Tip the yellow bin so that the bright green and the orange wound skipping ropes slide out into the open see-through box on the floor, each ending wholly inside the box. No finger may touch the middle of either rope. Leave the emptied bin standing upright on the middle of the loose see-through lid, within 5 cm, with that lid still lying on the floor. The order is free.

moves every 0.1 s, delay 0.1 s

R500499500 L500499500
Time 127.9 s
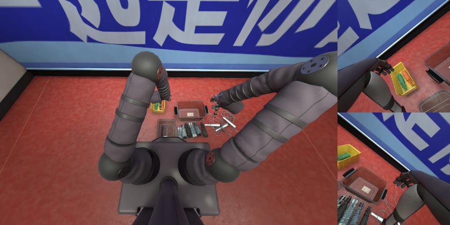C563 R591687356500600500501500600114t515476637i521609641m504609641r487610636l472611618e596546297 L489704382500600500499500400114t515524637i521391641m504391641r487390636l472389618e489565323

R500501499 L499501500
R500506499e500507501 L499506500e500507500
R499513499e500514500 L499513499e499515500
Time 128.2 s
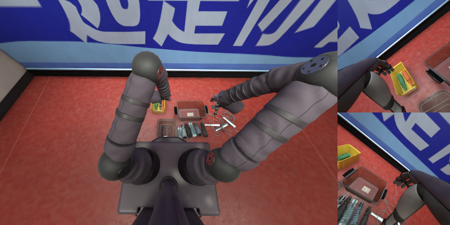C563 R591687356500600500501500600114t515476637i521609641m504609641r487610636l472611618e596547297 L489705382500600500499500400114t515524637i521391641m504391641r487390636l472389618e489565323

R499521499e500523500 L500521499e500523500
R499528500e501528502 L500528499e500528502
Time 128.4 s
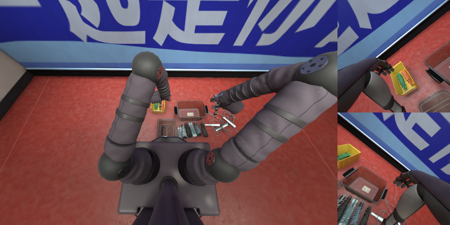C563 R591690356500600500501500600114t515476637i521609641m504609641r487610636l472611618e596550297 L488707382500600500499500400114t515524637i521391641m504391641r487390636l472389618e489568323

R500532500e502532505 L500533500e500533504
R500531500e501531504 L499532500e500532503
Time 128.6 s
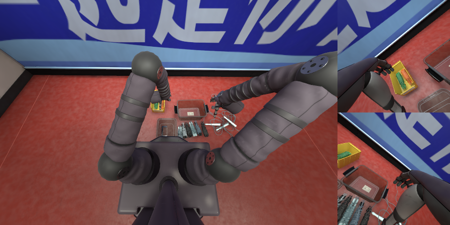C562 R584690359500600500500500600114t515476637i521609641m504609641r487610636l472611618e590550301 L482708384500600500500500400114t515524637i521391641m504391641r487390636l472389618e482568327

R500528500e500529502 L500528500e500529501
R499525499e500527500 L500525500e500527500
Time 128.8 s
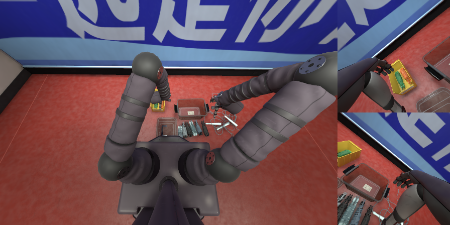C562 R583689357500600500500500600114t515476637i521609641m504609641r487610636l472611618e588550299 L480707382500600500500500400114t515524637i521391641m504391641r487390636l472389618e481568325

R499525499e500527500 L500525500e500527500
R499525499e500527500 L500526500e500527500
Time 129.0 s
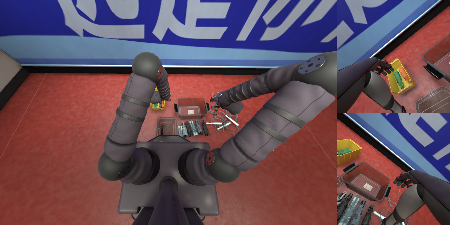C562 R586689359500600500502500600114t515476637i521609641m504609641r487610636l472611618e591550302 L484707386500600500498500400114t515524637i521391641m504391641r487390636l472389618e484568328

R500525500e500527500 L500526499e500527500
R500526500e500527501 L500526499e500527501
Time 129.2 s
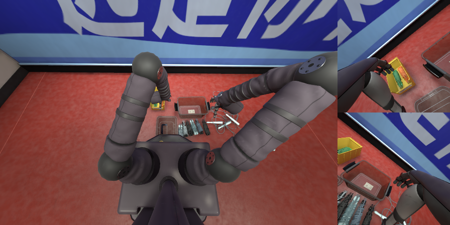C562 R589689353500600500502500600114t515476637i521609641m504609641r487610636l472611618e594549295 L487706380500600500498500400114t515524637i521391641m504391641r487390636l472389618e486567322

R500525500e500526500 L500525499e500526500
R500525500e500527500 L500525500e500527500
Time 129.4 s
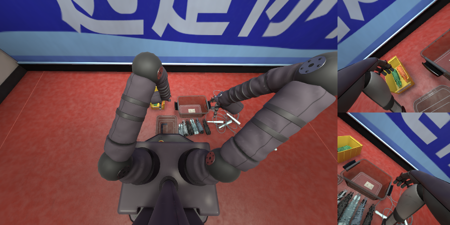C563 R587691355500600500501500600114t515476637i521609641m504609641r487610636l472611618e592551297 L484708381500600500499500400114t515524637i521391641m504391641r487390636l472389618e484569324

R499525500e499527500 L499526500e500527500
R499523500e499526499 L499524500e500526499
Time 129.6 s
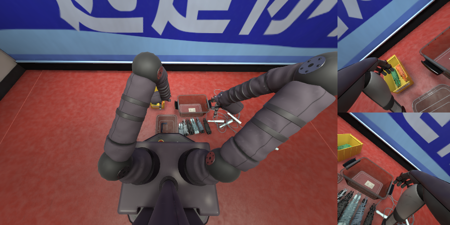C563 R585692355500600500501500600114t515476637i521609641m504609641r487610636l472611618e590551297 L482709381500600500499500400114t515524637i521391641m504391641r487390636l472389618e482570324

R499519499e497522496 L499519500e500522497
R500511499e498514496 L500511500e500514497
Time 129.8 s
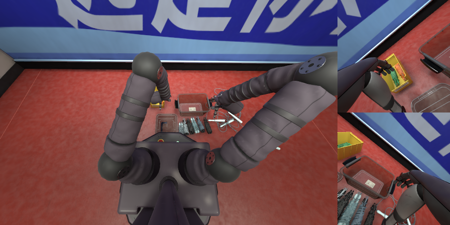C562 R584687360500600500501500600114t515476637i521609641m504609641r487610636l472611618e589547302 L482705386500600500499500400114t515524637i521391641m504391641r487390636l472389618e482565329

Le500506498
hold
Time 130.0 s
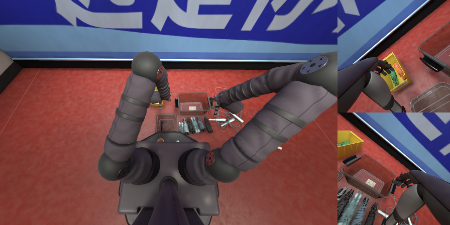C562 R584684356500600500502500600114t515476637i521609641m504609641r487610636l472611618e588544297 L481702383500600500498500400114t515524637i521391641m504391641r487390636l472389618e481562325

hold
hold
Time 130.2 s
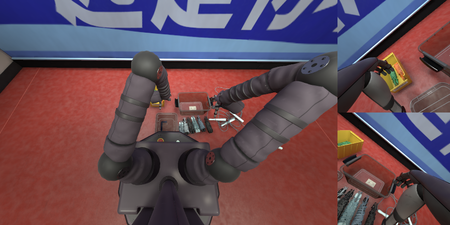C562 R589687358500600500501500600114t515476637i521609641m504609641r487610636l472611618e594547299 L487705384500600500499500400114t515524637i521391641m504391641r487390636l472389618e487565326

hold
L497504502503500500500t500498501i500502500m500502500r500502500l500502501
L495509505506501499500t500489502i500512500m500512500r500512500l501510503
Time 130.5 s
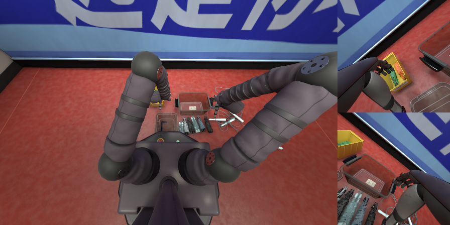C562 R589687358500600500501500600114t515476637i521609641m504609641r487610636l472611618e594547299 L487705384500600500499500400114t515524637i521391641m504391641r487390636l472389618e486566326

L493514507509502499500i500512500m500512500r500512500
L493515509510502499500t500486501i500512500m500512500r500512500l500513500
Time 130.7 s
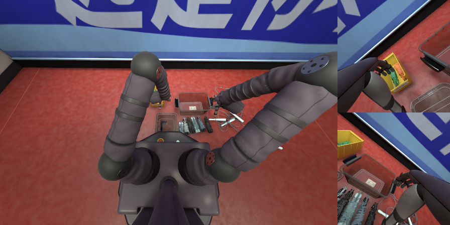C562 R589687358500600500501500600114t515476637i521609641m504609641r487610636l472611618e594547299 L485707386500600505498505400098t515515640i521401641m504401640r487400636l473398621e483568329

L493515509510502499500t500487500i500512500m500512500r500512500l500511499
L492515509509501499500t500488500i500512500m500512500r500512500l500510499
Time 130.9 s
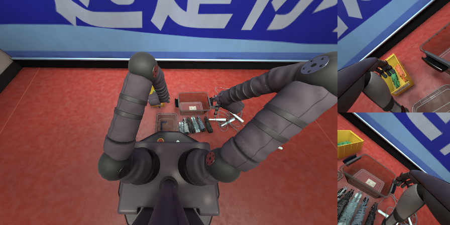C562 R589687358500600500501500600114t515476637i521609641m504609641r487610636l472611618e594547299 L484710388500599511497511401083t515506640i521408641m504408641r488407636l473407621e481571332

L492516508509501499500t500490500i500512500m500512500r500512500l500512500
L492516509510502499500t500488500i500512500m500512500r500512500l500513500
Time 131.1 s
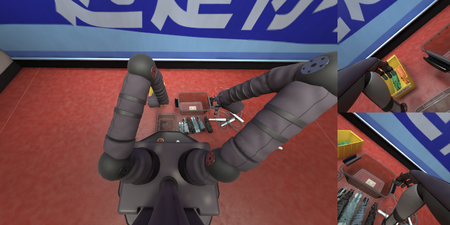C562 R589687358500600500501500600114t515476637i521609641m504609641r487610636l472611618e594547299 L483713390501599515496515401068t515499640i521416641m504416641r488416636l473413620e479574334

L492516509510502499500t500489500i500512500m500512500r500512500l500513500
L492516509510502499500i500512500m500512500r500512500l500512500
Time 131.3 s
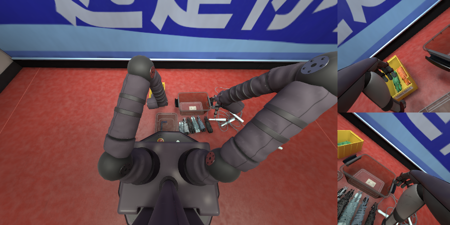C562 R589687358500600500501500600114t515476637i521609641m504609641r487610636l472611618e594547299 L482715392502598521495521402052t515491640i521425641m504424641r488424636l473423620e478578337

L492516509510502499500t500495500i500505500m500505500r500505500l500505500
L492516508510502499500t500496500i500505500m500505500r500505500l500504500
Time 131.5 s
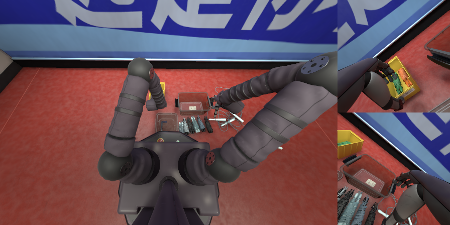C562 R589687358500600500501500600114t515476637i521609641m504609641r487610636l472611618e594547299 L481717393502597525494525403043t515489640i521430641m504430641r488429636l473428620e477583339

L491515509510501499500t500494500m500504500
L492515509510501499500t500498499i500505499m500503499r500503500
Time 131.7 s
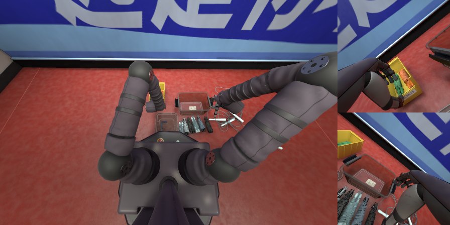C562 R589687358500600500501500600114t515476637i521609641m504609641r487610636l472611618e594547299 L479721395503595532493532405037t515485640i521433641m504433641r488432636l473430620e475587341

L492516509509501499500t500498500i500501500m500501500
L492517508509502499500t500493499i500504499m500502499
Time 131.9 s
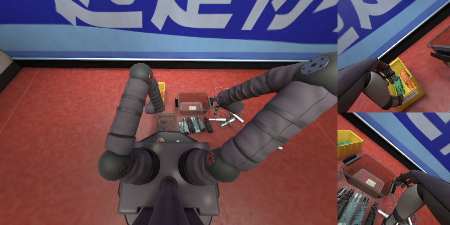C562 R589687358500600500501500600114t515476637i521609641m504609641r487610636l472611618e594547299 L478722397503593536493536407034t515484639i521435640m504434640r488433636l473430620e475592342

L493516508509502499500t501484497i500508498m500505499
L493517508509502499500t500501500i500499500m500500501
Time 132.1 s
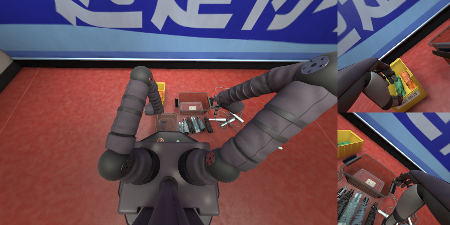C562 R589687358500600500501500600114t515476637i521609641m504609641r487610636l472611618e594547299 L477725398504591540492540409028t515479639i521437640m504435640r488433636l473430620e474597344

L493517508509501499500t499506501m500498501
L492517508509501499500
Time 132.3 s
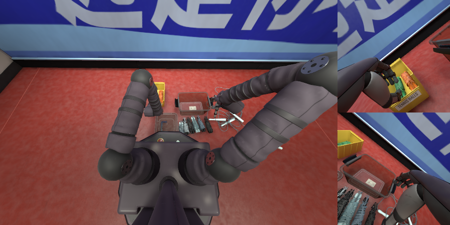C562 R589687358500600500501500600114t515476637i521609641m504609641r487610636l472611618e594547299 L476728400505589545491545411025t516477639i521437640m504436640r488433636l473430620e473602345

L493516508509501500500
L494515508508501500500
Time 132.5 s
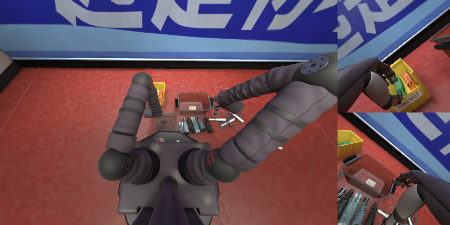C562 R589687358500600500501500600114t515476637i521609641m504609641r487610636l472611618e594547299 L474732402506586550491551414032t515481639i521435640m504434641r488433636l473430620e472607346

L496510505
L498505503503501500500
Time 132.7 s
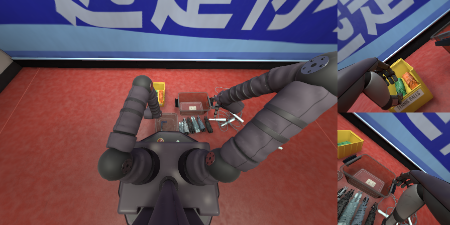C562 R589687358500600500501500600114t515476637i521609641m504609641r487610636l472611618e594547299 L474733403506585553490553416032t515481639i521435640m504434641r488433636l473430620e472612346

hold
hold
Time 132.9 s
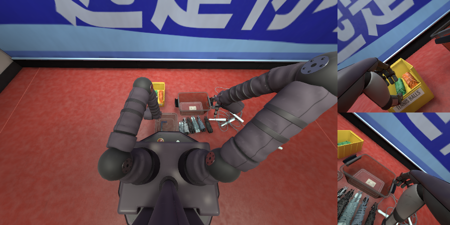C562 R589687358500600500501500600114t515476637i521609641m504609641r487610636l472611618e594547299 L474734403506584554490554417032t515481639i521435640m504434641r488433636l473430620e472613346

hold
hold
hold
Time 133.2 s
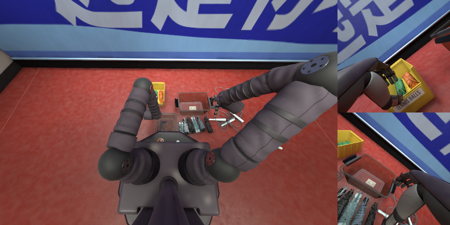C562 R589687358500600500501500600114t515476637i521609641m504609641r487610636l472611618e594547299 L474734404506584554490554417032t515481639i521435640m504434641r488433636l473430620e472613346

hold
L500498499
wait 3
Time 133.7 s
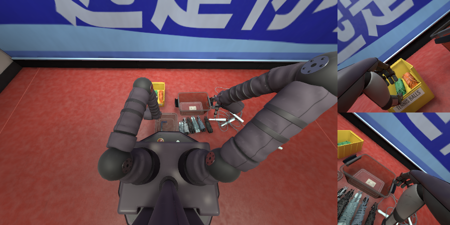C562 R589687358500600500501500600114t515476637i521609641m504609641r487610636l472611618e594547299 L474734403506584554490554417032t515481639i521435640m504434641r488433636l473430620e472612346

L501508501
L501518502
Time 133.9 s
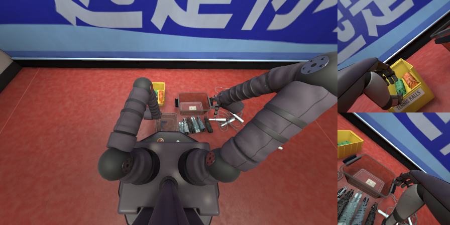C562 R589687358500600500501500600114t515476637i521609641m504609641r487610636l472611618e594547299 L474734403506584554490555417032t515481639i521434640m504434641r488433636l473430620e472613346

L501526502
L501528502
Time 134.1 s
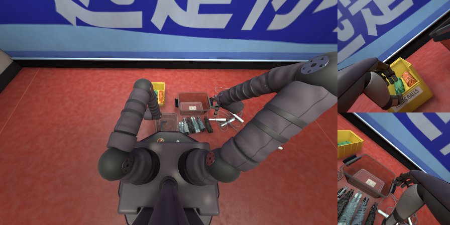C562 R589687358500600500501500600114t515476637i521609641m504609641r487610636l472611618e594547299 L474739404506584554490554417032t515481639i521434640m504434641r488433636l473430620e472617346

L500527501
L500527501
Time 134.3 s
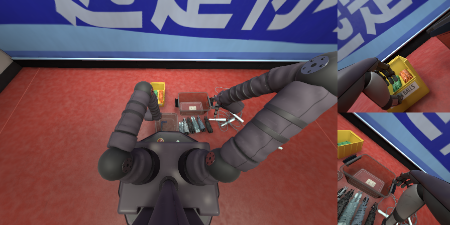C562 R589687358500600500501500600114t515476637i521609641m504609641r487610636l472611618e594547299 L474743404506584554490554417032t515481639i521434640m504434641r488433636l473430620e471622346

L500525500
L500522500
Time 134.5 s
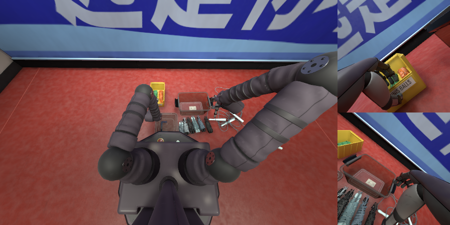C562 R589687358500600500501500600114t515476637i521609641m504609641r487610636l472611618e594547299 L474748404506584554490554417032t515481639i521434640m504434641r488433636l473430620e471626345

L500515500
hold
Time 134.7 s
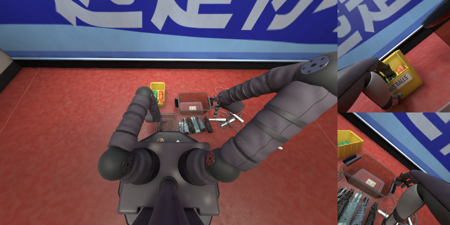C562 R589687358500600500501500600114t515476637i521609641m504609641r487610636l472611618e594547299 L474751404506584554490554417032t515481639i521434640m504434641r488433636l473430620e471630345

hold
hold
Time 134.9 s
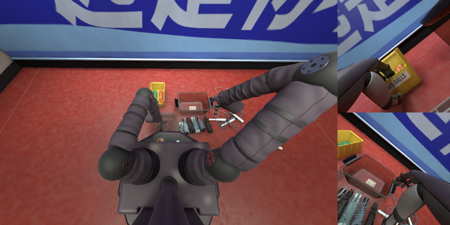C562 R589687358500600500501500600114t515476637i521609641m504609641r487610636l472611618e594547299 L474752404506584554490554417032t515481639i521434640m504434641r488433636l473430620e471630345

hold
Lt500495500i500504500m500505500r500505500l500505500
hold
Lt500495500i500504500m500505500r500505500l500505500
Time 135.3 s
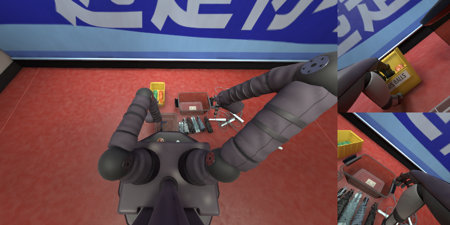C562 R589687358500600500501500600114t515476637i521609641m504609641r487610636l472611618e594547299 L474752404506584554490554417025t515478639i521438640m504438641r488437636l473434621e471630345

Lt500496500i500504500m500505500r500505500l500505500
Lt500497500i500504500m500505500r500505500l500505500
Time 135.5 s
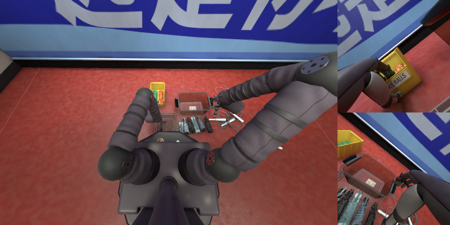C562 R589687358500600500501500600114t515476637i521609641m504609641r487610636l472611618e594547299 L474752404506584554490554417021t515476639i521439640m504440641r488439636l473436621e471630345

Lt500497500i500504500m500505500r500505500l500505500
Lt500496500i500504500m500505500r500505500l500505500
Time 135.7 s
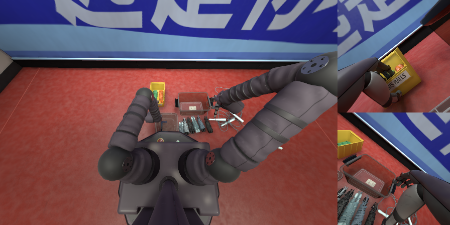C562 R589687358500600500501500600114t515476637i521609641m504609641r487610636l472611618e594547299 L474752404506584554490554417016t515474639i521442640m504443641r488443636l473440621e471630345

Lt500496500i500504500m500505500r500505500l500505500
Lt500496500i500504500m500505500r500505500l500505500
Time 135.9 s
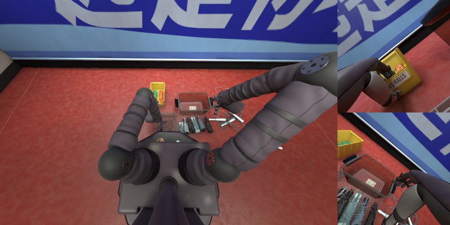C562 R589687358500600500501500600114t515476637i521609641m504609641r487610636l472611618e594547299 L474752404506584554490554417010t515471639i521445640m504448641r487447636l473444621e471630345

Lt500496500i500504500m500505500r500505500l500502500
Lt500496500i500504500m500505500r500505500l500499500
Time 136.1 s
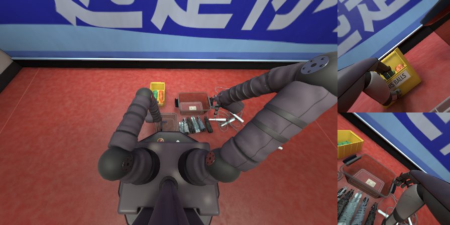C562 R589687358500600500501500600114t515476637i521609641m504609641r487610636l472611618e594547299 L474752404506584554490555417006t515470640i521447640m504450641r487449636l473445621e471630345

Lt500501500i500505500r500504500
Li500505500m500501499
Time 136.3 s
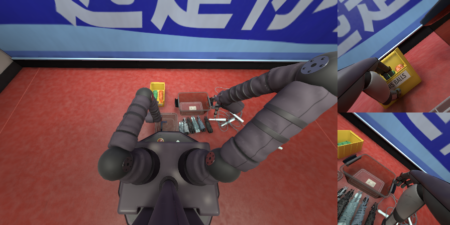C562 R589687358500600500501500600114t515476637i521609641m504609641r487610636l472611618e594547299 L474752404506584554490554417003t515469640i521449641m504452641r487452636l473444621e471630345

Lt500493499i500502499m500502499l500501500
Lt502480494i499507496m500505497r500503499
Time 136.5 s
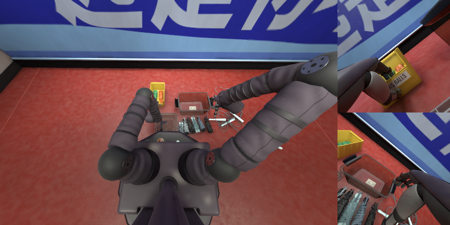C562 R589687358500600500501500600114t515476637i521609641m504609641r487610636l472611618e594547299 L474752404506584554490554417001t515468640i521451641m504453641r487453637l473445621e471630345

Lt503469488i498512493m500508496r501504498l500502499
L499494500t503467486i498516492m501510495r501506497l500502499e504496500
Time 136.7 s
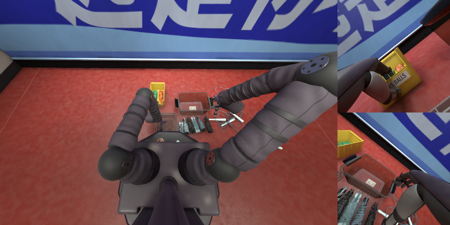C562 R589687358500600500501500600114t515476637i521609641m504609641r487610636l472611618e594547299 L474752404506584554490554417000t515466639i521451640m504453641r487453637l473445621e471630345

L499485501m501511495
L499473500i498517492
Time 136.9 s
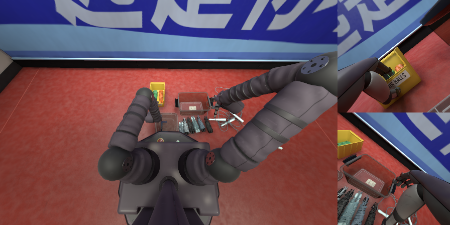C562 R589687358500600500501500600114t515476637i521609641m504609641r487610636l472611618e594547299 L474751404506584554489554416000t516465639i522451640m504454641r487453636l472445620e471629345

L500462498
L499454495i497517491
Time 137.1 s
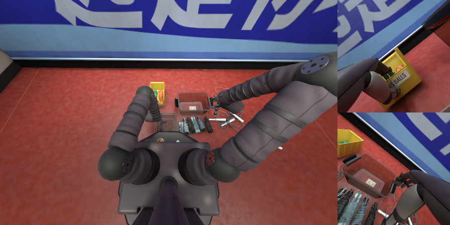C562 R589687358500600500501500600114t515476637i521609641m504609641r487610636l472611618e594547299 L474744404506585553490553416000t517465639i521450641m504454642r487454636l472445620e472624345

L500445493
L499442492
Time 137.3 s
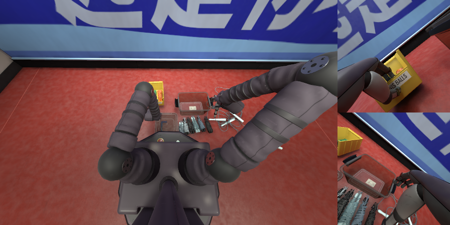C562 R589687358500600500501500600114t515476637i521609641m504609641r487610636l472611618e594547299 L474735402506585553490553416000t518465639i518449641m504454642r487454636l472446620e472615346

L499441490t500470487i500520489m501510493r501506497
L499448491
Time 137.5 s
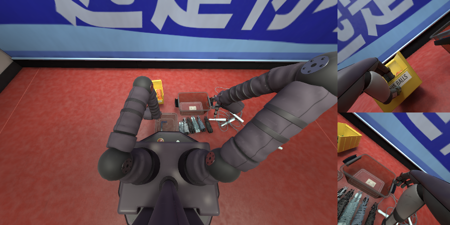C562 R589687358500600500501500600114t515476637i521609641m504609641r487610636l472611618e594547299 L473728401506585552490553416000t519464639i519448641m504454642r487455636l473446620e472605345

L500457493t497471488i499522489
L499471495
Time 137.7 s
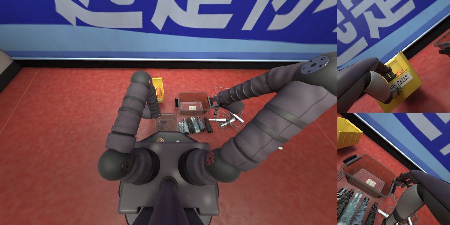C562 R589687358500600500501500600114t515476637i521609641m504609641r487610636l472611618e594547299 L474720400506585553490553416000t520465639i523450641m505454641r487455636l472446620e472598344

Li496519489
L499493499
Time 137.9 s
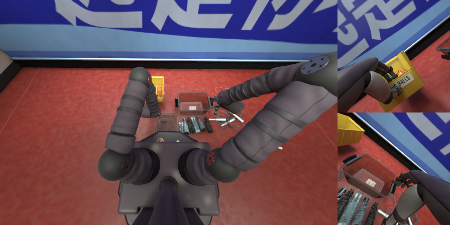C562 R589687358500600500501500600114t515476637i521609641m504609641r487610636l472611618e594547299 L473717399506585553490553416000t520465639i523450641m505454641r487454636l472445620e472595344

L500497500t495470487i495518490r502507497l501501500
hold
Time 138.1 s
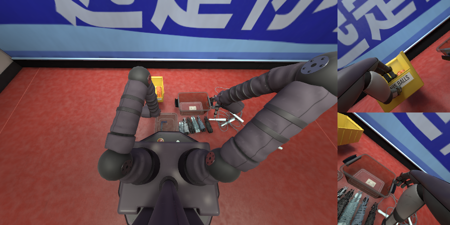C562 R589687358500600500501500600114t515476637i521609641m504609641r487610636l472611618e594547299 L473717399506585552490553416000t520465639i524449641m505454641r487455636l473446620e472594344

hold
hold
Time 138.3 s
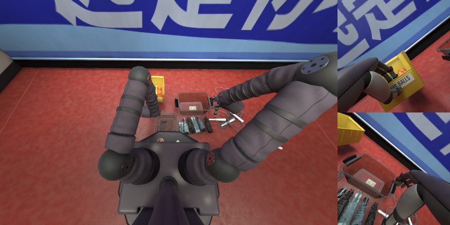C562 R589687358500600500501500600114t515476637i521609641m504609641r487610636l472611618e594547299 L473717399506585552490553416000t520466639i526451641m505454641r487454637l473445621e472594343

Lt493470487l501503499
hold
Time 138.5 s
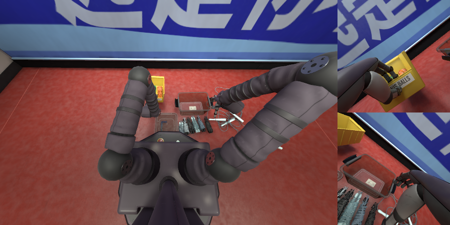C562 R589687358500600500501500600114t515476637i521609641m504609641r487610636l472611618e594547299 L473717399506585552490553416000t520466639i526451641m505454641r487454637l473445621e472594343

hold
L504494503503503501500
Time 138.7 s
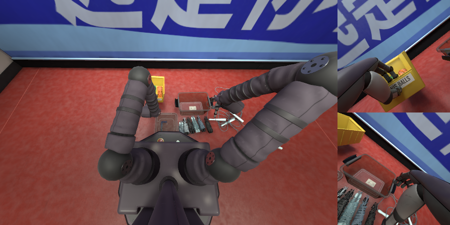C562 R589687358500600500501500600114t515476637i521609641m504609641r487610636l472611618e594547299 L473717399506585552490553416000t520466639i526451641m505454641r487454637l473445621e472594343

L509490507504507503500
L517483512505513506500t492470487i493519489r502508496l502502499
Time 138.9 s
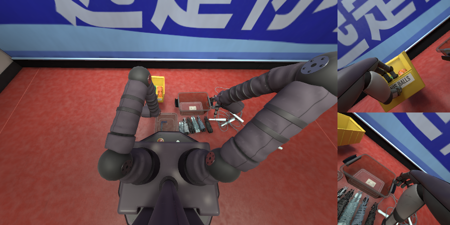C562 R589687358500600500501500600114t515476637i521609641m504609641r487610636l472611618e594547299 L474716400507585553487553416000t520466639i526451641m505454641r487454637l473445621e473594343

L522479515507517509500
L525476517508519510500
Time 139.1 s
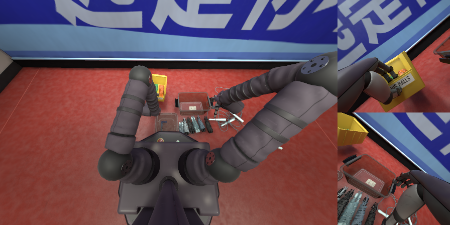C562 R589687358500600500501500600114t515476637i521609641m504609641r487610636l472611618e594547299 L478713403508584554477554419000t519466639i526451641m505454641r488454637l475445621e475592342

L527475518508520510500e518488492
L527475519508521510500
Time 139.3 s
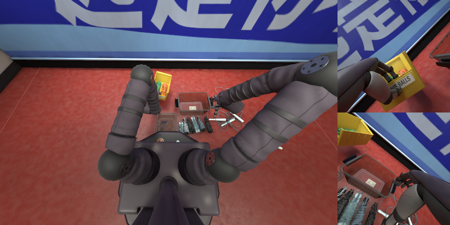C562 R589687358500600500501500600114t515476637i521609641m504609641r487610636l472611618e594547299 L482709406509583556465555424000t519466639i526452641m505454641r488454637l475445621e477589341

L527475519508521511500
L528477519509520512500
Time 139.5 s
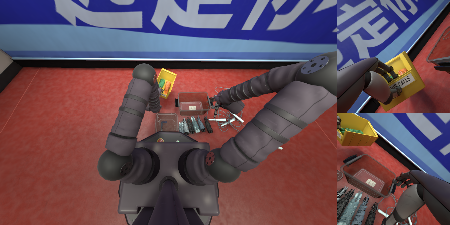C562 R589687358500600500501500600114t515476637i521609641m504609641r487610636l472611618e594547299 L488705410511581557449554433000t519467639i526452641m505454641r488454637l475444621e480587340

L529478519510518512500t491469487i493519489l501502499
L530481519512517513500
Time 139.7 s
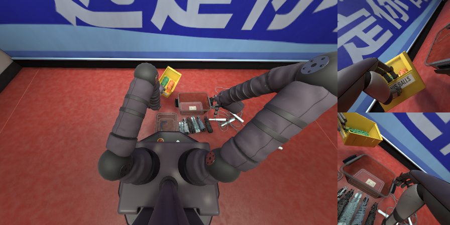C562 R589687358500600500501500600114t515476637i521609641m504609641r487610636l472611618e594547299 L493701413511579560438553442000t518466639i522451641m505454641r488454637l475444621e483586338

L529484519514515513500
L530487518515513514500
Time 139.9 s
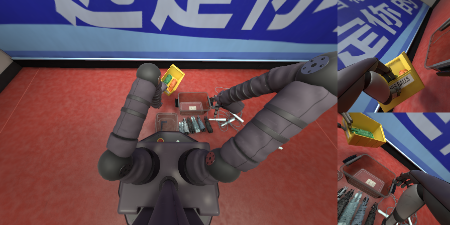C562 R589687358500600500501500600114t515476637i521609641m504609641r487610636l472611618e594547299 L497699416510577563431551449000t517466639i520451641m504454641r488454637l475444621e486585337

L530490517517511514500t493471487i499519489r502509495l500502499
L529492517518509515500
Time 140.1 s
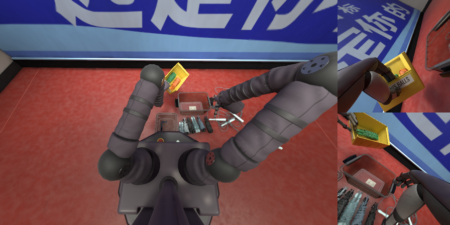C562 R589687358500600500501500600114t515476637i521609641m504609641r487610636l472611618e594547299 L502698419508572568423549458000t516466639i521451641m504454641r488453637l475443621e490587336

L529495516519508515500e530519491
L528495517519506514500e529521491
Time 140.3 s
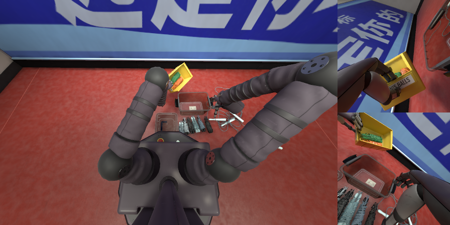C562 R589687358500600500501500600114t515476637i521609641m504609641r487610636l472611618e594547299 L508696423505564576416543469000t516467639i522453640m505454641r488452638l474441622e495589334

L528495517520505513500t494470488i497516491r501510494e528524491
L528494517521503512500e525526492
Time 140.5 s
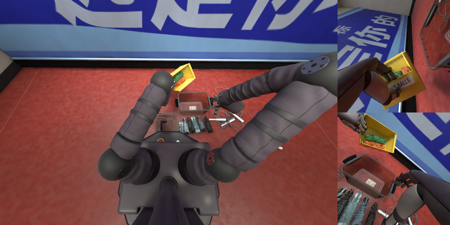C562 R589687358500600500501500600114t515476637i521609641m504609641r487610636l472611618e594547299 L512695427502557582411539475000t516467639i524453640m505454641r487452638l474441622e500593333

L528494517522502510500e525530491
L528493516523500508500i494515491r503512493l500505498
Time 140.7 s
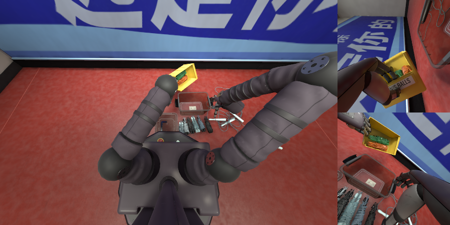C562 R589687358500600500501500600114t515476637i521609641m504609641r487610636l472611618e594547299 L515695429500549587409536480000t515467639i525454639m505454641r487451638l474441622e504597331

L527493516524498506500
L526492515525496505500t496469488i495513493
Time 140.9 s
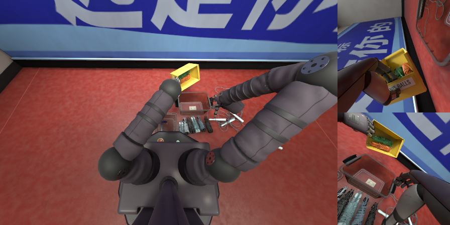C562 R589687358500600500501500600114t515476637i521609641m504609641r487610636l472611618e594547299 L520693432498538593407534484000t513468639i521455639m505454641r488450638l474440622e507602330

L525492514525494503500t498469488i498511494r502513492
L524492513525494502500i500509495r502513492l500505498
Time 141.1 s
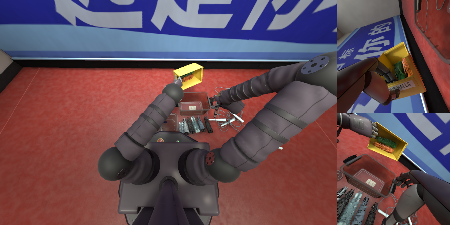C562 R589687358500600500501500600114t515476637i521609641m504609641r487610636l472611618e593547299 L524691435494524597407533486000t511469640i519458638m505454641r488449639l474440622e510608329

L523492513524494500500t501467487i500506497m500509494
L519493512520495500500t503466487i500503499m500509495
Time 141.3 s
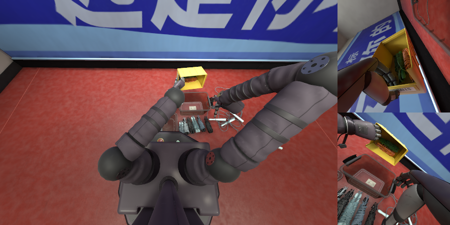C562 R589687358500600500501500600114t515476637i521609641m504609641r487610636l472611618e593547299 L528690438490511599406533487000t509470640i520461636m504454641r488447639l473441621e511615328

L515494509516496499500t505464486i500499501r502515491l500503499
L509495506510497499500t507464486i500497502
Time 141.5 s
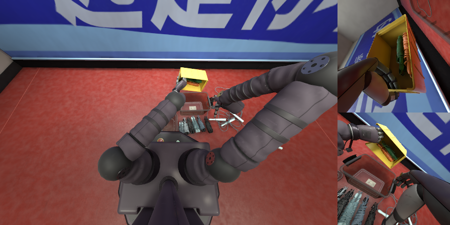C562 R589687358500600500501500600114t515476637i521609641m504609641r487610636l472611618e593547299 L531688439488501599406533488000t508471640i520462636m504453641r488446639l473441621e511621328

L504496503505498498500i499505497m500509495r501514491l499502499
Lr501513492l498502499
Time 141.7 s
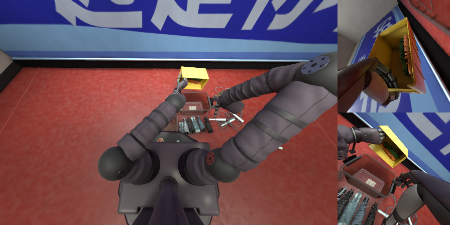C562 R589687358500600500501500600114t515476637i521609641m504609641r487610636l472611618e593547299 L531688440486496599407533488000t508471640i519462636m503453641r488446637l473440620e511623327

L501498500500500497500t508465486m501509495
Lt510464486i500503498r502512493
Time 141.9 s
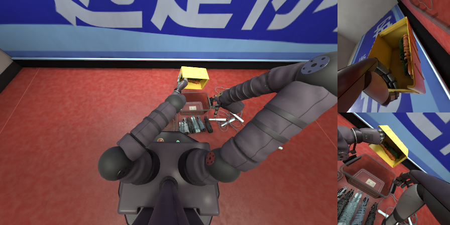C562 R589687358500600500501500600114t515476637i521609641m504609641r487610636l472611618e593547299 L531688440486497599407534488000t507471640i519463635m503453641r488445637l472439620e511623327

Li500501499
L500498499500500497500t511464486r501512493
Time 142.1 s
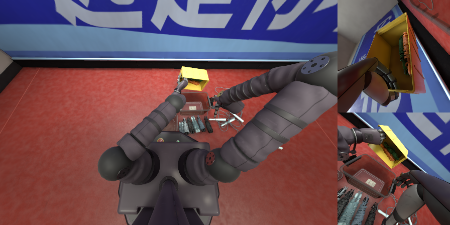C562 R589687358500600500501500600114t515476637i521609641m504609641r487610636l472611618e593547299 L532688440486497599407534488000t508471640i519463635m504453641r488445637l472439620e511623328

Lt512464486
Lr501511493
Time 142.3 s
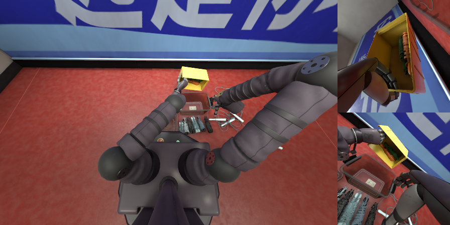C562 R589687358500600500501500600114t515476637i521609641m504609641r487610636l472611618e593547299 L532688440486497599407534488000t508470640i519462635m504453641r488445637l472440620e511623328

L499497500t513464485
Lr501510494
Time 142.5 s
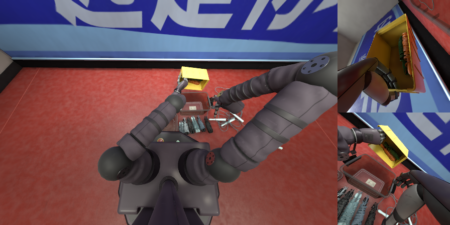C562 R589687358500600500501500600114t515476637i521609641m504609641r487610636l472611618e593547299 L532688440486497599407535488000t508470640i519462635m505453641r488445636l472440620e511623327

Lt514464485r501509495
hold
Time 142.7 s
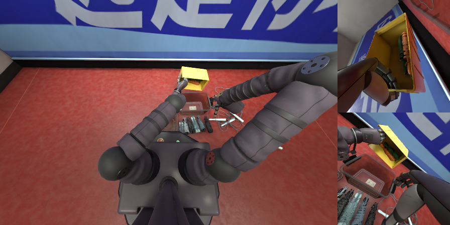C562 R589687358500600500501500600114t515476637i521609641m504609641r487610636l472611618e593547299 L531688440486497599407535488000t509470640i519462635m505452641r489445636l472439620e511623328

Lt514464485
hold
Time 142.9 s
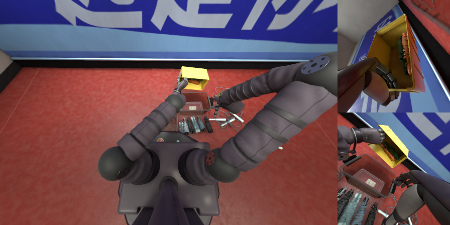C562 R589687358500600500501500600114t515476637i521609641m504609641r487610636l472611618e593547299 L531688440486497599407534488000t509470640i519462635m505452641r489445635l472439620e511623328

Lt515464485r500508495
hold
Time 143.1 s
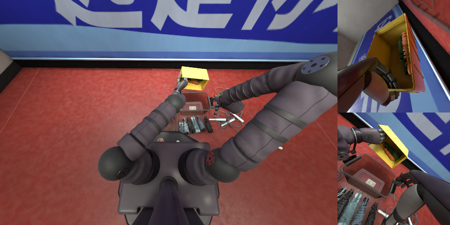C562 R589687358500600500501500600114t515476637i521609641m504609641r487610636l472611618e593547299 L531688440486497599407534488000t509470640i519462635m505452641r489445635l472439620e511623328

Lt516464485
Lt517464485r500507496
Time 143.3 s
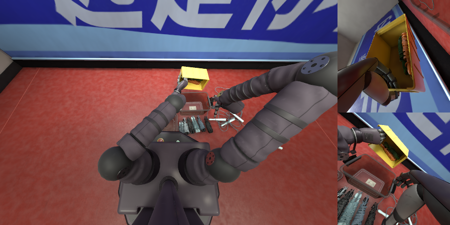C562 R589687358500600500501500600114t515476637i521609641m504609641r487610636l472611618e593547299 L531688440486497599407534488000t509470640i519462635m505452641r488445635l472439620e511623328

L500496499501500496500
L500493497504499494500t518463484m500511494
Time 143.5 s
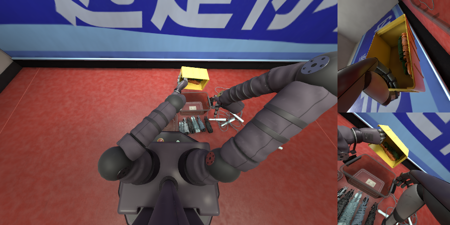C562 R589687358500600500501500600114t515476637i521609641m504609641r487610636l472611618e593547299 L531688440486497599407535488000t509470640i519462635m505452641r488444635l472439620e511623328

L500489495507498492500
L500485493511497490500
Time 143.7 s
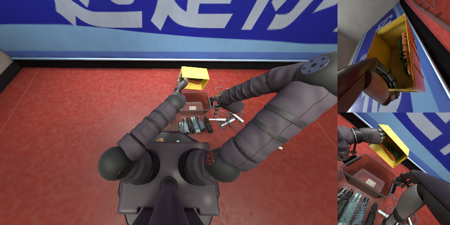C562 R589687358500600500501500600114t515476637i521609641m504609641r487610636l472611618e593547299 L532686440485494599408538488000t510470640i519462635m504452641r488444634l472439620e511624327

L500483492513497489500t519463484i500502499r500506497
L500483491514496489500
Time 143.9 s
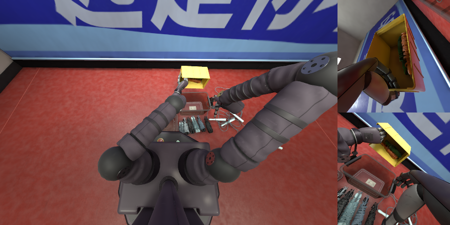C562 R589687358500600500501500600114t515476637i521609641m504609641r487610636l472611618e593547299 L531684438483488598410543489000t510470640i519461636m504452641r488444634l472440620e511625327

L500483490514496491500
L500484491513497494500
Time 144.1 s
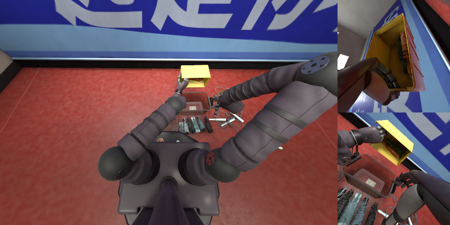C562 R589687358500600500501500600114t515476637i521609641m504609641r487610636l472611618e593547299 L531681437480482596413548491000t511470640i519461636m504451641r488444634l471440620e511628327

L500486491511497496500
L500488492510498497500m500513493r500505498
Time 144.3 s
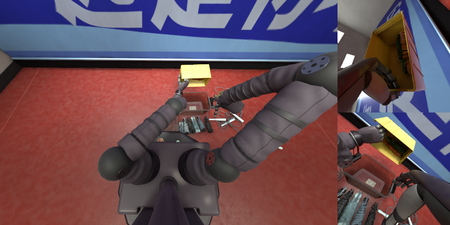C562 R589687358500600500501500600114t515476637i521609641m504609641r487610636l472611618e593547299 L531678435478476594414550493000t511470640i519461636m504451641r488444634l471440620e511630326

L500487492510498497500
L500486492510498498500
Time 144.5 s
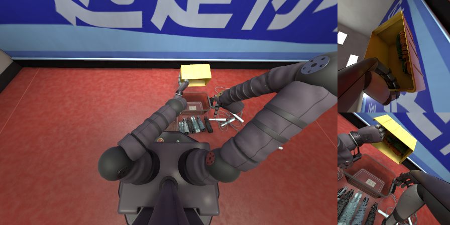C562 R589687358500600500501500600114t515476637i521609641m504609641r487610636l472611618e593547299 L531676433477469592414551495000t512470640i519461636m504450642r487444634l471441620e511631326

L500486492510498498500
L501485492510498498500
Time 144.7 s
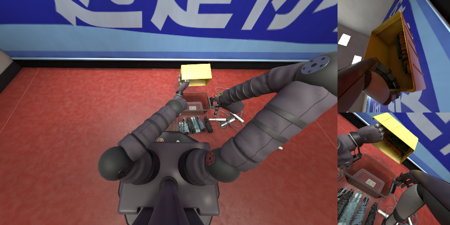C562 R589687358500600500501500600114t515476637i521609641m504609641r487610636l472611618e593547299 L531673432476464590414551497000t513470640i519460636m503450642r487444634l471441620e511632325

L501484492510498498500
L500484492510498498500
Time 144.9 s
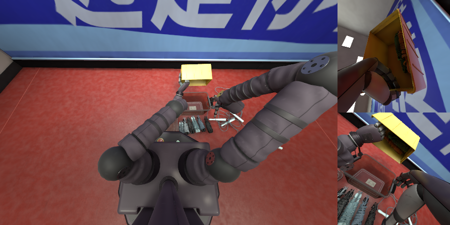C562 R589687358500600500501500600114t515476637i521609641m504609641r487610636l472611618e593547299 L532672431475461588414551498001t513470640i519460636m503450642r487444634l471442620e511633325

L500483492510497498500t516462483i500504498m501515492r501504499
L500483492510498497500
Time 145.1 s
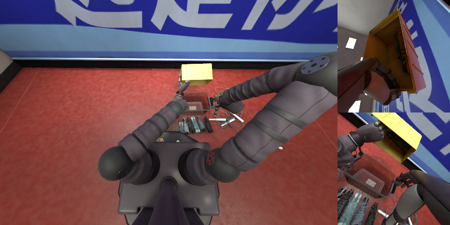C562 R589687358500600500501500600114t515476637i521609641m504609641r487610636l472611618e593547299 L531669429474456586414551500001t513470640i519460636m503450642r488444634l471442620e511634325

L501483492509498497500
L501484492509498498500
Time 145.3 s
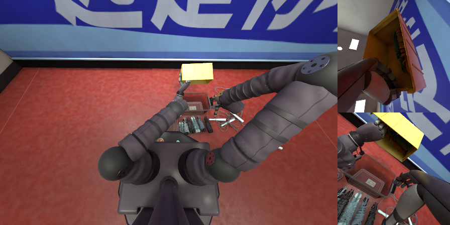C562 R589687358500600500501500600114t515476637i521609641m504609641r487610636l472611618e593547299 L532666428472451583414551501001t514470640i520460636m503449642r488445634l471442620e512634324

L501485493508498498500
hold
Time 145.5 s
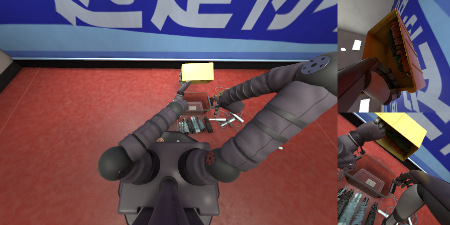C562 R589687358500600500501500600114t515476637i521609641m504609641r487610636l472611618e593547299 L532664427472447580414551503001t515470640i520460636m503449642r488446634l471442620e512635324

Li499505498m502516491l501500500
hold
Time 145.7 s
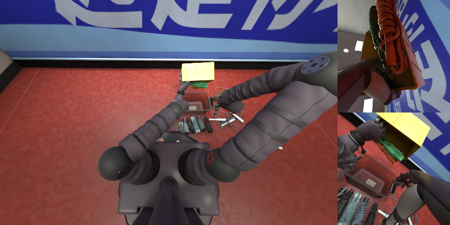C562 R589687358500600500501500600114t515476637i521609641m504609641r487610636l472611618e593547299 L532662426471446579414551503000t517468640i520457637m503450641r488448633l472442620e512635324

L499499499t512465484i499509496r500500501
Li499512494
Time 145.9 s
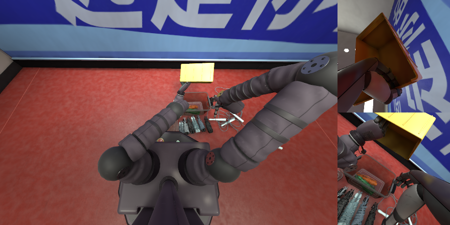C562 R589687358500600500501500600114t515476637i521609641m504609641r487610636l472611618e593547299 L532663426471446579414551503000t520468640i520456638m505451641r488448634l472442620e512635324

hold
Lt508466485m500514493r500501500
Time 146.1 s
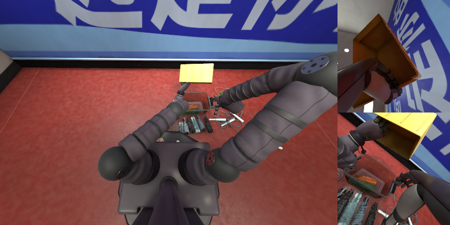C562 R589687358500600500501500600114t515476637i521609641m504609641r487610636l472611618e593547299 L532663426471446579414551503000t520468640i519456638m505451641r488448634l472442620e512635324

hold
L496499501496501500500
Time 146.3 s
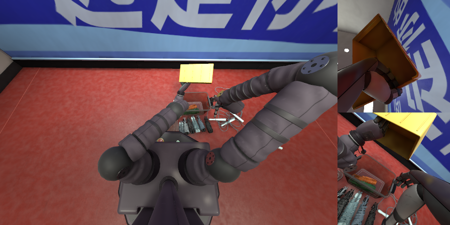C562 R589687358500600500501500600114t515476637i521609641m504609641r487610636l472611618e593547299 L532663426471446579414551503000t520468640i519456638m504452641r488448634l472442620e512635324

L492500501491501501500t507466485m501513494r500501500
L487501501485502502500
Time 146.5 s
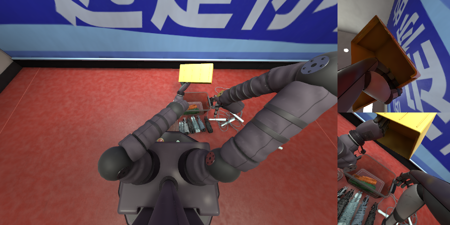C562 R589687358500600500501500600114t515476637i521609641m504609641r487610636l472611618e593547299 L531663426473450582413550501000t520468640i519456638m503452641r488449634l472442620e512632324

L483502501481502503500t506466485
L480503501478502504500
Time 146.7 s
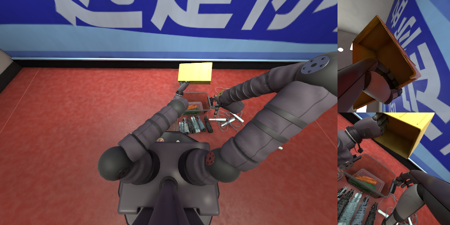C562 R589687358500600500501500600114t515476637i521609641m504609641r487610636l472611618e593547299 L529664427474456586412548498000t519468640i519456638m503452641r488449634l472442620e514625324

L479503502477502504500
L479503502476502504500
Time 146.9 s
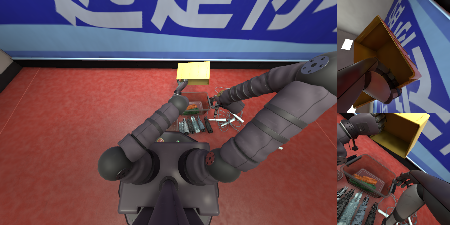C562 R589687358500600500501500600114t515476637i521609641m504609641r487610636l472611618e593547299 L525666427477467592411545493000t519468640i519456638m503451641r488449634l472442620e515617324

L479503502476502504500t506466485r500501500e502454496
L480503502476502504500
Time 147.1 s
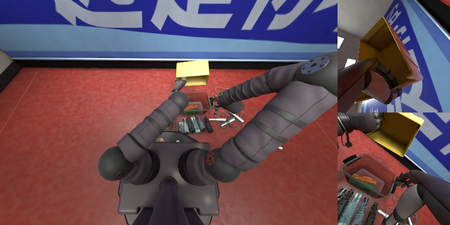C562 R589687358500600500501500600114t515476637i521609641m504609641r487610636l472611618e593547299 L522667428479480596409540489000t518468640i519456638m503451642r488449635l472442620e515609324

L480503503476502504500
L479503503477502504500
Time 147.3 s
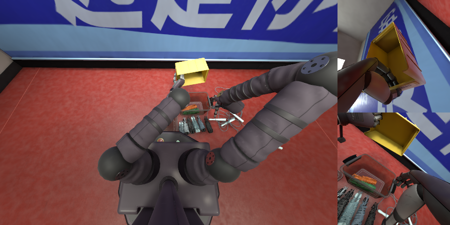C562 R589687358500600500501500600114t515476637i521609641m504609641r487610636l472611618e593547299 L518669429481496598408534483000t517468640i519456638m503451642r488446636l472441620e515602323

L479503503477502504500
L478504500477502504500t506467485i500513493m502514491r500505498
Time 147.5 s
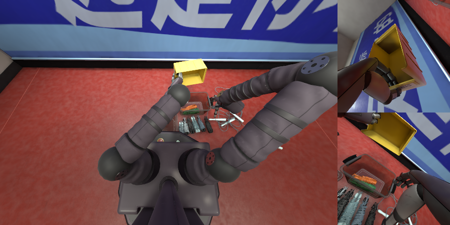C562 R589687358500600500501500600114t515476637i521609641m504609641r487610636l472611618e593547299 L515671429482508598406529480000t517468640i519456638m503451642r488446636l472441620e514596323

L477504497476503503500
L475505490476505501500
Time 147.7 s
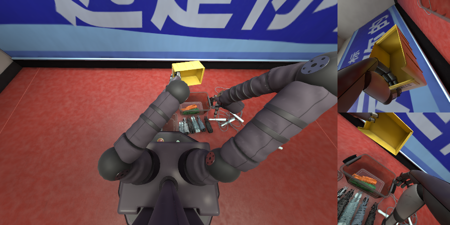C562 R589687358500600500501500600114t515476637i521609641m504609641r487610636l472611618e593547299 L511672429483521596405523478000t518468640i523457638m505451641r488446636l472441620e512590323

L471507484477506499500
L468509476477507496500
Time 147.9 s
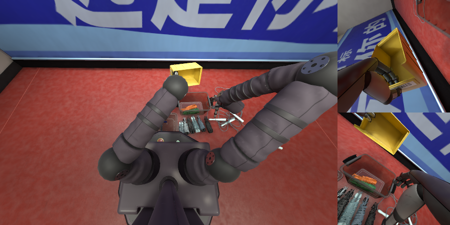C562 R589687358500600500501500600114t515476637i521609641m504609641r487610636l472611618e593547299 L507674426486534593404520479000t519467640i523456638m505452641r488446636l472441620e509584323

L466511468478508494500t504467486i495514492m500513493r501506497
L464512460479509492500
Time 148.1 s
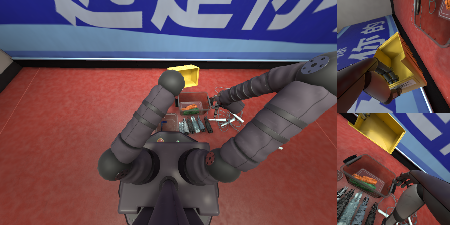C562 R589687358500600500501500600114t515476637i521609641m504609641r487610636l472611618e594547299 L503676422490544589404520480000t519467640i524456639m505452641r488447636l472440620e504578324

L463514454480510490500
L462515450480510489500t502468486i494516490l501502500
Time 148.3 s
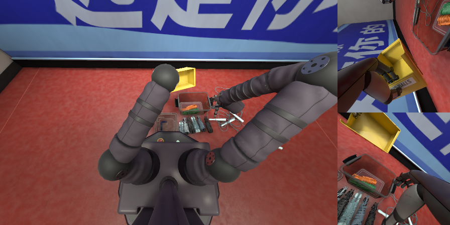C562 R589687358500600500501500600114t515476637i521609641m504609641r487610636l472611618e594547299 L495680412499557582404522483000t520467639i525455639m505453641r488448635l472440620e498574326

L462515448480510488500
L462515447481510488500
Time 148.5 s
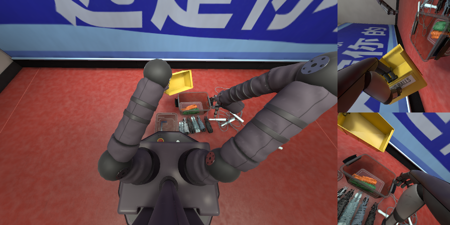C562 R589687358500600500501500600114t515476637i521609641m504609641r487610636l472611618e594547299 L491683405504564577404525485000t519466639i520453640m505453641r488448635l473439621e491571328

L462516447481510487500t502470488m500511494
L461517447481511487500
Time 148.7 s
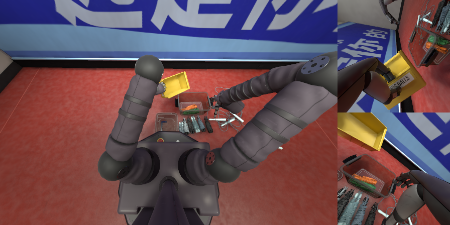C562 R589687358500600500501500600114t515476637i521609641m504609641r487610636l472611618e594547299 L485686396512572569405529487000t519465639i518451640m505453642r488448635l473440621e484570331

L461517448481511487500t501471488i500522487r500503499e460509519
L460517448481511488500
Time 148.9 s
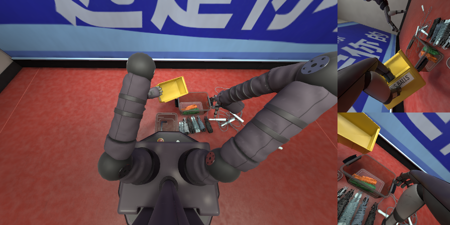C562 R589687358500600500501500600114t515476637i521609641m504609641r487610636l472611618e594547299 L478690385523579557407535489000t519465639i519451640m505453642r488448635l473440621e477571334

L461518448481510488500
L461518448481510487500t500472488r501504498
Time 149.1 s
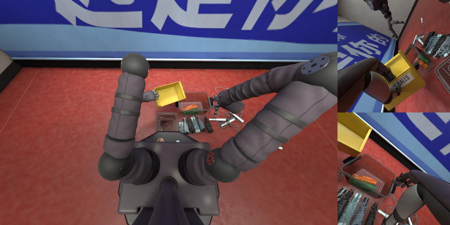C562 R589687358500600500501500600114t515476637i521609641m504609641r487610636l472611618e594547299 L472694375531583546409539490000t519465639i520451640m505453642r488448635l473440621e471574336

L461519448481510487500e461529519
L462520449481511487500
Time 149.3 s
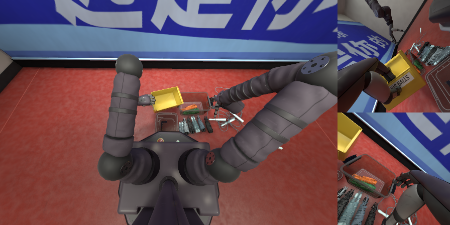C562 R589687358500600500501500600114t515476637i521609641m504609641r487610636l472611618e594547299 L467696369537585537410543491000t519465639i520451640m505453642r488449635l473440621e464578339

L464522449481511488500t499472489i498523486
L471528452483509489500
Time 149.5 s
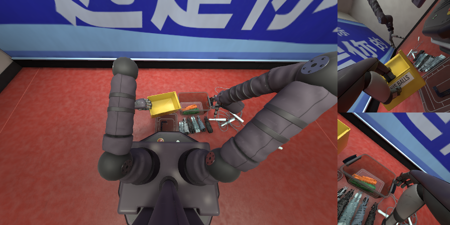C562 R589687358500600500501500600114t515476637i521609641m504609641r487610636l472611618e594547299 L460701357546586522413548491000t519465639i521451641m505453642r488449635l473440621e458584342

L481534455485507490500e462540511
L495540462490504492500t497472489i496524485l501502499e467538508
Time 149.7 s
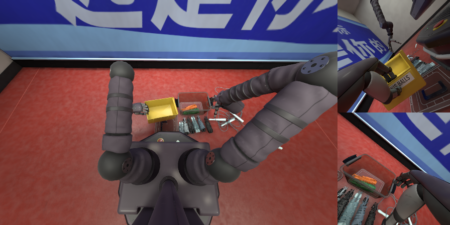C562 R589687358500600500501500600114t515476637i521609641m504609641r487610636l472611618e594547299 L458705351549586515415551490000t519465639i522452640m505453642r488449635l473440621e452591344

L506543470494502494500
L515545477497500496500
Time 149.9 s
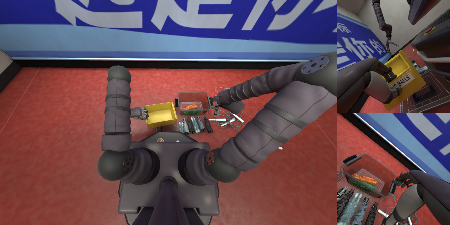C562 R589687358500600500501500600114t515476637i521609641m504609641r487610636l472611618e594547299 L458713345552585510416553489000t519465639i521452640m505453642r488449635l474441620e447598345

L519545482499498498500
L519539486
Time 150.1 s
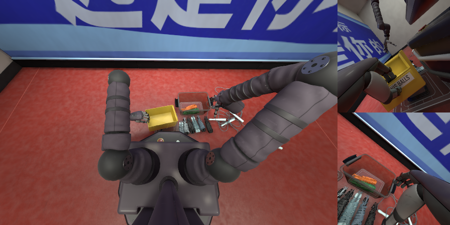C562 R589687358500600500501500600114t515476637i521609641m504609641r487610636l472611618e594547299 L462720342553584509417554488000t519465639i521451640m505453642r488450634l474441620e446604346

L516531489t496472489i497525484l500500501e506528503
L511520493500499499500e506519502
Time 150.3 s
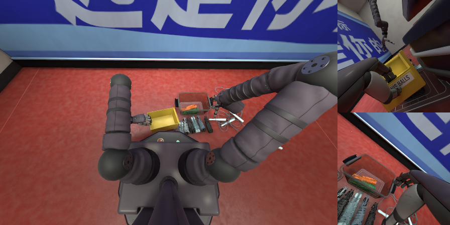C562 R589687358500600500501500600114t515476637i521609641m504609641r487610636l472611618e594547299 L465726340553584510417554487000t519465639i521451640m505453642r488450634l474441620e446609347

Le505510501
Lt496473489m500510494l500502499
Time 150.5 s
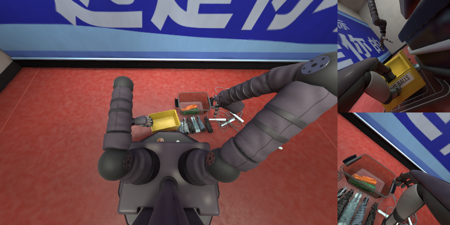C562 R589687358500600500501500600114t515476637i521609641m504609641r487610636l472611618e594547299 L466729339553584510417554486000t518465639i520451640m505453642r488449635l474441621e448612347

L500499499
L500498499501500499500i498526483l498502499
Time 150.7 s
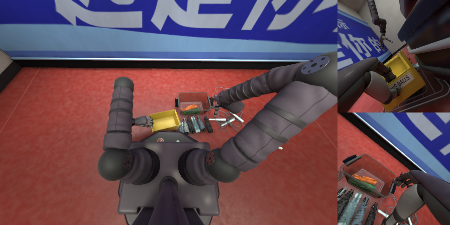C562 R589687358500600500501500600114t515476637i521609641m504609641r487610636l472611618e594547299 L466729339553584510417554486000t518465639i520451640m504453641r488450634l474442620e448612347

hold
Lt495473490l499500500
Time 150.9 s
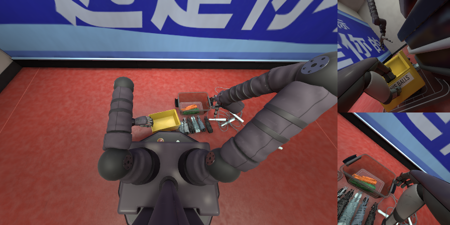C562 R589687358500600500501500600114t515476637i521609641m504609641r487610636l472611618e594547299 L466729339552585510417553486000t518465639i520451640m504453641r488450634l472442620e448612347

hold
L500502500500500498500l502500500
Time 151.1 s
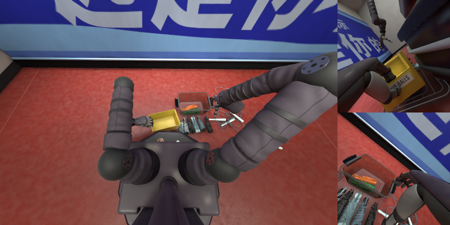C562 R589687358500600500501500600114t515476637i521609641m504609641r487610636l472611618e594547299 L466729339552585510416553486000t518466639i520451640m504453642r488450634l472441620e448612347

L499510500500499496500t495473489i498527482
L499520500499499493500
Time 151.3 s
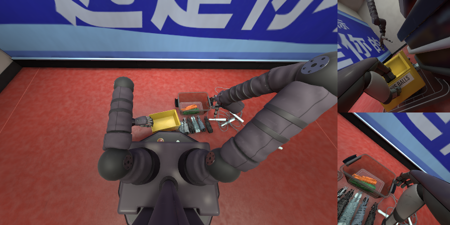C562 R589687358500600500501500600114t515476637i521609641m504609641r487610636l472611618e594547299 L466731339553584510417554486000t518466639i520452640m504453642r488450634l474441620e447614347

L498528500499499491500
L498530500499499490500t494473489
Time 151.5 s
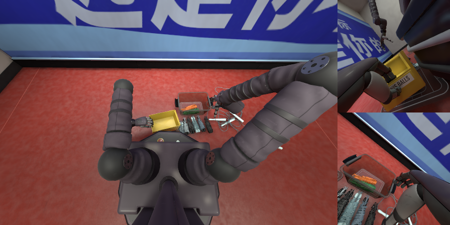C562 R589687358500600500501500600114t515476637i521609641m504609641r487610636l472611618e594547299 L466736339557581509420558485000t518466639i520452640m504453642r488450634l474441620e444619346

L498528500499499492500
L499523500499499494500
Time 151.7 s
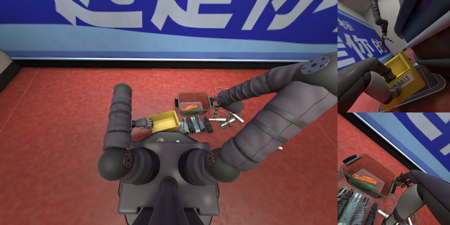C562 R589687358500600500501500600114t515476637i521609641m504609641r487610636l472611618e594547299 L466741339561579509423561484000t517466639i520452640m504453642r488450634l474441620e441626345

L500519500500499496500
L500516500
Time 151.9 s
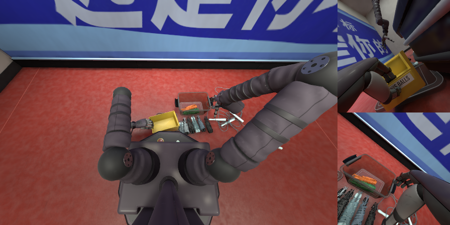C562 R589687358500600500501500600114t515476637i521609641m504609641r487610636l472611618e594547299 L466744339562578509424562483000t517466639i520452640m504453642r488450634l474441621e440630344

L500514500t493474490l501500500
L500510500i498526483
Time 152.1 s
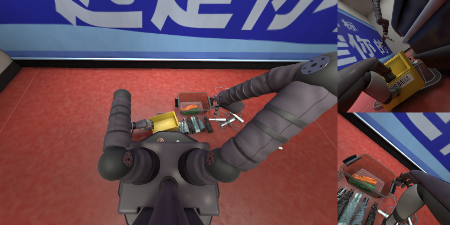C562 R589687358500600500501500600114t515476637i521609641m504609641r487610636l472611618e594547299 L466746339563577509424563483000t517465639i520452640m504453641r488450634l475441620e439633344

L500509499i498527482r500502500l498501500
hold
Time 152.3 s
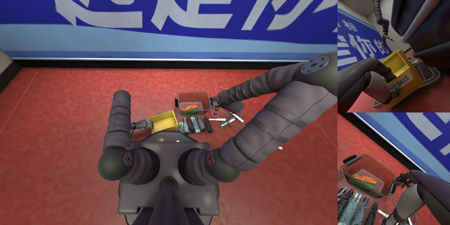C562 R589687358500600500501500600114t515476637i521609641m504609641r487610636l472611618e594547299 L465747339563577510425564483000t516465639i520452639m504454641r488450635l473442621e438634343

hold
Li498526483r501503499l500501500
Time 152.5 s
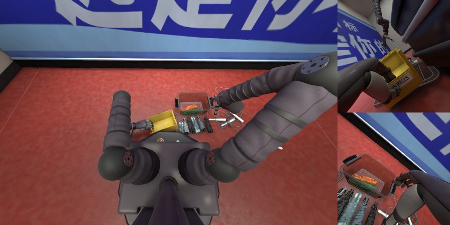C562 R589687358500600500501500600114t515476637i521609641m504609641r487610636l472611618e594547300 L465747339563577510425564483000t516465639i519452639m504454641r488451635l472442621e438634343

hold
hold
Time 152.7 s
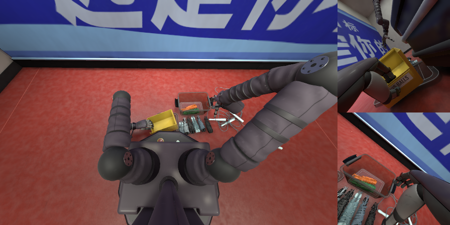C562 R589687358500600500501500600114t515476637i521609641m504609641r487610636l472611618e594547299 L465747340563577510425564483000t516465639i520452639m504454641r489451635l473443620e438635343

L502504499500500502500t496481494i498520489m500507496r500501500l500501500
Lt498494498i499507497m500502499l499500500
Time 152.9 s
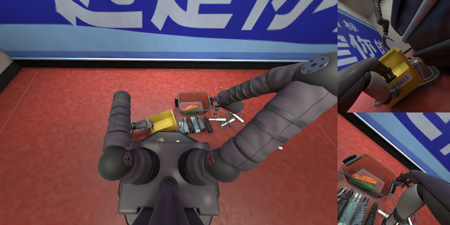C562 R589687358500600500501500600114t515476637i521609641m504609641r487610636l472611618e594547299 L465747340563577510425564483000t516465639i520452639m504454641r489451635l473443620e438634343

Lt500501500i500499500m500499500r500499500l500498500
Lt500503500i500497500m501497500r500497500l500496500
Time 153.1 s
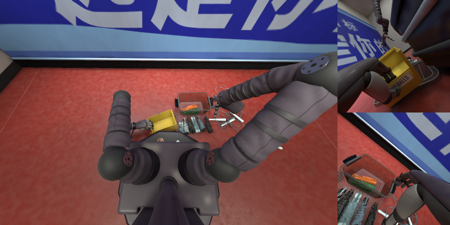C562 R589687358500600500501500600114t515476637i521609641m504609641r487610636l472611618e594547299 L466747339562578510424563483000t516465638i520450640m504452642r489450635l472442621e438634343

Lt500506500i500496499m500496499r500495499l500494500
L500501500500500500500t499514501i500488500m500483501r500487500l501494500
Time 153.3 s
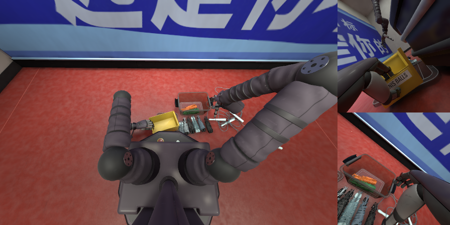C562 R589687358500600500501500600114t515476637i521609641m504609641r487610636l472611618e594547299 L466748339562578509424562483007t516470639i520446639m504448641r489446635l472438621e438635343

Lt499514500i500486500m500487499r499489501l500493500
Lt499506501i500492501r499494501l500498500
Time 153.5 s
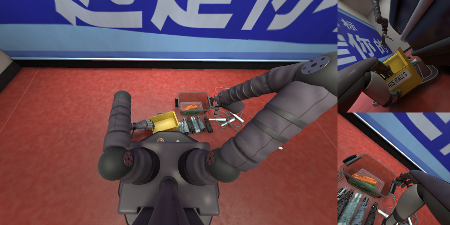C562 R589687358500600500501500600114t515476637i521609641m504609641r487610636l472611618e594547299 L466748339562578509424563483025t516478639i520438640m504438642r488438635l473434621e438635343

Li501500500
Ll500501500
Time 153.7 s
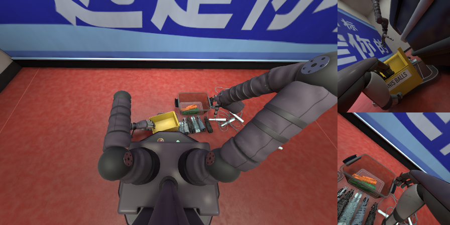C562 R589687358500600500501500600114t515476637i521609641m504609641r487610636l472611618e594547299 L466748339562578509424563483028t515479640i521436640m504437640r488437636l472434621e438635343

L500498500i500501500
L500489500e506492503
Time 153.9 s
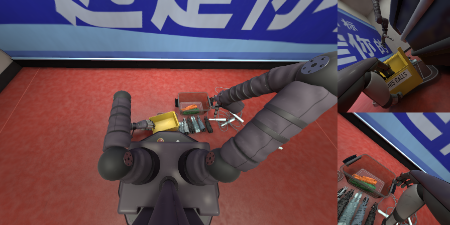C562 R589687358500600500501500600114t515476637i521609641m504609641r487610636l472611618e594547299 L466748339562578509424563483026t515479640i521437640m504437640r488437636l473434621e438635343

L500479500
L499469500
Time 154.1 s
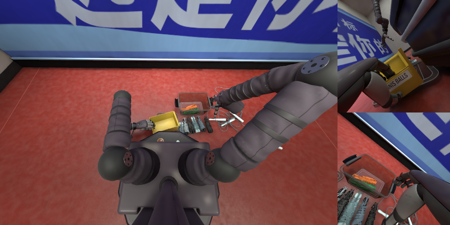C562 R589687358500600500501500600114t515476637i521609641m504609641r487610636l472611618e594547299 L466744339562578509424562483027t515479640i521437640m504437640r488437636l473434621e440632344

L499464499
L497458499
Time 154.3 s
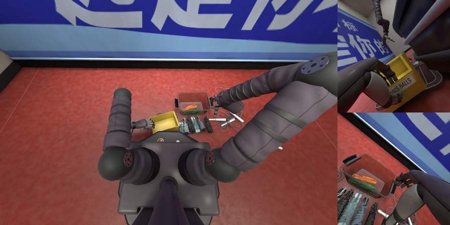C562 R589687358500600500501500600114t515476637i521609641m504609641r487610636l472611618e594547299 L466740339562578510424562483026t515479640i521437640m504437640r488437636l473434621e440627345

L495453498m500501500e505458505
L491448498e495453501
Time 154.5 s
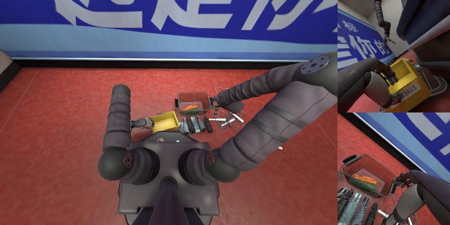C562 R589687358500600500501500600114t515476637i521609641m504609641r487610636l472611618e594547299 L465732339562578510424562483026t515479640i521437640m504437640r488437636l473434621e441620346

L488446497e486446497
L486445497
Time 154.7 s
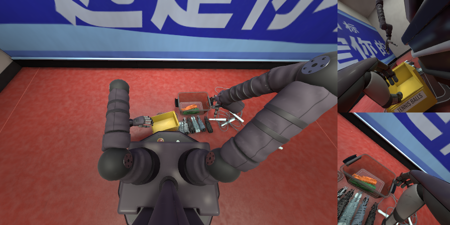C562 R589687358500600500501500600114t515476637i521609641m504609641r487610636l472611618e594547299 L463723339562578510424562483026t515479640i521437640m504438640r488437636l473434621e439611346

L486447497
L489456497
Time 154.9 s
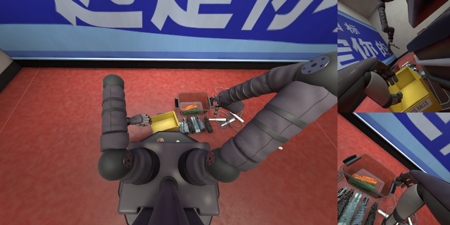C562 R589687358500600500501500600114t515476637i521609641m504609641r487610636l472611618e594547299 L460712338561578510424562483026t515479640i521437640m504438640r488437636l473434621e437602344

L491466498
L495480498
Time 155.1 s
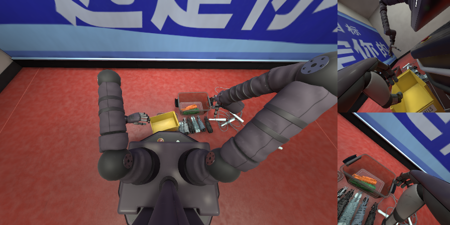C562 R589687358500600500501500600114t515476637i521609641m504609641r487610636l472611618e594547299 L459707338562578510424562483026t515479640i521437640m504438640r488437636l473434621e436596343

hold
hold
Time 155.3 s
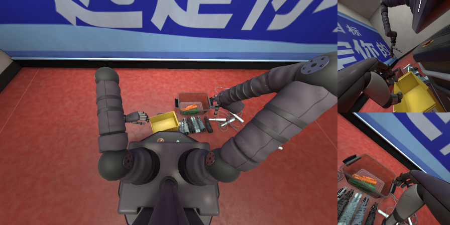C562 R589687358500600500501500600114t515476637i521609641m504609641r487610636l472611618e594547299 L459706337562578509424562483026t515479640i521437640m504438640r488437636l473434621e436594343

hold
hold
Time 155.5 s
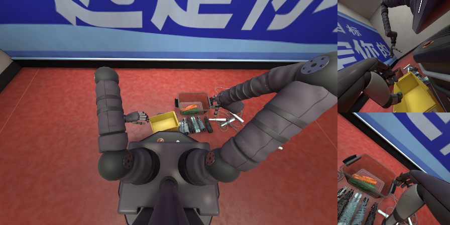C562 R589687358500600500501500600114t515476637i521609641m504609641r487610636l472611618e594547299 L459706337562578509424563483026t515479640i521437640m504438640r488437636l473434621e436594343

hold
hold
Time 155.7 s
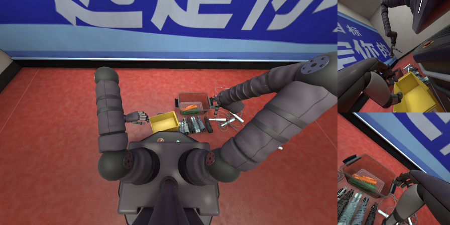C562 R589687358500600500501500600114t515476637i521609641m504609641r487610636l472611618e594547299 L459706337562578509424563483026t515479640i521437640m504438640r488437636l473434621e436594343

hold
hold
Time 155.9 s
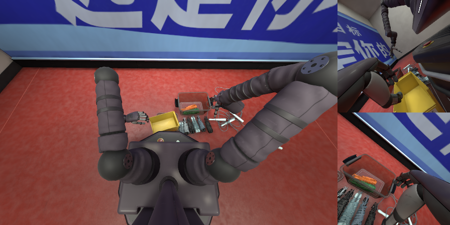C562 R589687358500600500501500600114t515476637i521609641m504609641r487610636l472611618e594547299 L459706337562578509424563483026t515479640i521437640m504438640r488437636l473434621e436594343

hold
hold
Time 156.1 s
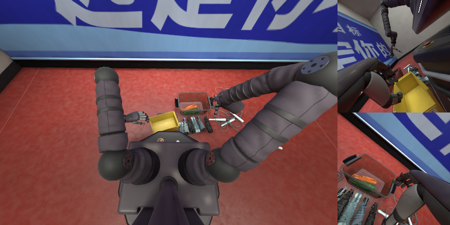C562 R589687358500600500501500600114t515476637i521609641m504609641r487610636l472611618e594547299 L459706337562578509424563483026t515479640i521437640m504438640r488437636l473434621e436594343

done
